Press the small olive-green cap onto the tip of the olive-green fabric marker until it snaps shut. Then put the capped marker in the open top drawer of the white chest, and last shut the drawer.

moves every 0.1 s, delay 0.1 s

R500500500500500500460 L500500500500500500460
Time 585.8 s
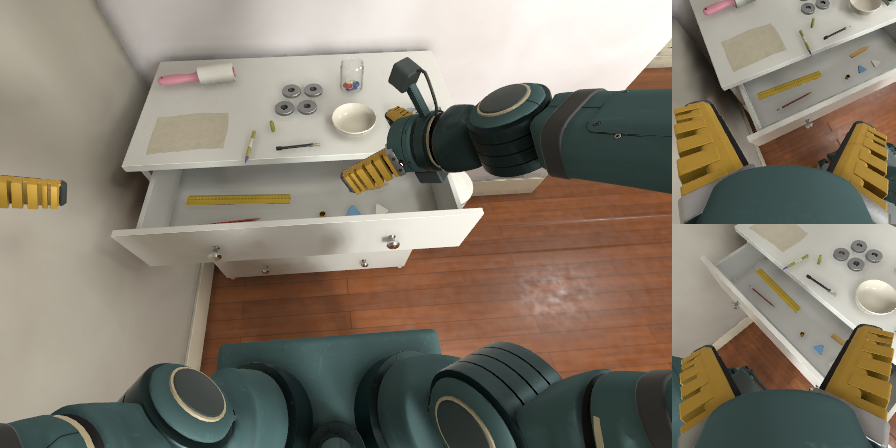C559 R510584329437562547554491584087e578513241 L392583318528563573588513455087e429509229

R498502504500500500460 L501503503499501500460
R494505510500500500460 L503507508496501501460
R486509520499499500500 L505514516492502503500
R479513529498499500460 L508520524488504504500
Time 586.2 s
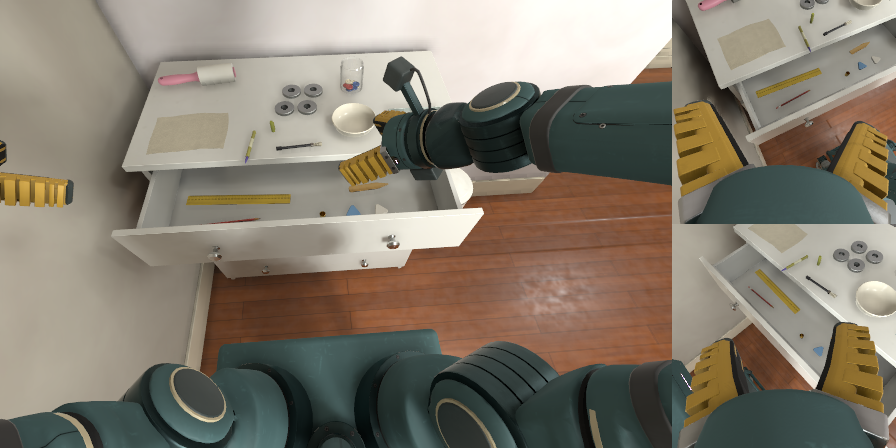C559 R508585332437562547554491584060e577513245 L393585320528566570588512454085e428510231

R475517536498499500477 L510526529486505504460
R473519539 L510528531485505505464
R473518539499499501500 L511528532488502503500
R473518539499499501500 L512529534493498501500
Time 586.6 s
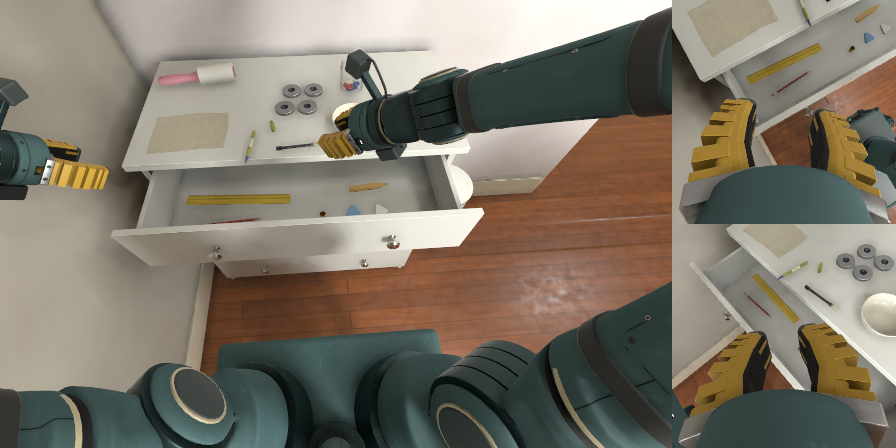C559 R497593347436563544552493585028e567511266 L398596332528581552584507445048e420512242

R473518540499499501500 L513531536499494498500
R472518539498499500500 L513532537504489495500
R473519539497501499500 L512530533506487494500
R473520539496504498500 L510525528506489494500
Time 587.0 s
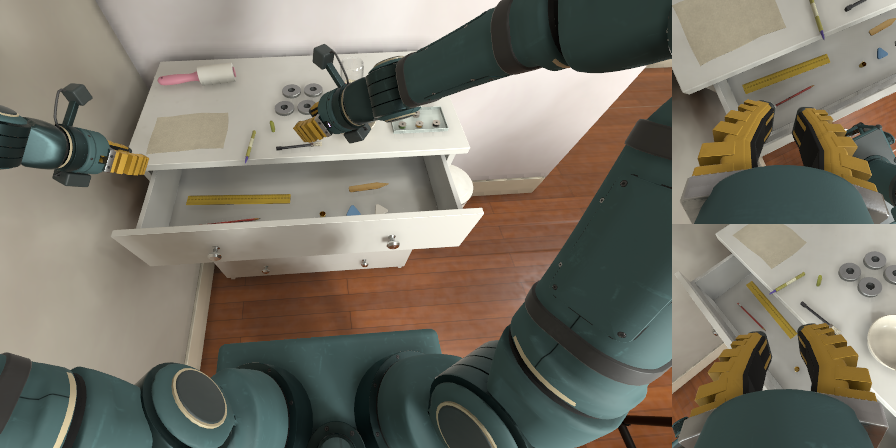C559 R485601364435564541551496586028e554515287 L403610348526579555589502455020e410518256

R475521537496507496500 L506516519505492496500
R474523537494509494500 L503509510503495498500
R474523537493510494500
R473523537494510494500
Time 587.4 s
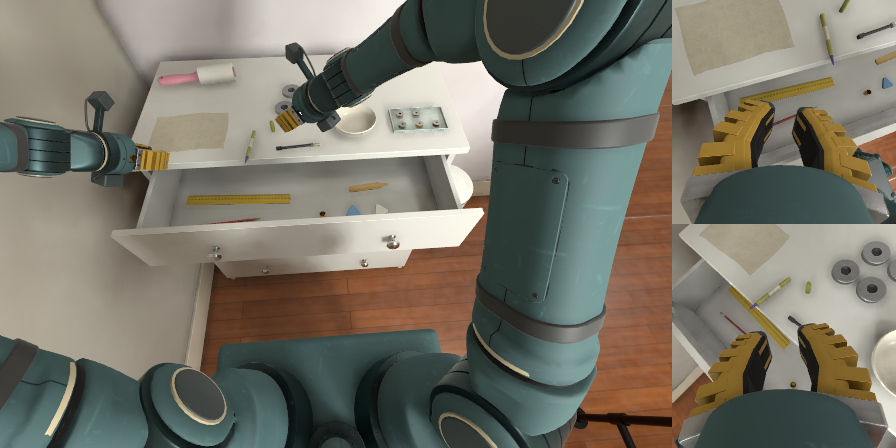C559 R474611381444572541559499581028e535523300 L406616355524575562593500464020e404523263

R475524538494510493500
R475524537493511493500 L500500501
R475523536493511494500
R476522535494510494500
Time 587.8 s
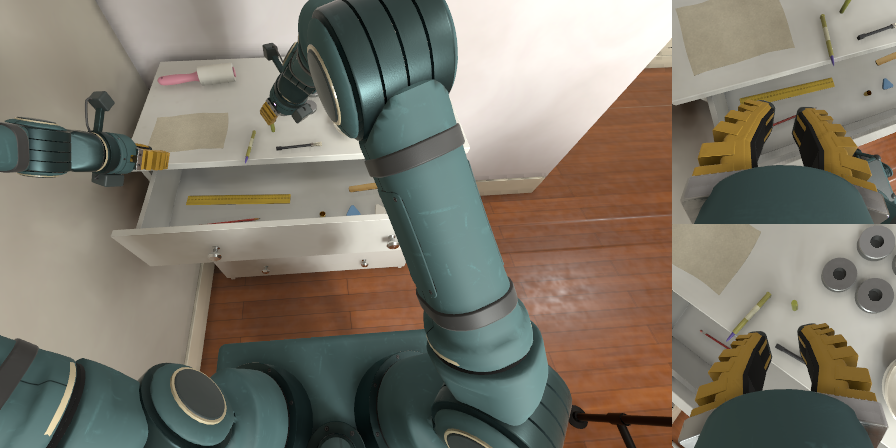C559 R463622397458581541571501571028e506537306 L406616356524575562593500465020e404523263

R481518528496508495500
R486513519497506496500
R493506511 L500500499
hold
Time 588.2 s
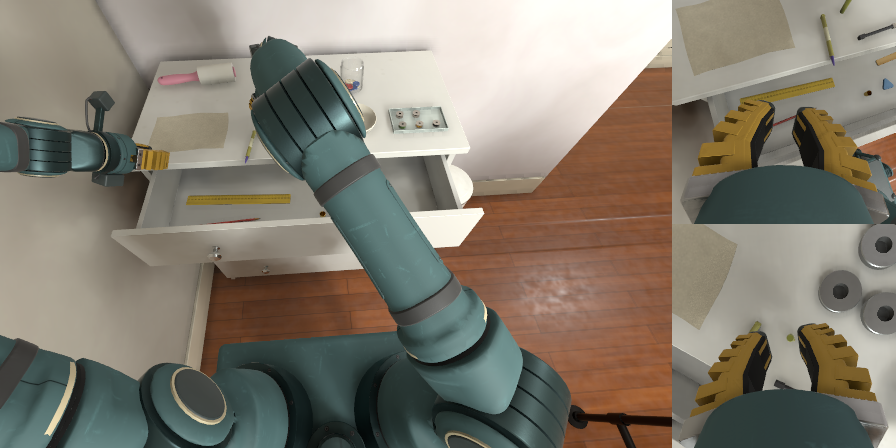C559 R455629408468587539577500563028e491556312 L406616356524575562594500465020e404523263

R501500501500501500500
hold
hold
R500501500
R502505499
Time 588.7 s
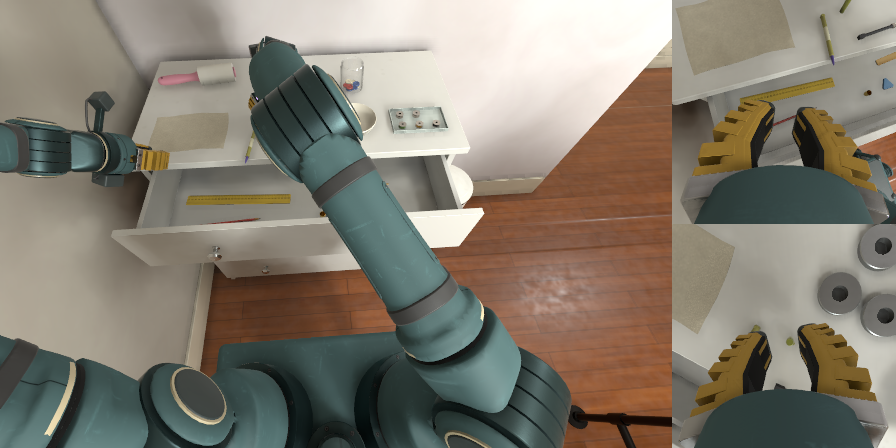C559 R455629408469587539578500563028e491558312 L406616355524575562593500465020e404523263

R503510498
R504515497
R503519497
R502520500
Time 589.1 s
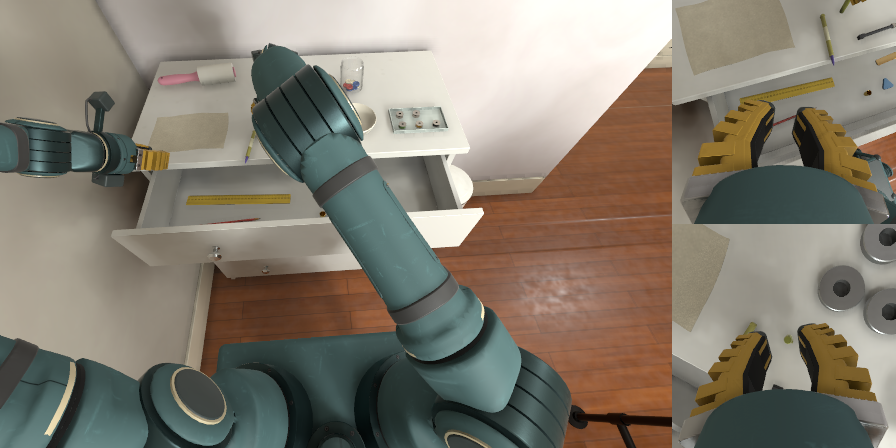C559 R456633407469587539578500563028e491559313 L406616355524575562593500464020e404523263

R500517502
R498512502
R498508501
R499504501
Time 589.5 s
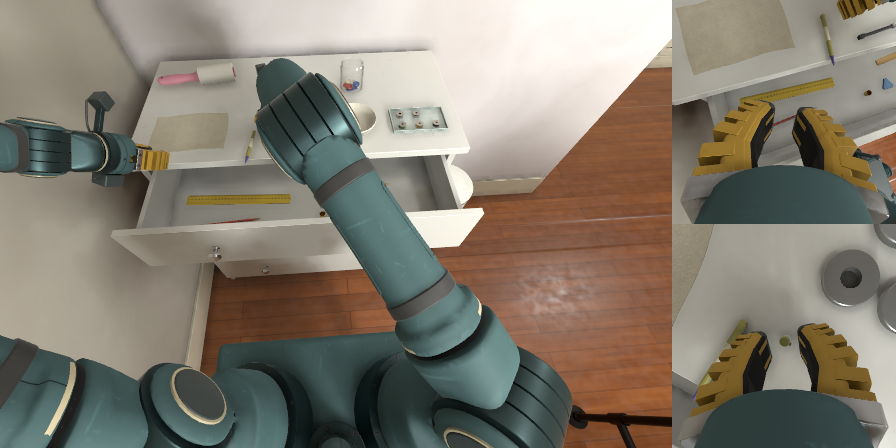C559 R456641408469587539578500563028e491562315 L406616355524575562593500464020e404523263

R500501501
hold
hold
R500500500500499500472
hold
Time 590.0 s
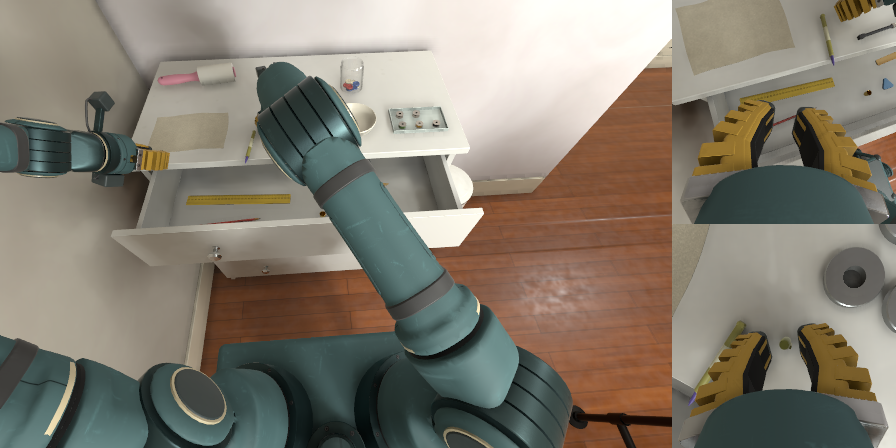C559 R456642408469587539578500563028e491563315 L406616356524575562593500464020e404523263

R500500500500500500500
hold
hold
hold
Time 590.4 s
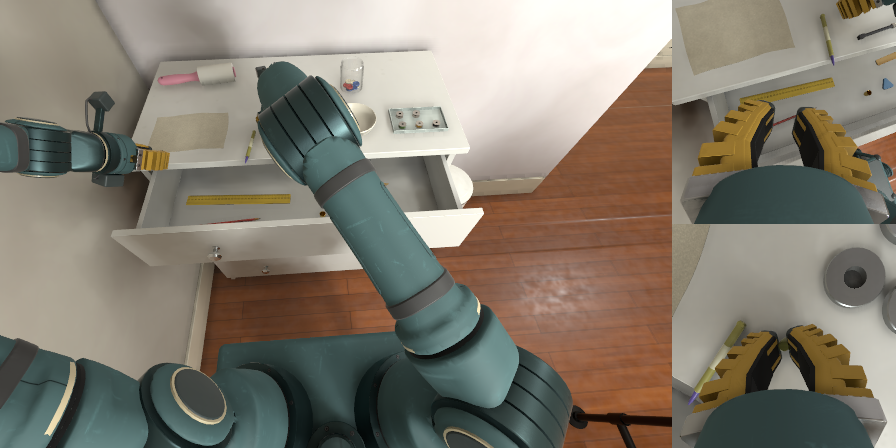C559 R456642408468587539578500563005e491563315 L406616356524575562593500464020e404523263

hold
hold
hold
hold
R500500500
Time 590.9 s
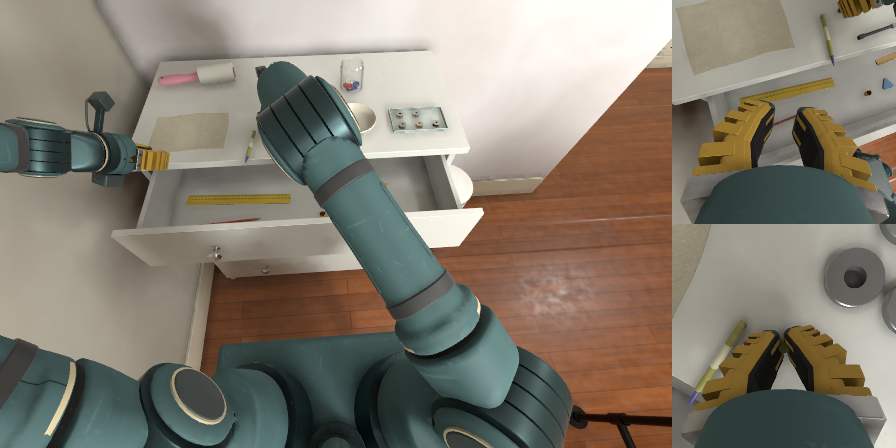C559 R456642408468587539578500563003e491563315 L406616356524575562593500465020e404523263

R501496499
R502491498
R503483496500499501500 L501500501500499500500
R505479493501498502500 L502501503501498500500
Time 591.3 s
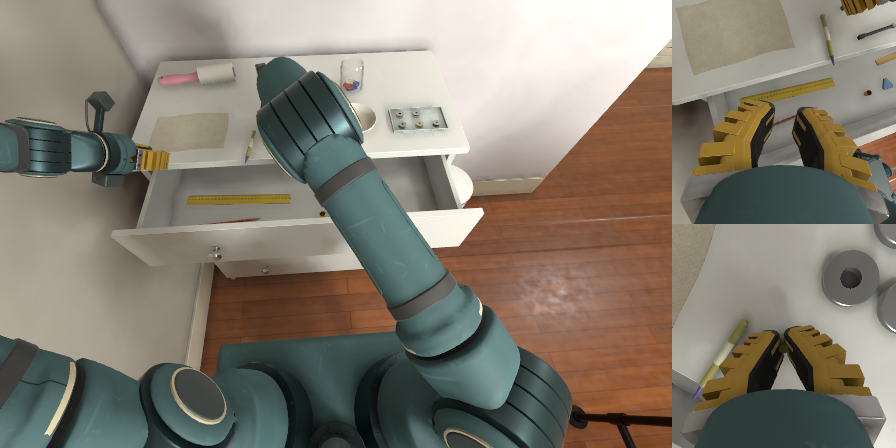C559 R456639407468586539577500563003e491561314 L406616356524575562594500465020e404523263

R507480490502495505500 L507503508501495500500
R508486487503491507500e526472500 L512505513501492500500
R510490486504488509500e537474505 L519508519502489499500
R511491484505487511500 L522510523503486499500
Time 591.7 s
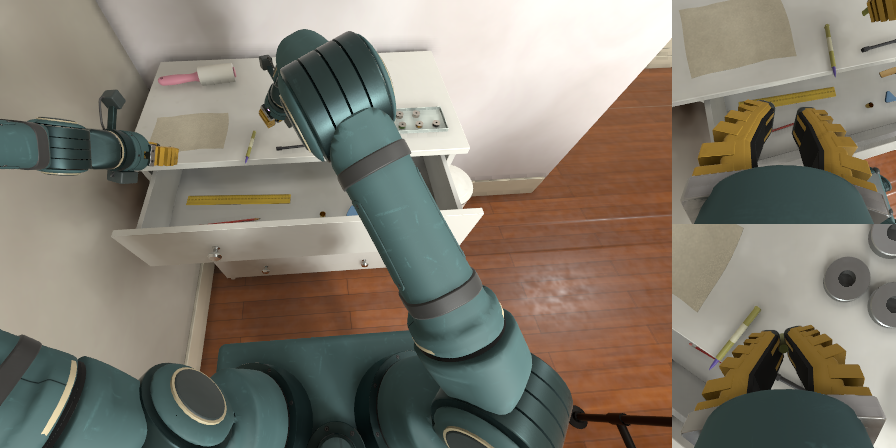C559 R459632402457582539571503571003e498551313 L410618360518574565596500473020e404524266

R510491483505487511500 L522510523503485499500
R510490483505486511500 L521509524503485500500e480526520
R510491483505486511500 L522509524502487500500e491522527
R511491483505486512500 L524508525500489500500e499519530
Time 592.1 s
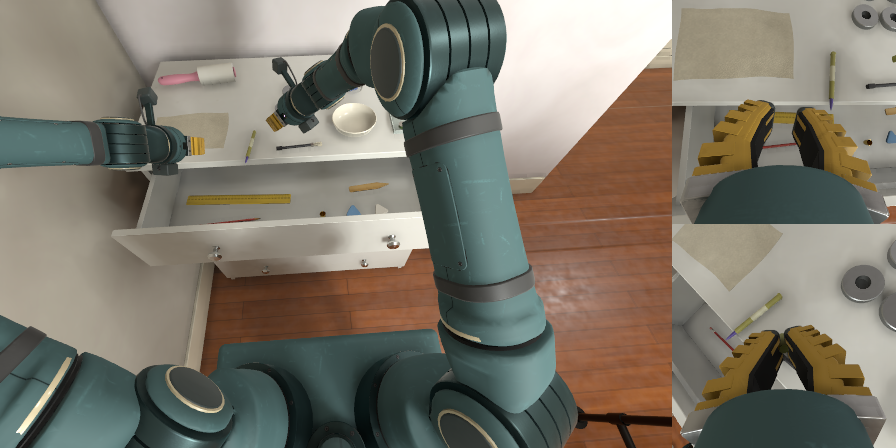C559 R464627395438570534554507584003e520542317 L419622370504571570600500495020e394534273

R511491483505486512500 L522509524497494500500e507514531
R511491483506486511500 L521510523493499500500e515508532
R511492482506488512500 L522510524491502500500e518507531
R513492480506491513500 L523510524490503501500e517511531
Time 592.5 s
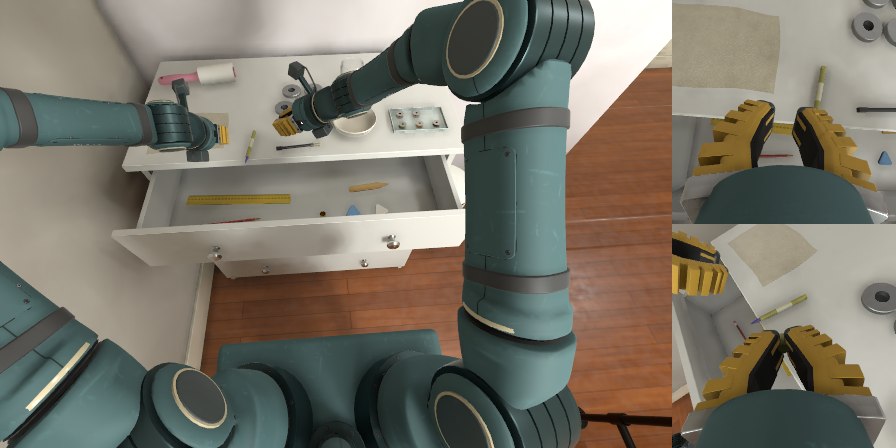C559 R469623387421556526535507593003e538541319 L429626381499576565600499502020e397540286

R515492477507495514500 L523510524489504501500e513516530
R515492475508499515500 L522509523489504500500
R516493473508502516500 L519508519491504500500
R517493473508503516500 L515506515493504500500
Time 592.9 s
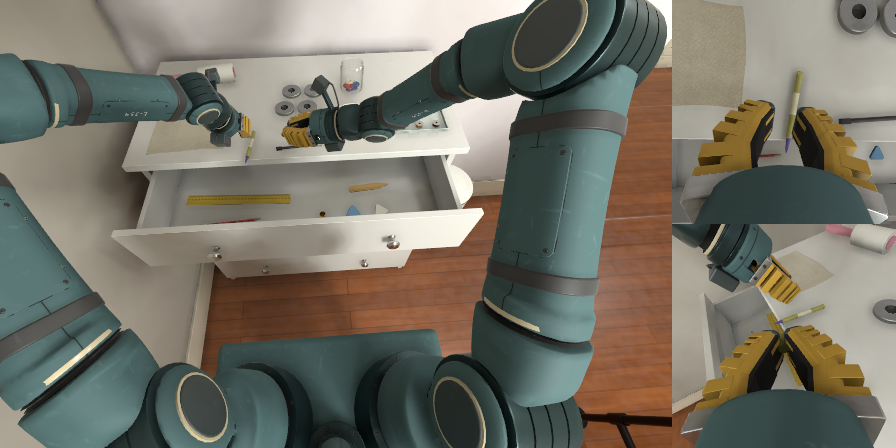C559 R475620377410534527530504595003e554541319 L439631391502585552600500496020e403547299

R516493474508502515500 L509503509495502500500
R515493476507502514500 L504502504
R511495482505502511500
R507497488504501507500
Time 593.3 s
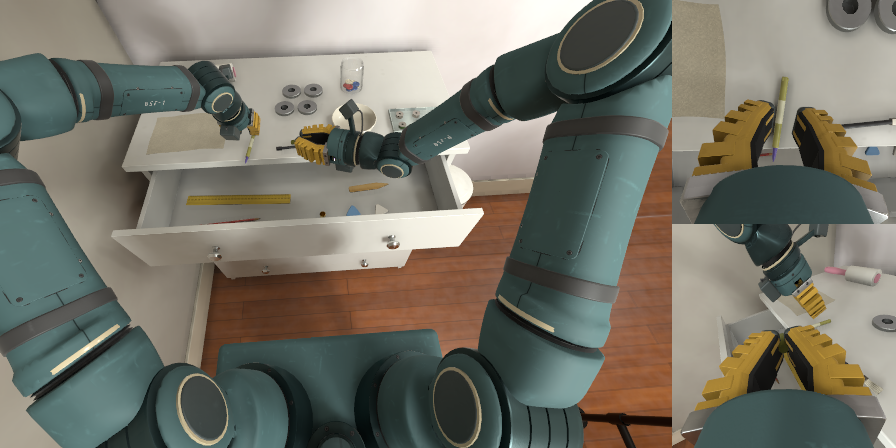C559 R482616366406511533534501594003e564542317 L442632395503588547600500494020e405552305

R503499494502500504500
hold
hold
hold
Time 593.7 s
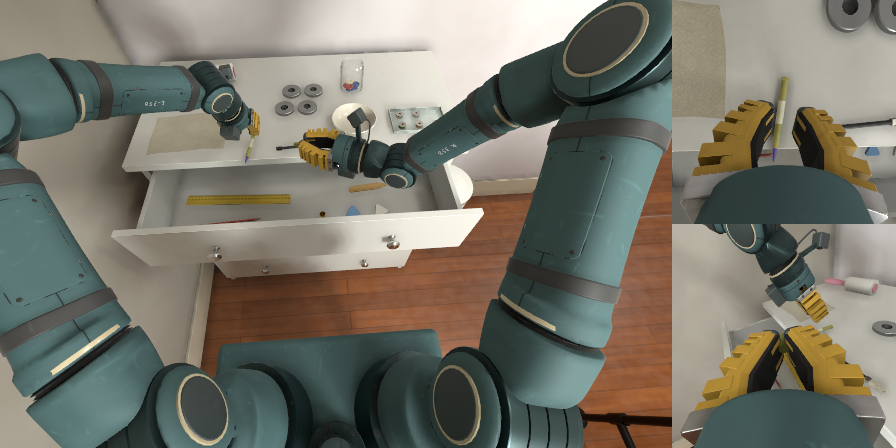C559 R483616364406505534534500594003e567544317 L442632395503588547600500494020e405552305

R500500500 L500506501
L500513503
L500519504
L500522504
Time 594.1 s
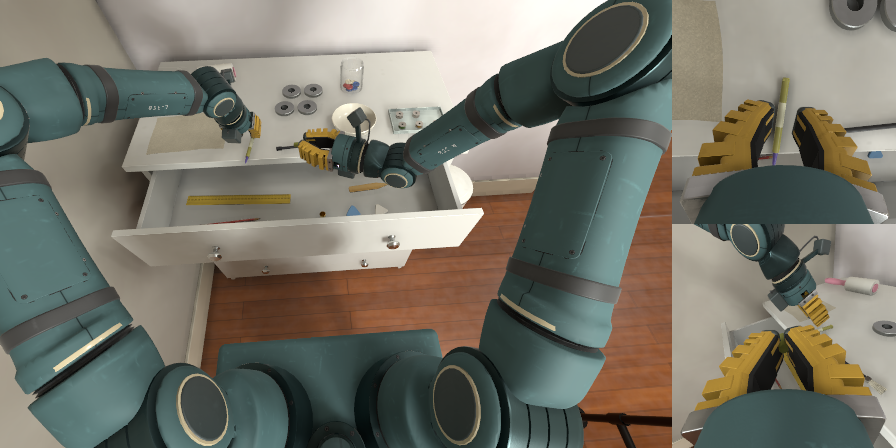C559 R483616364406505534534500594003e567544317 L442636396503588547600500494020e405554306

L500520503
L501515502
L501510502
L501507502
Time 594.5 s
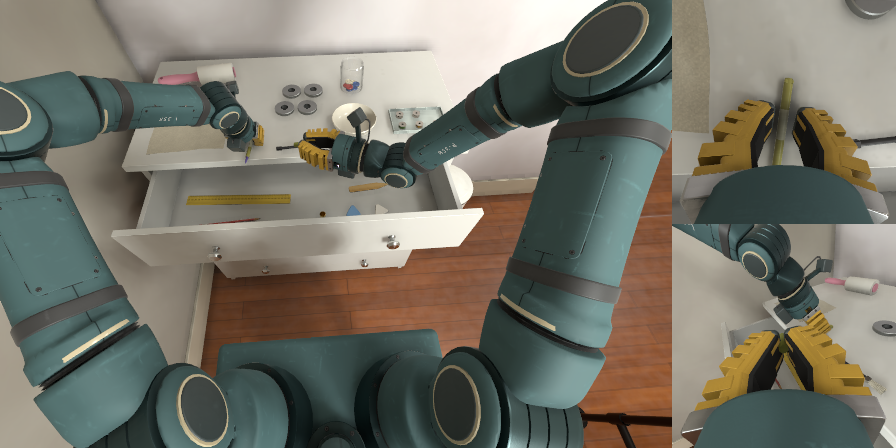C559 R483616364406505534534500594003e567544317 L442644397503588547600500494020e406558309

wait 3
L499502501500500500490
L499502501500500500490
L499502501500500500490
hold
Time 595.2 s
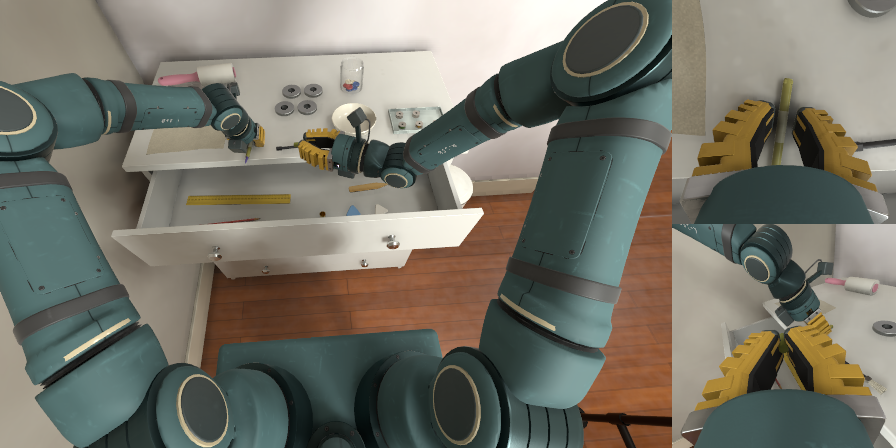C559 R483616364406505534534500594003e567544318 L442645397503588547600500494020e406559310

hold
L500502500500500500494
L500502500500500500494
L500502500500500500494
hold
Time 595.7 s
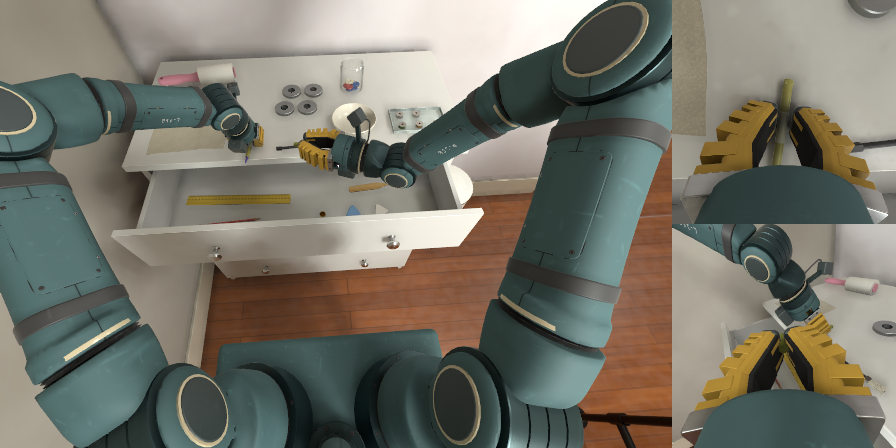C559 R483616364406505534534500594003e567544318 L442645397503588547600500494013e406559310

L500503500500500500495
hold
hold
hold
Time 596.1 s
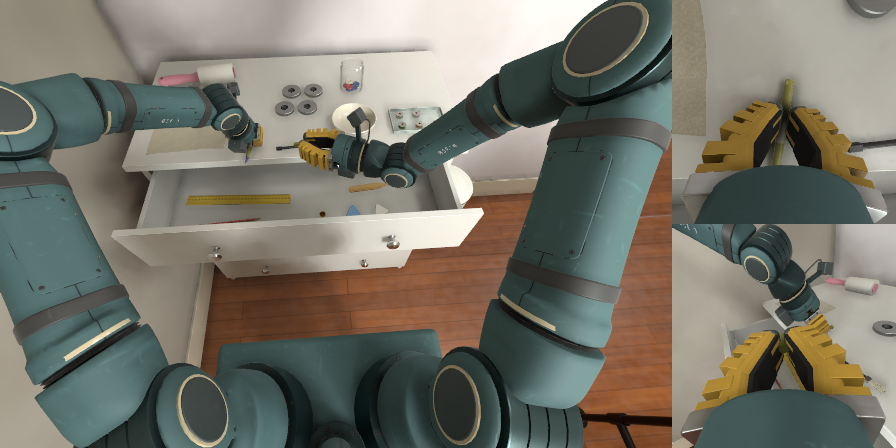C559 R483616364406505534534500594003e567544318 L442645397503588547600500494005e406559310

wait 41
L499502499
L499502496500498500500
L499502491500496500500
L499502487499495500500
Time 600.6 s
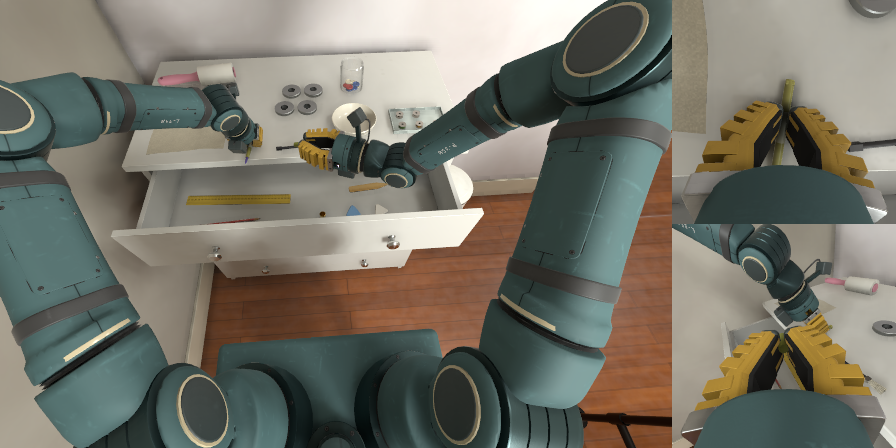C559 R483616364406505534534500594003e567544317 L442645396502588547600500496005e406559310

L499501485499495500500
L499501485500494500500
L499501487500494500500
L499501490500496500500
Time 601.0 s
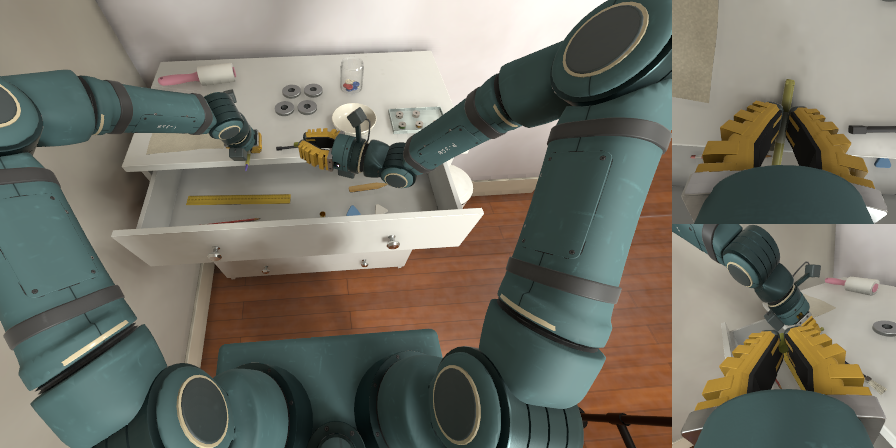C559 R483616364406505534534500594003e567544318 L442645390498588547600500504005e407554308

L500501494500498500500
hold
hold
hold
L500501500500499500511
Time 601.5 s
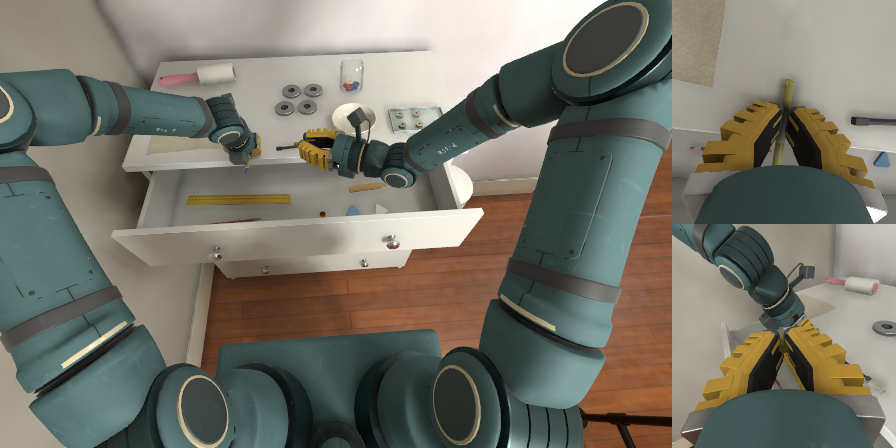C559 R483616364406505534534500594003e567544318 L442645388497588547600500507004e407553306

hold
hold
hold
hold
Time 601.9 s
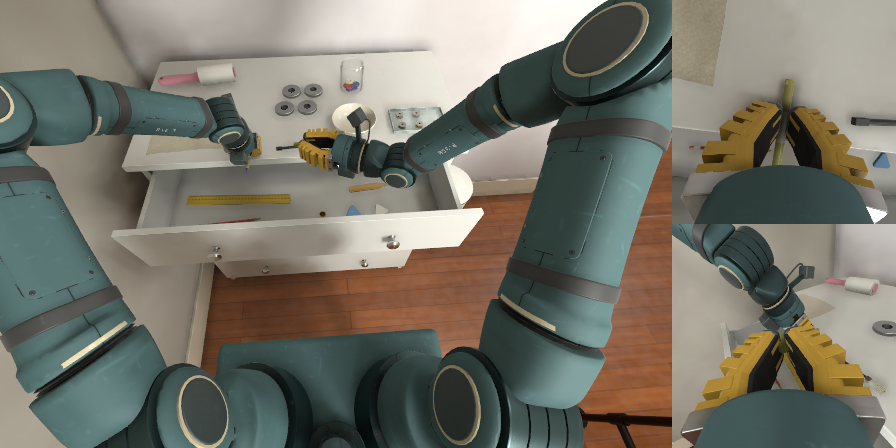C559 R483616364406505534534500594003e567544318 L442645388497588547600500508014e407552306

hold
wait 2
L500500499
L500500496
L500500492
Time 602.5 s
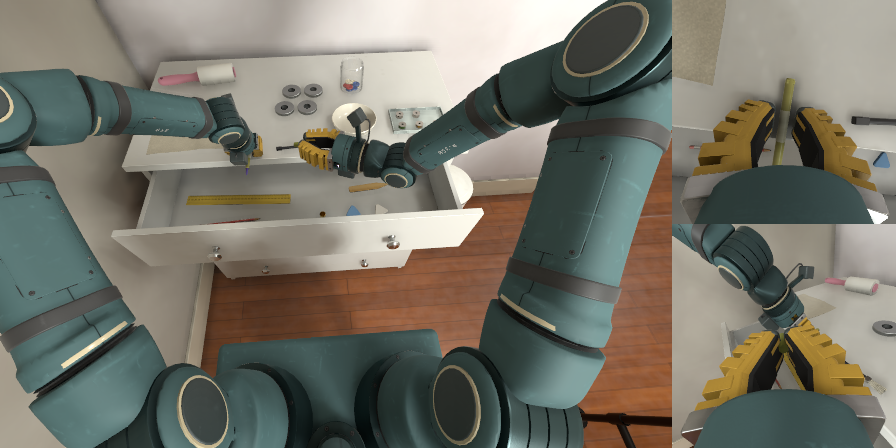C559 R483616364406505534534500594003e567544317 L442645387497588547600500507019e407552306

L501501489
L501502489
L501503491
L500504493
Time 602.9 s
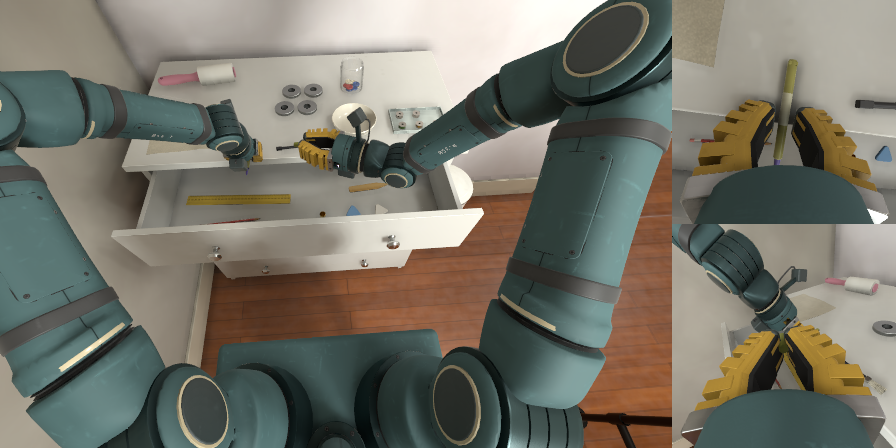C559 R483616364406505534534500594003e567544317 L442645383497588547600500507019e407550305

L500503495
L500502497
hold
hold
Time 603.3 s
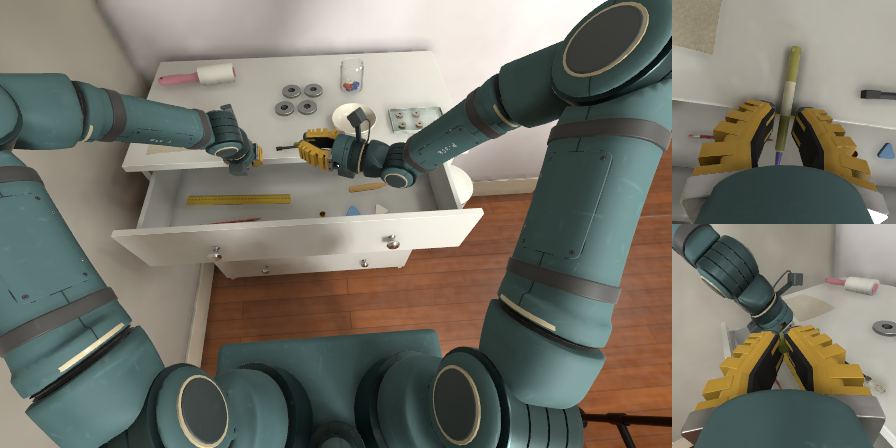C559 R483616364406505534534500594003e567544317 L442646381497588547600500508019e406550304

hold
L500500500500500500481
hold
hold
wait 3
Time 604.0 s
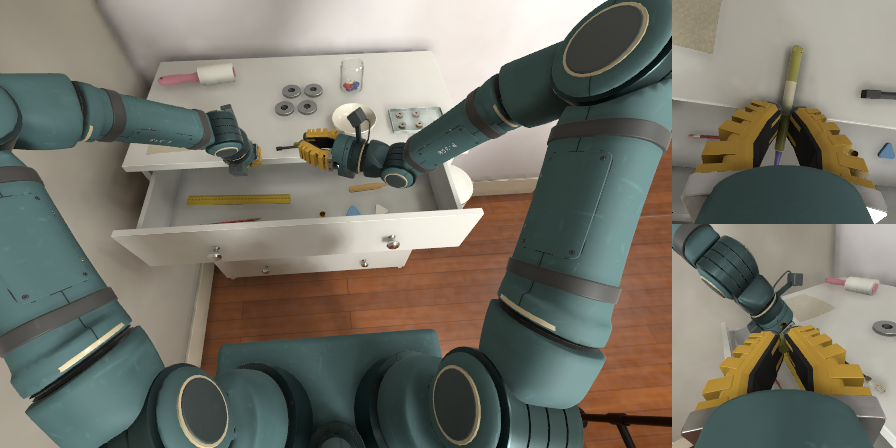C559 R483616364406505534534500594003e567544317 L442646381497588547600500508006e406550304

hold
hold
L500501500
hold
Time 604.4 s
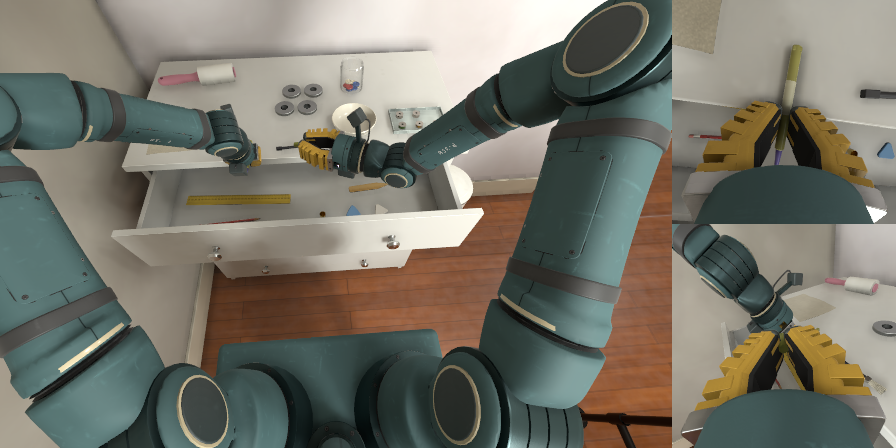C559 R483616364406505534534500594003e567544317 L442646381497588547600500507006e406550304

L500499499
L500495498
L501488496
L501482494499500500500
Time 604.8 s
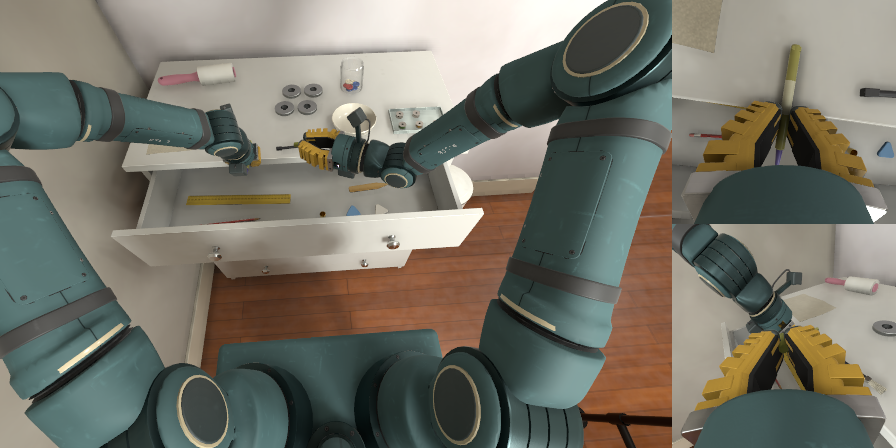C559 R483616364406505534534500594003e567544317 L442645380497588547600500508005e406549303

L502480494498497499500
L505483494498492498500
R499500500500501500500 L507486495497488498500
R499500500 L508490496496486498500
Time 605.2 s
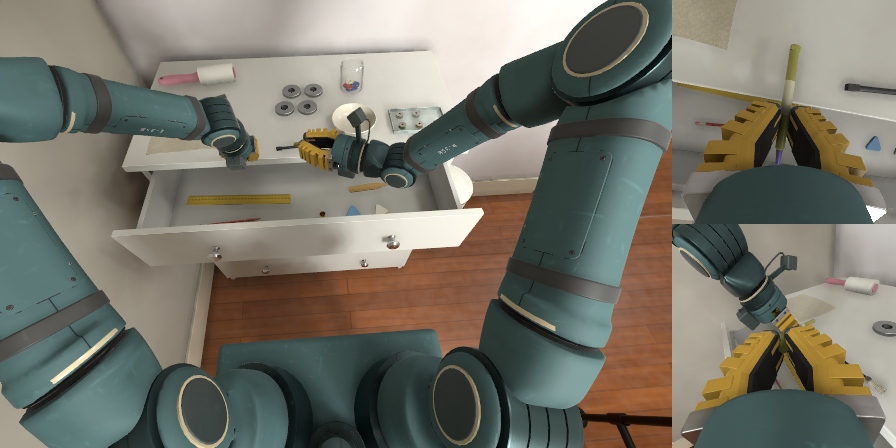C559 R483616364406505534534500594003e567544317 L443637378495589545599498513005e407544300

R499500501501502500500 L509491497496484497500
R499500501 L509492497496483497500e506500504
R499500500 L509491497495483497500
R499500500500501500500 L509492497495483497500
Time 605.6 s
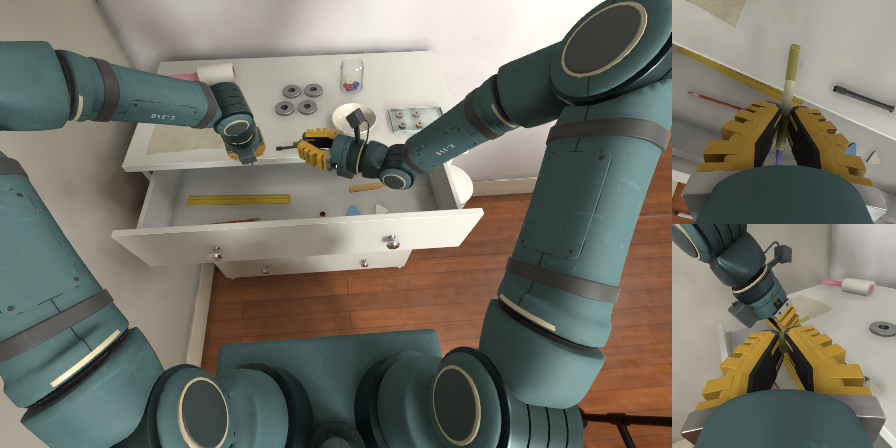C559 R483616364407505536536499593003e566544318 L447633376489592538593496536005e411542301

R499500500 L509492497496483497500
R499500500501502500500 L509492497496483497500
L509491497495484497500
R498500500500501499500 L509491498495483496500
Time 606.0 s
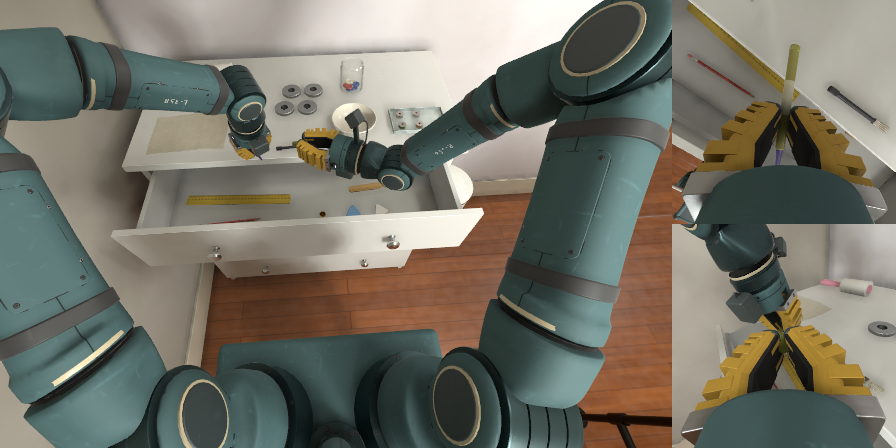C559 R482616364407505538538499593003e566544318 L451629375485595529581495559005e414541302

R499500501500501499500 L509492497496483496500
R499500501501501500500 L509492497496483497500
R499500500501502500500 L509492497495484497500
L509491497495484497500
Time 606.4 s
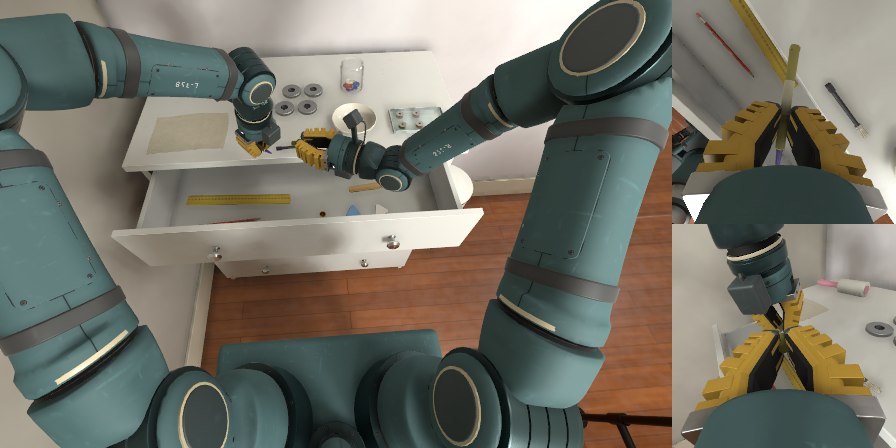C559 R482616364408505539539498592003e565543318 L455626374484597518562495578005e418541304

R499500500500501500500 L509491497496483497500
R499500501500501500500 L509492497496485497500
L506494498497488498500
R499500501501501500500 L504496499498492498500
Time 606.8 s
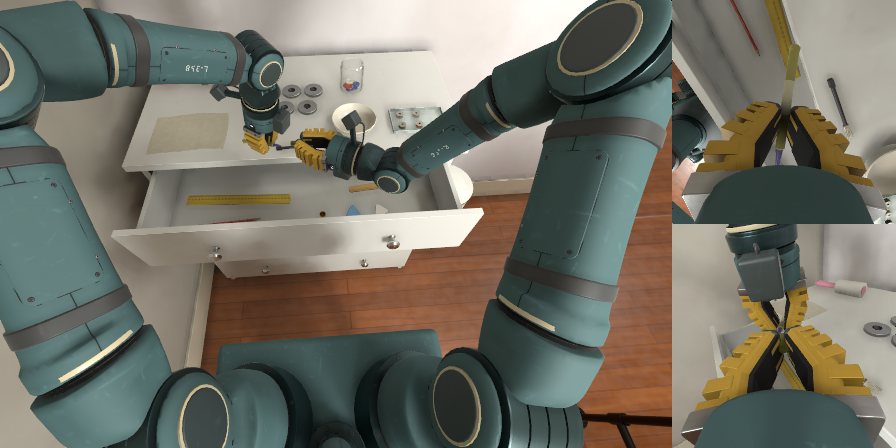C559 R481616364409505541541497591003e565543318 L459622372486599508542499591005e420541305

L502498499499496499500
hold
hold
R498500500
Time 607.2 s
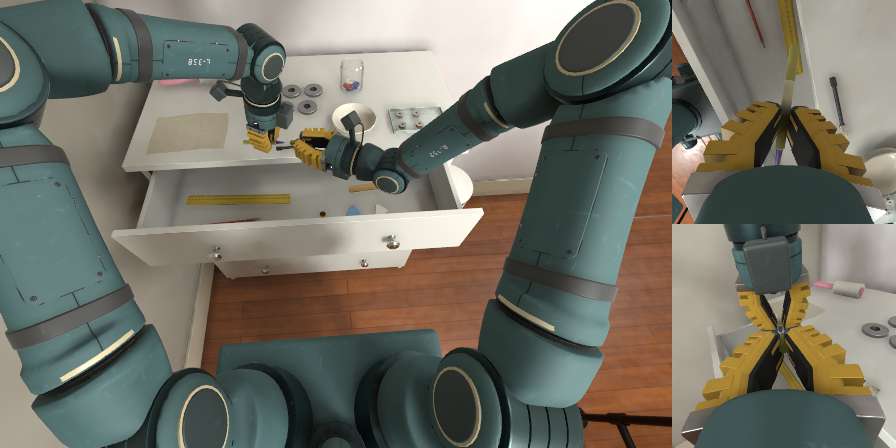C559 R481616364409505542542497591003e565543318 L460621372487599505534500594005e421541306

R495501501500500501500
R492502502
R490503503500501501500
R488504503
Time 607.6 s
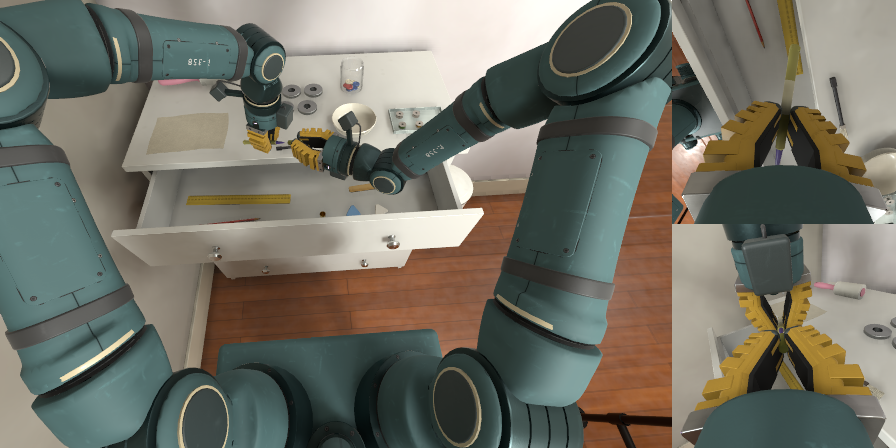C559 R479616365409504542542497591003e564544319 L460621372487599505534500594005e421541306

R488505504
R489505505
R489504504
R490503503
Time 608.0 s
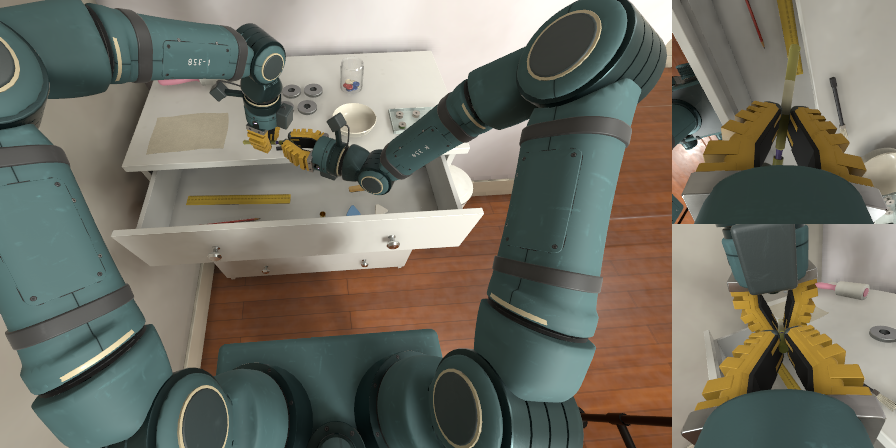C559 R474618367410503543543497590003e560547322 L460621372487599505534500594005e421541306

R492503503
R492502503
R492502503
hold
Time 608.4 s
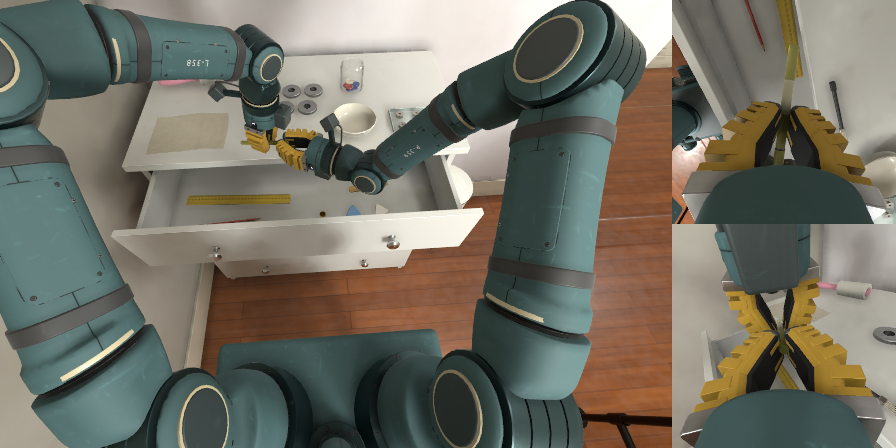C559 R471619368410503543543497590003e558549323 L459621372486599505534500594005e421541306

hold
R499499499
R502498498
R503498498 L505498499500500499500
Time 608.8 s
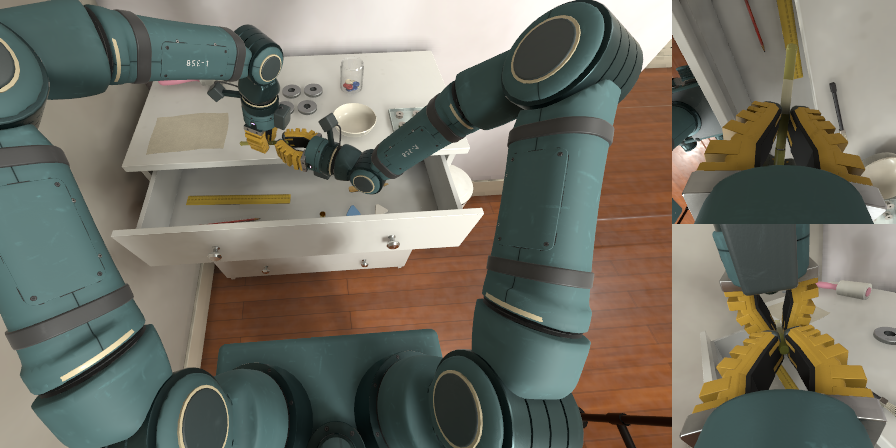C559 R471619368410503543543497590004e558549323 L459621372486599505534500594005e421541305

R503498498
R502499499
R501499499
hold
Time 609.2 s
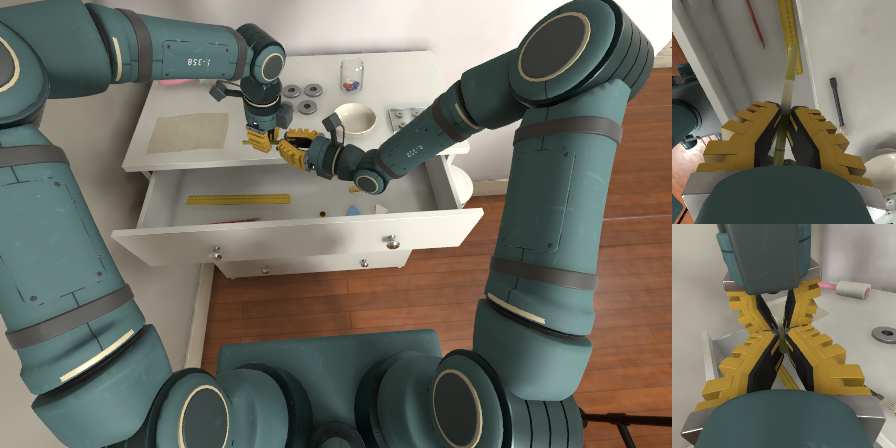C559 R473619367410503543543497590003e559548323 L460621372487599505534500594005e421540306

hold
R500500500500500501516
hold
hold
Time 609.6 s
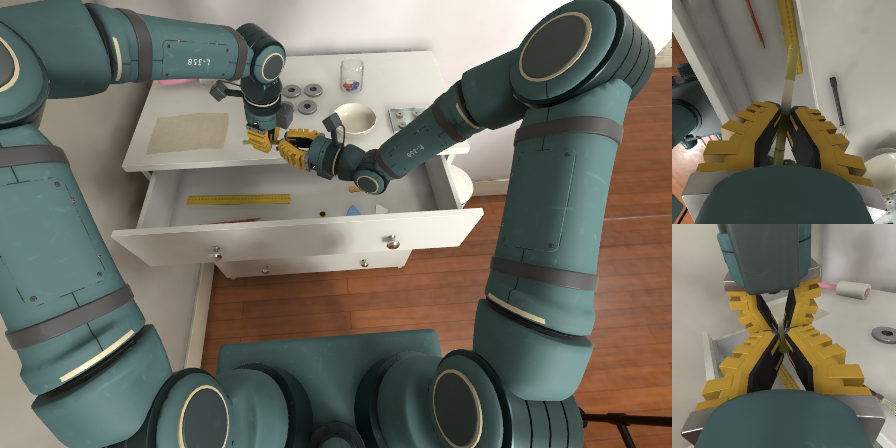C559 R473619367410503543543497590003e559548323 L460621372487599505534500594005e421540306

hold
hold
hold
hold
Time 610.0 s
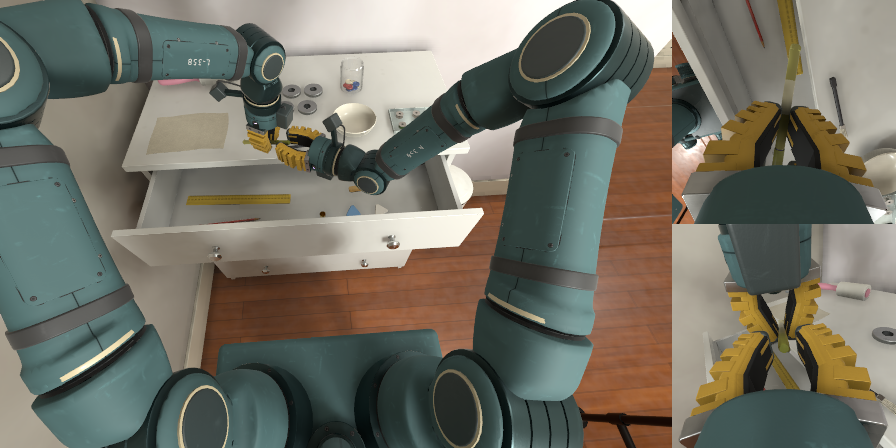C559 R473619367410503543543497590024e559548323 L460621372487599505534500594005e421541306

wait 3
R501500500
R504499499
R508497497
R513497493499500498500
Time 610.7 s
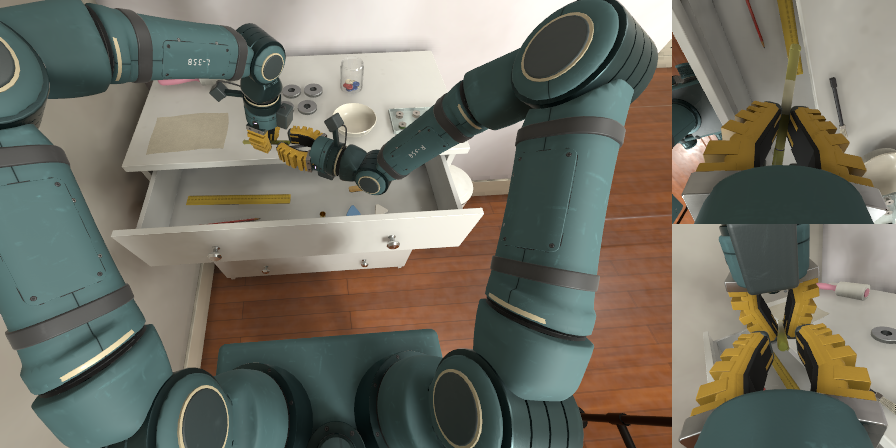C559 R474618367410503543543497590024e560548322 L460621372487599505534500594005e421541305

R517499489498500496500 L500501500
R518504484496501493500 L500503499500501501500
R517510480494501489500 L500508497501502503500
R515515478492501486500 L499518493503503506500
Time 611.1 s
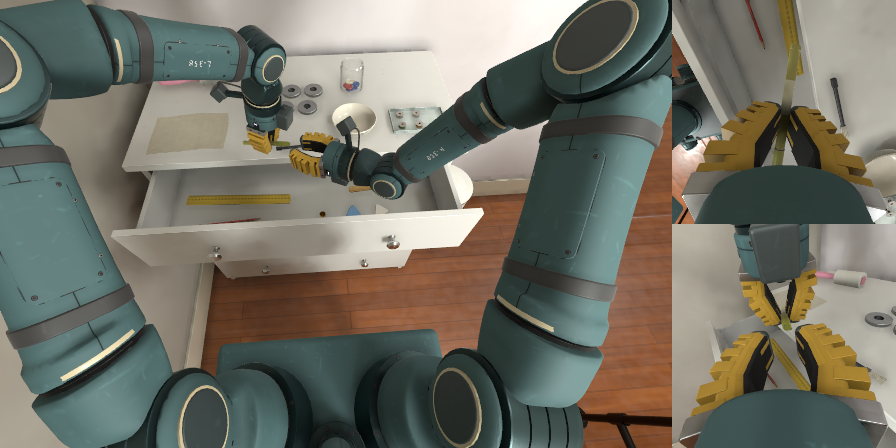C559 R481619361411512543543498590024e564543318 L460622372486599505535500594005e421541306

R514517477491502485500 L498529489504504509500
R513518476491502484500 L498536489505505511500
R514518475491502484500 L499540490505505511500e511511513
R514518476491502484500 L499542492503504508500
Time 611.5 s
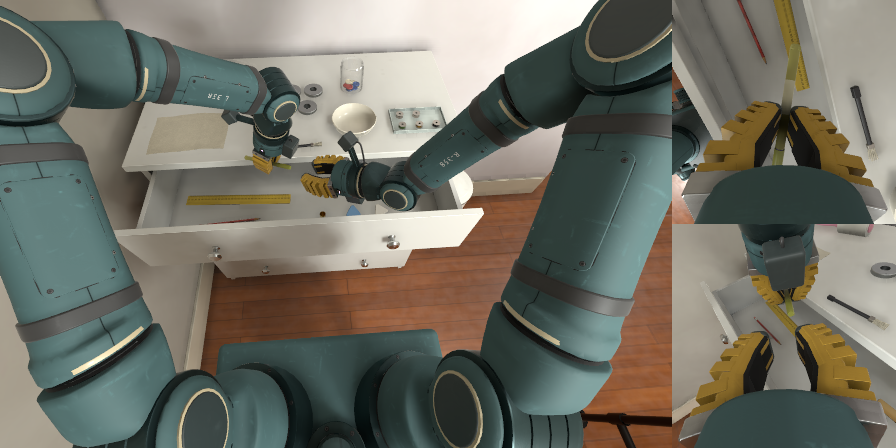C559 R488627351418537542546499589024e564535311 L459635367473595513541500591005e425542308

R514518476491502484500 L499544494502502505500
R513518476491502484500 L500547497502501503500
R514518476491502484500 L500550499
R513519478491502484500 L500552500
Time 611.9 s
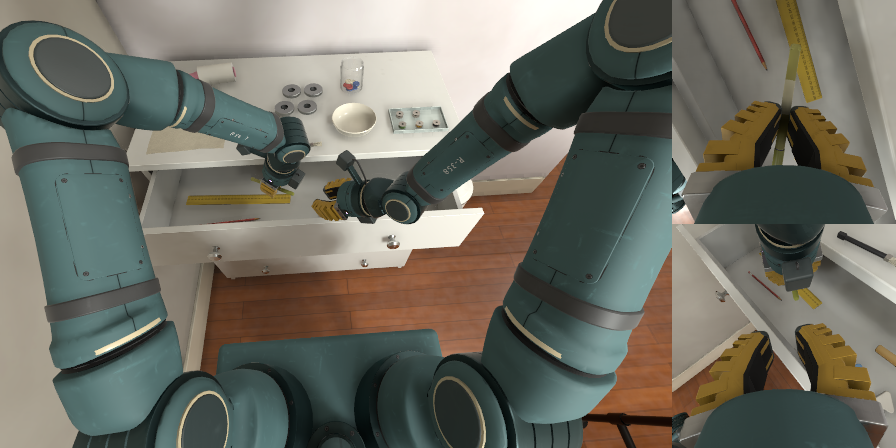C559 R494634340431561538548500588024e560529305 L459655365466593516543500590005e429550316

R511522480491502486500 L500550500
R510527483493501488500 L500547500
R509532488495501490500 L500541500e504531513
R507536490495501492500 L500532500
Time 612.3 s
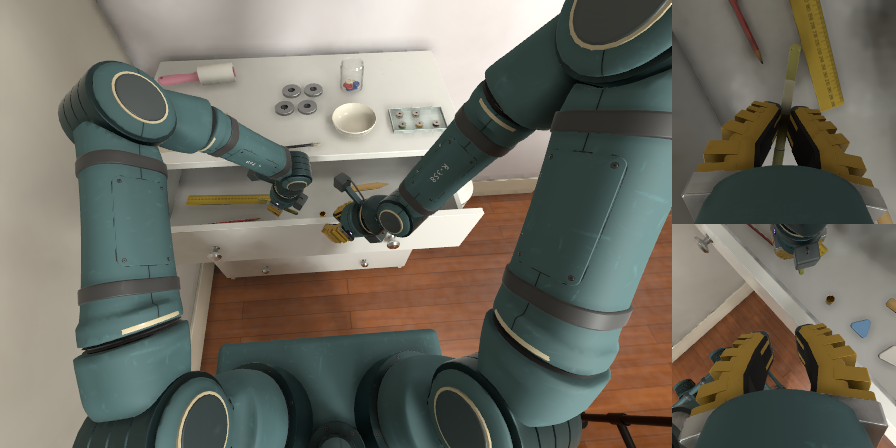C559 R499645332445577532550500586024e553527305 L459677365466593516543500590005e433564324

R506537492495501493500e464519522 L499522500
R506536493496501493500e459520520 L500514500
R505534492497501493500e459521517 L500511499
R504525494498501495500e470517512 L500506500
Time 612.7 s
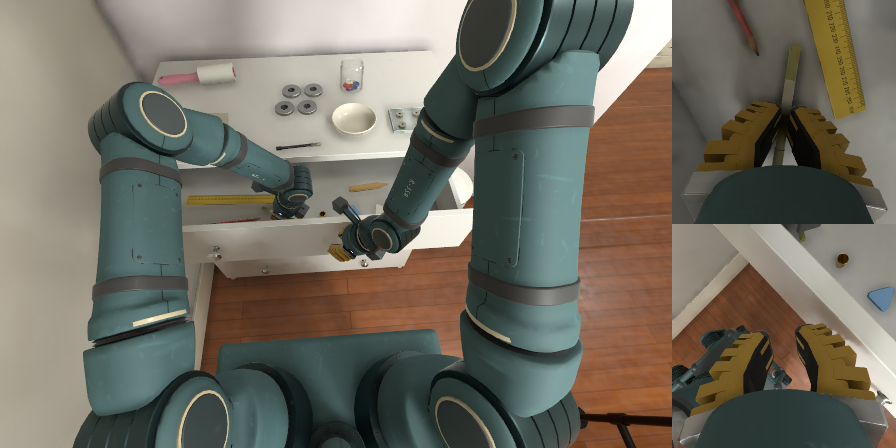C559 R502661328454585527551501586024e539535314 L459686365466593516543500590005e434573327

R503516496498501496500
R502508498 L501500500
hold
hold
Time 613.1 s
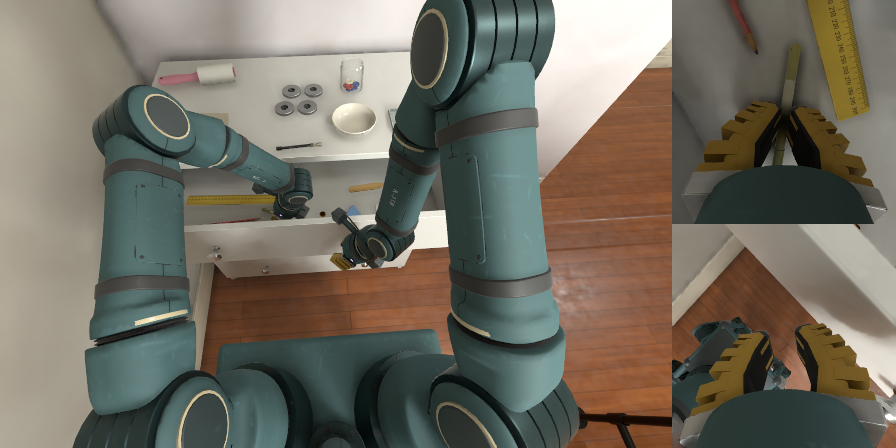C559 R503667327459587525552500585024e530540318 L459687365466593517543500590005e434574328

L500500500
R500500500500500500476 L500500500500500500520
hold
hold
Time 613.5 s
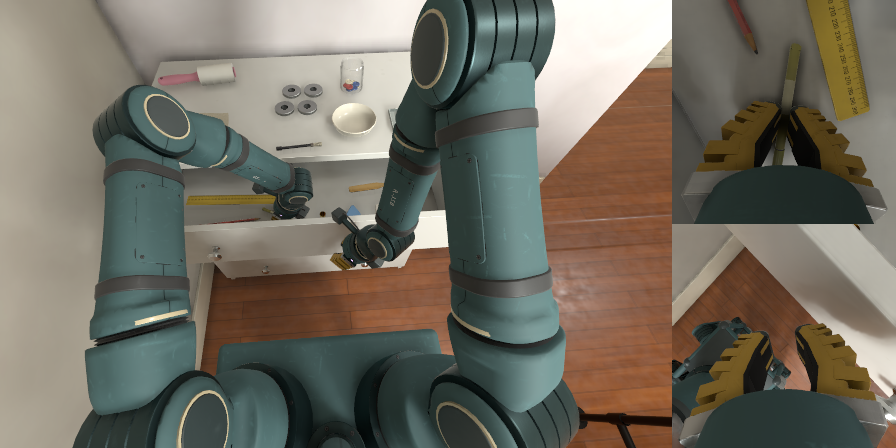C559 R503667327459587525552500585024e530540318 L459687365466593517543500590005e434574328

hold
hold
hold
hold
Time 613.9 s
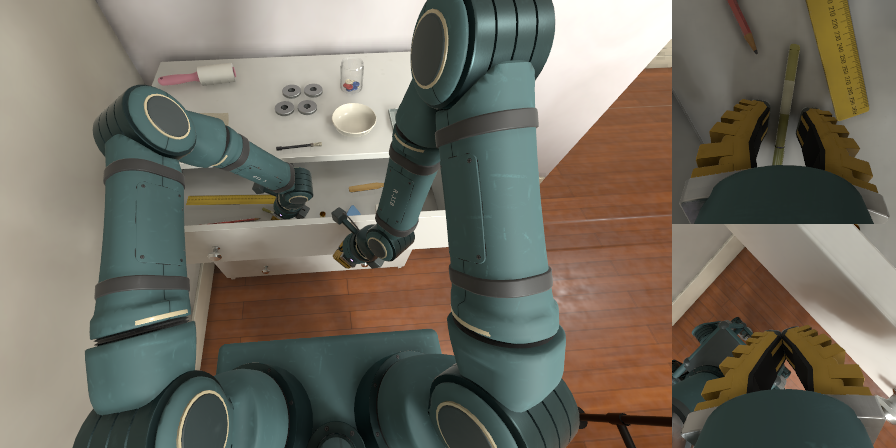C559 R503667327459587525552500585000e530541318 L459687365466593517543500590027e434574328

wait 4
L500498500
L500494500
L500486500
L500478500
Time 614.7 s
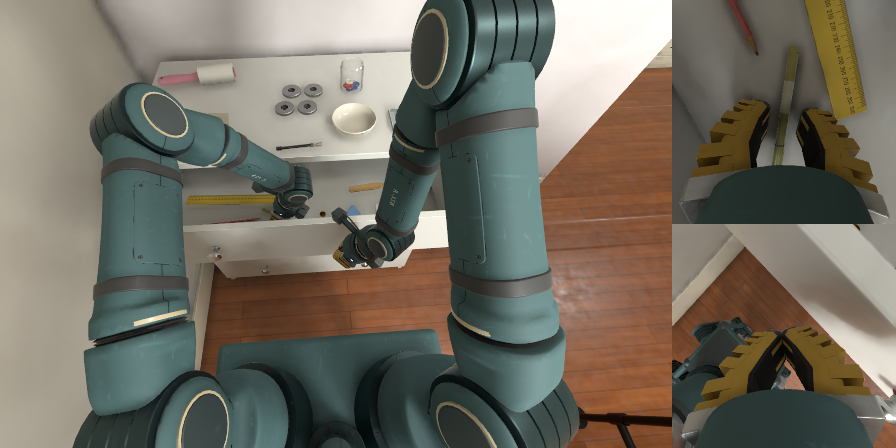C559 R503667327459587525552500585000e530541318 L459685365466593516543500590028e434573327

L500467500
L499460500
L500455500
L500453500
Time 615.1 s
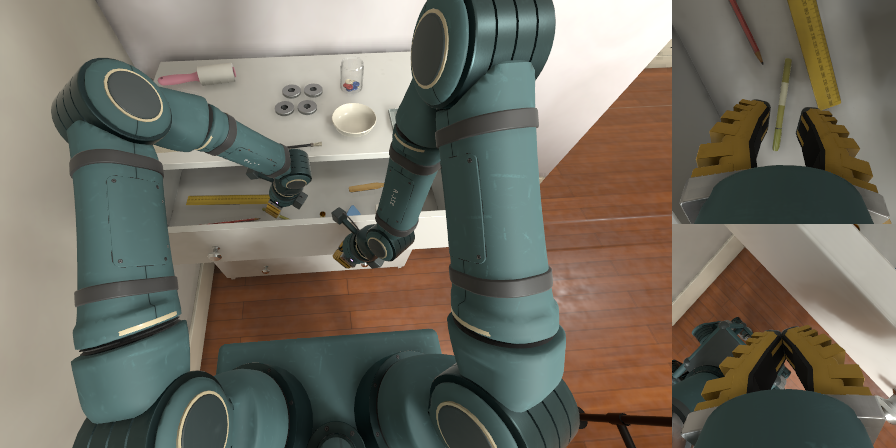C559 R503667327459587525552500585000e530541318 L459670365467593517544499590028e432563323

L500452500
L500452500
L500455500e492476482
L500460501
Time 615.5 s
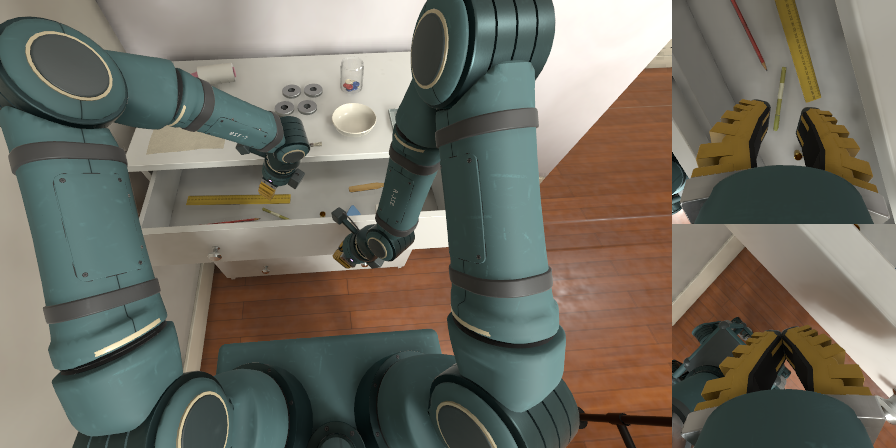C559 R503667327459587525552500585000e530541318 L459649365467593517544499590028e429549315

L499472501
L500482500
L500492500
hold
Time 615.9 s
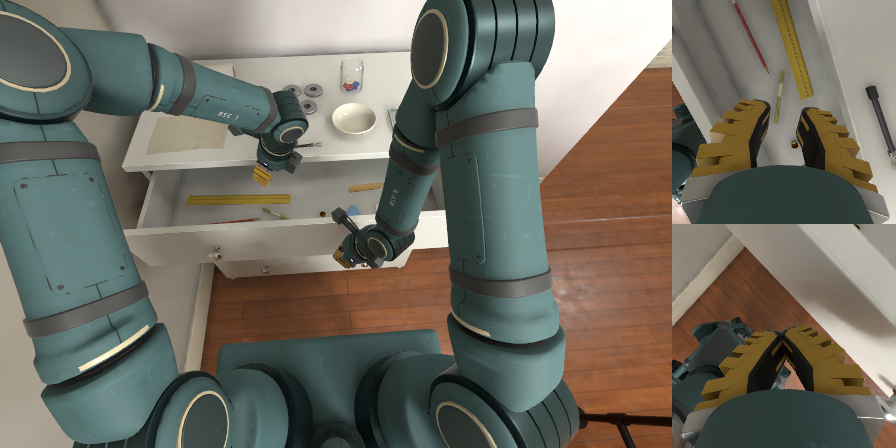C559 R503667327459587525552500585000e530541318 L459638365466593517544500590028e427542309

hold
hold
hold
R499500502 L498499499500502500500
R499500505500500501500 L495497497501505501500
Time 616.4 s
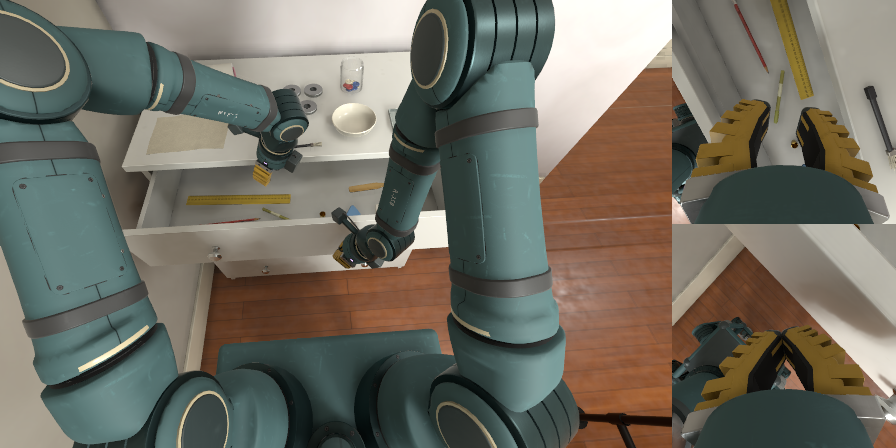C559 R503667327459587525552500585000e530541318 L459637365466593517544500590028e427542309

R499500510501500501500 L490494495501508501500
R500500514501501501500 L486492493502511501500
R499500519502501502500 L483490492503514502500
R498499526503502504500 L481489490503516502500
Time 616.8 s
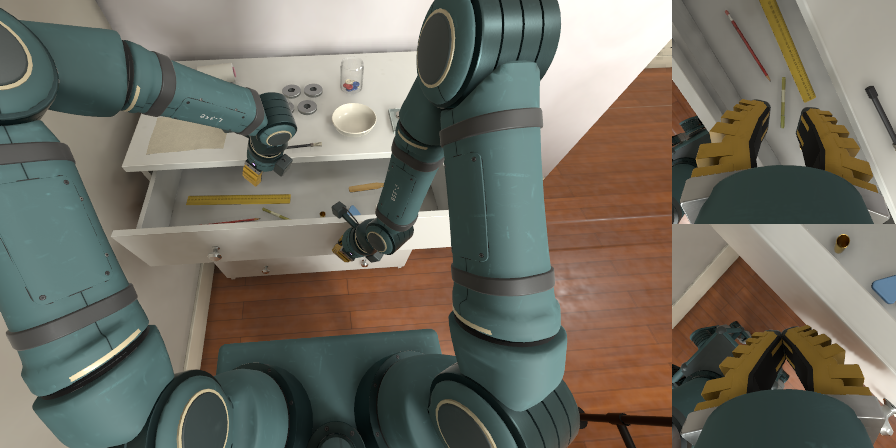C559 R502668331458587527553500585000e531541319 L454635363468592524556498583028e424538305

R498500532504503506500 L480488489503517502500
R496500544505504508500 L479489491503517502500
R497499548506504509500 L480490492503516502500
R497499548507505509500e522515510 L481490491503515502500
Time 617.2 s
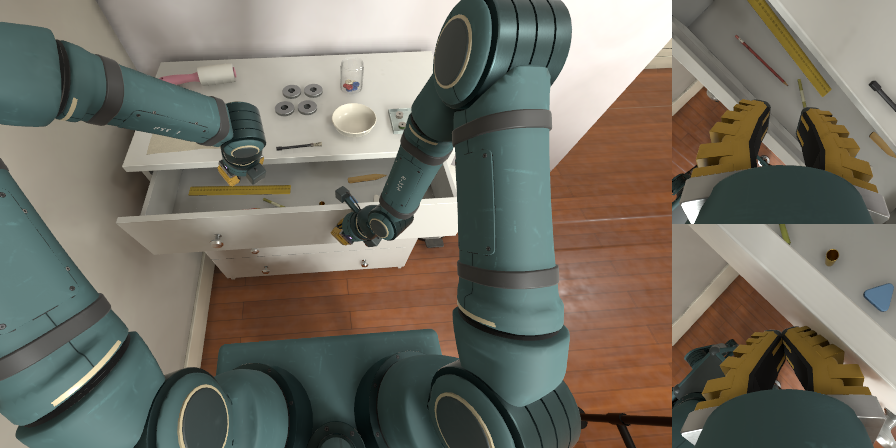C559 R501668344451581533557500582000e537544322 L445629358472589536575497566028e418531294

R497498547507505509500e519516510 L483491491502514502500
R497498549508505510500e516517510 L486493493502512502500
R497497549509505510500e513517510 L490495496501508501500
R498497545508505509500 L495497498500504501500
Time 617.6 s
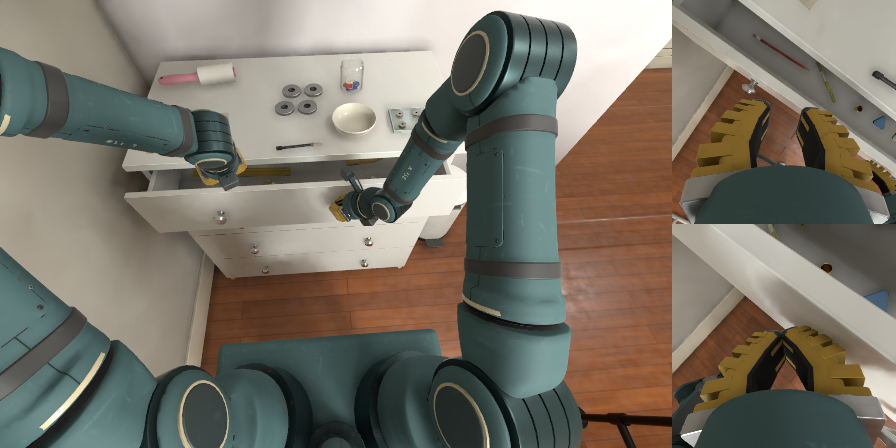C559 R500668362444570543561501579000e544551327 L439625354478587544587497550028e415525283

R499496539507505507500 L497499500500502500500
R499495535506504506500
R500495530505503504500 L500500501500500500500
R500495526504503503500
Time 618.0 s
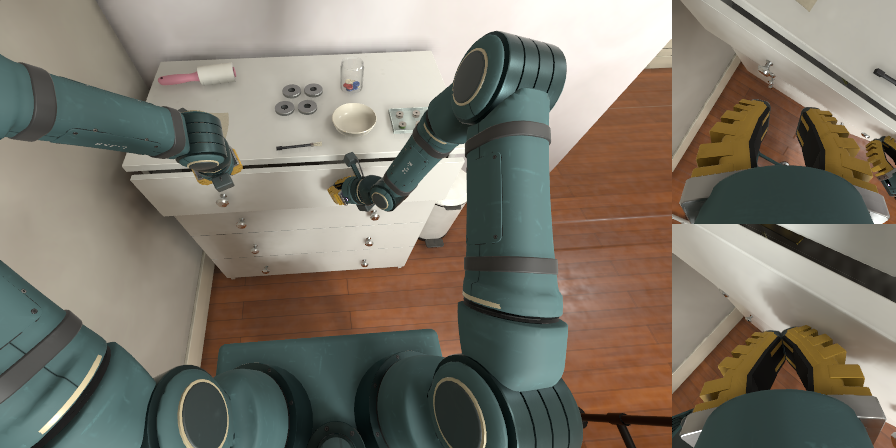C559 R499668375440562550565501576000e548558330 L437625354479587545588497547028e414524281

R501495522504503503500
R501495520
R501495516 L500501501
R502495511503501501500
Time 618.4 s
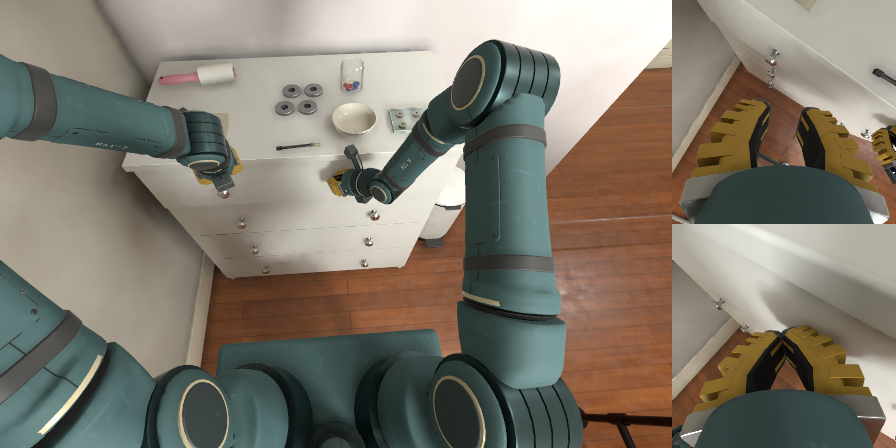C559 R498668382439559553566501575000e549561331 L438625354479587545588497547028e414524280

R501497505502501501500
hold
hold
R501497500501501500540 L500500500500500500522
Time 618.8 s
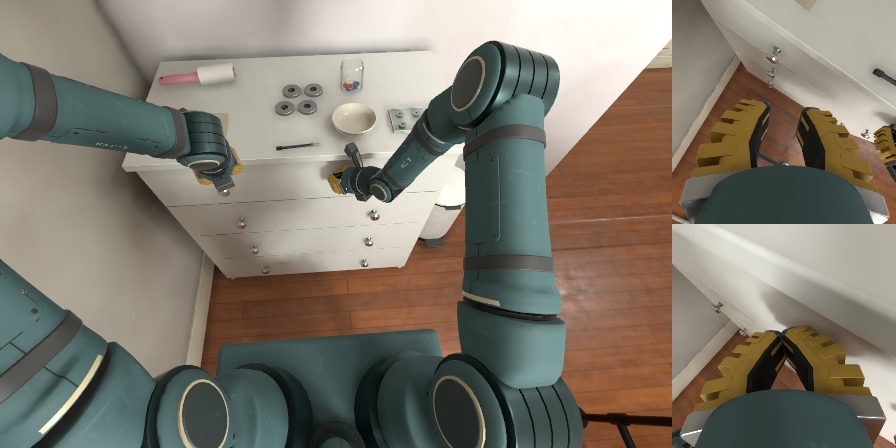C559 R498668383439558554567501575000e549562332 L438625354479587545588497547028e414524281

R502497495501501500540
R504496484501500500540
R506494474501500500540
R512488467500500500540
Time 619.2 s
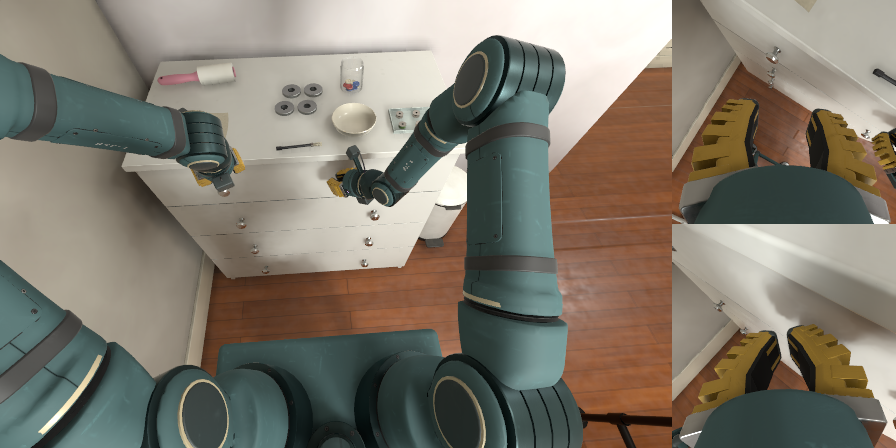C559 R500666378439557555567500574021e549560330 L437625354479587545588497547051e414524280

R516482465500500500516
R519479465
R519479467
R514485476
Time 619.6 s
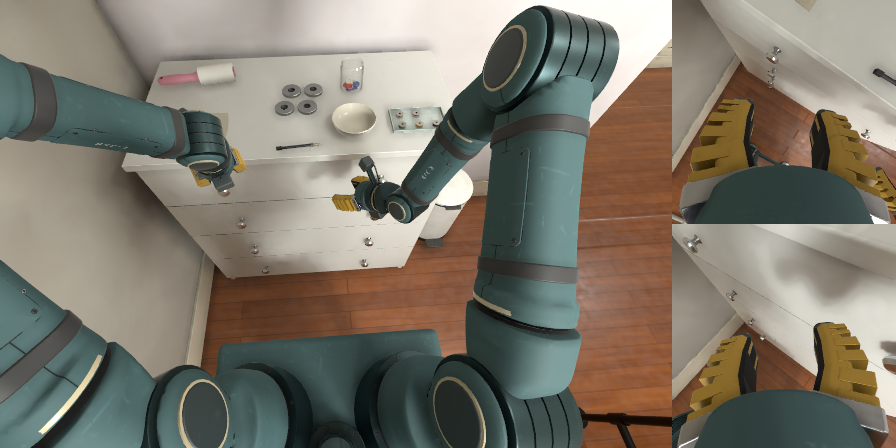C559 R507658363440557555567499574051e553550325 L437625354479587545588497547051e414524281

R510490484
R505496492
R501499498
hold
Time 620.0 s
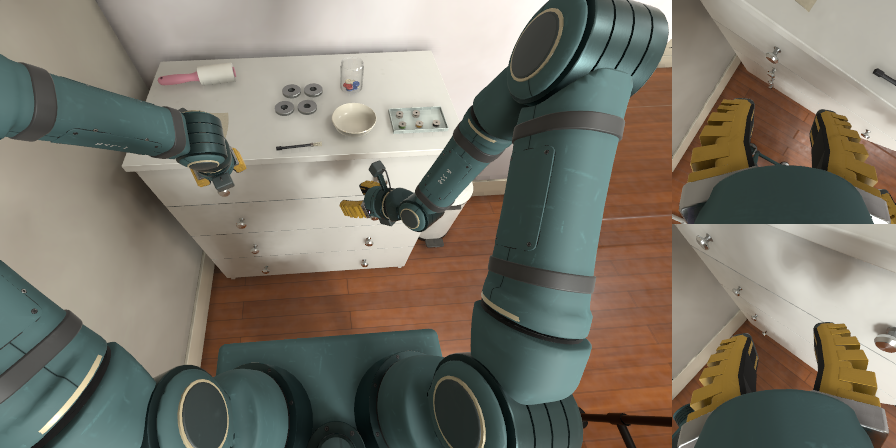C559 R510655357440557555567500574051e556544321 L437625354479587545588497547051e414524281

hold
hold
hold
hold
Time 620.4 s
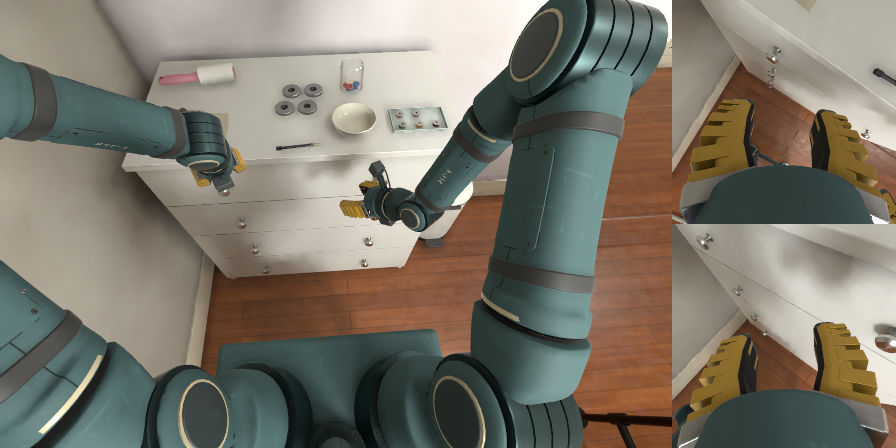C559 R510655357439557555567500574051e556544321 L437625354479587545588497547051e414524280

hold
hold
hold
hold
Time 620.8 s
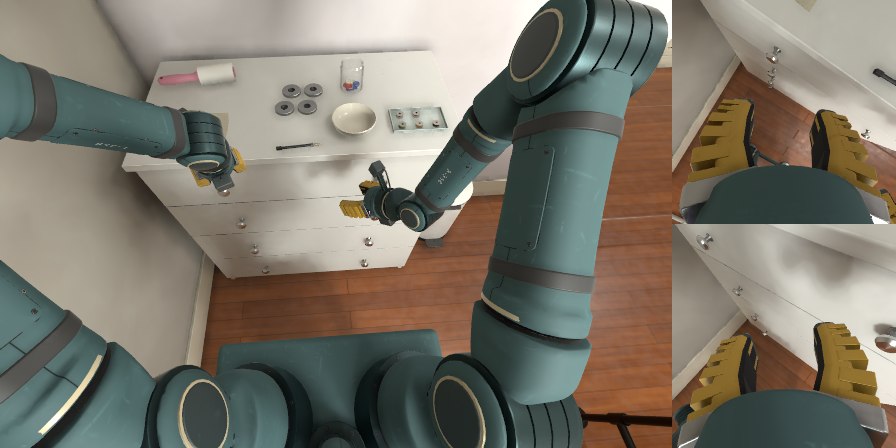C559 R510655357439557555567500574051e556544321 L437625354479587545588497547051e414524280

done
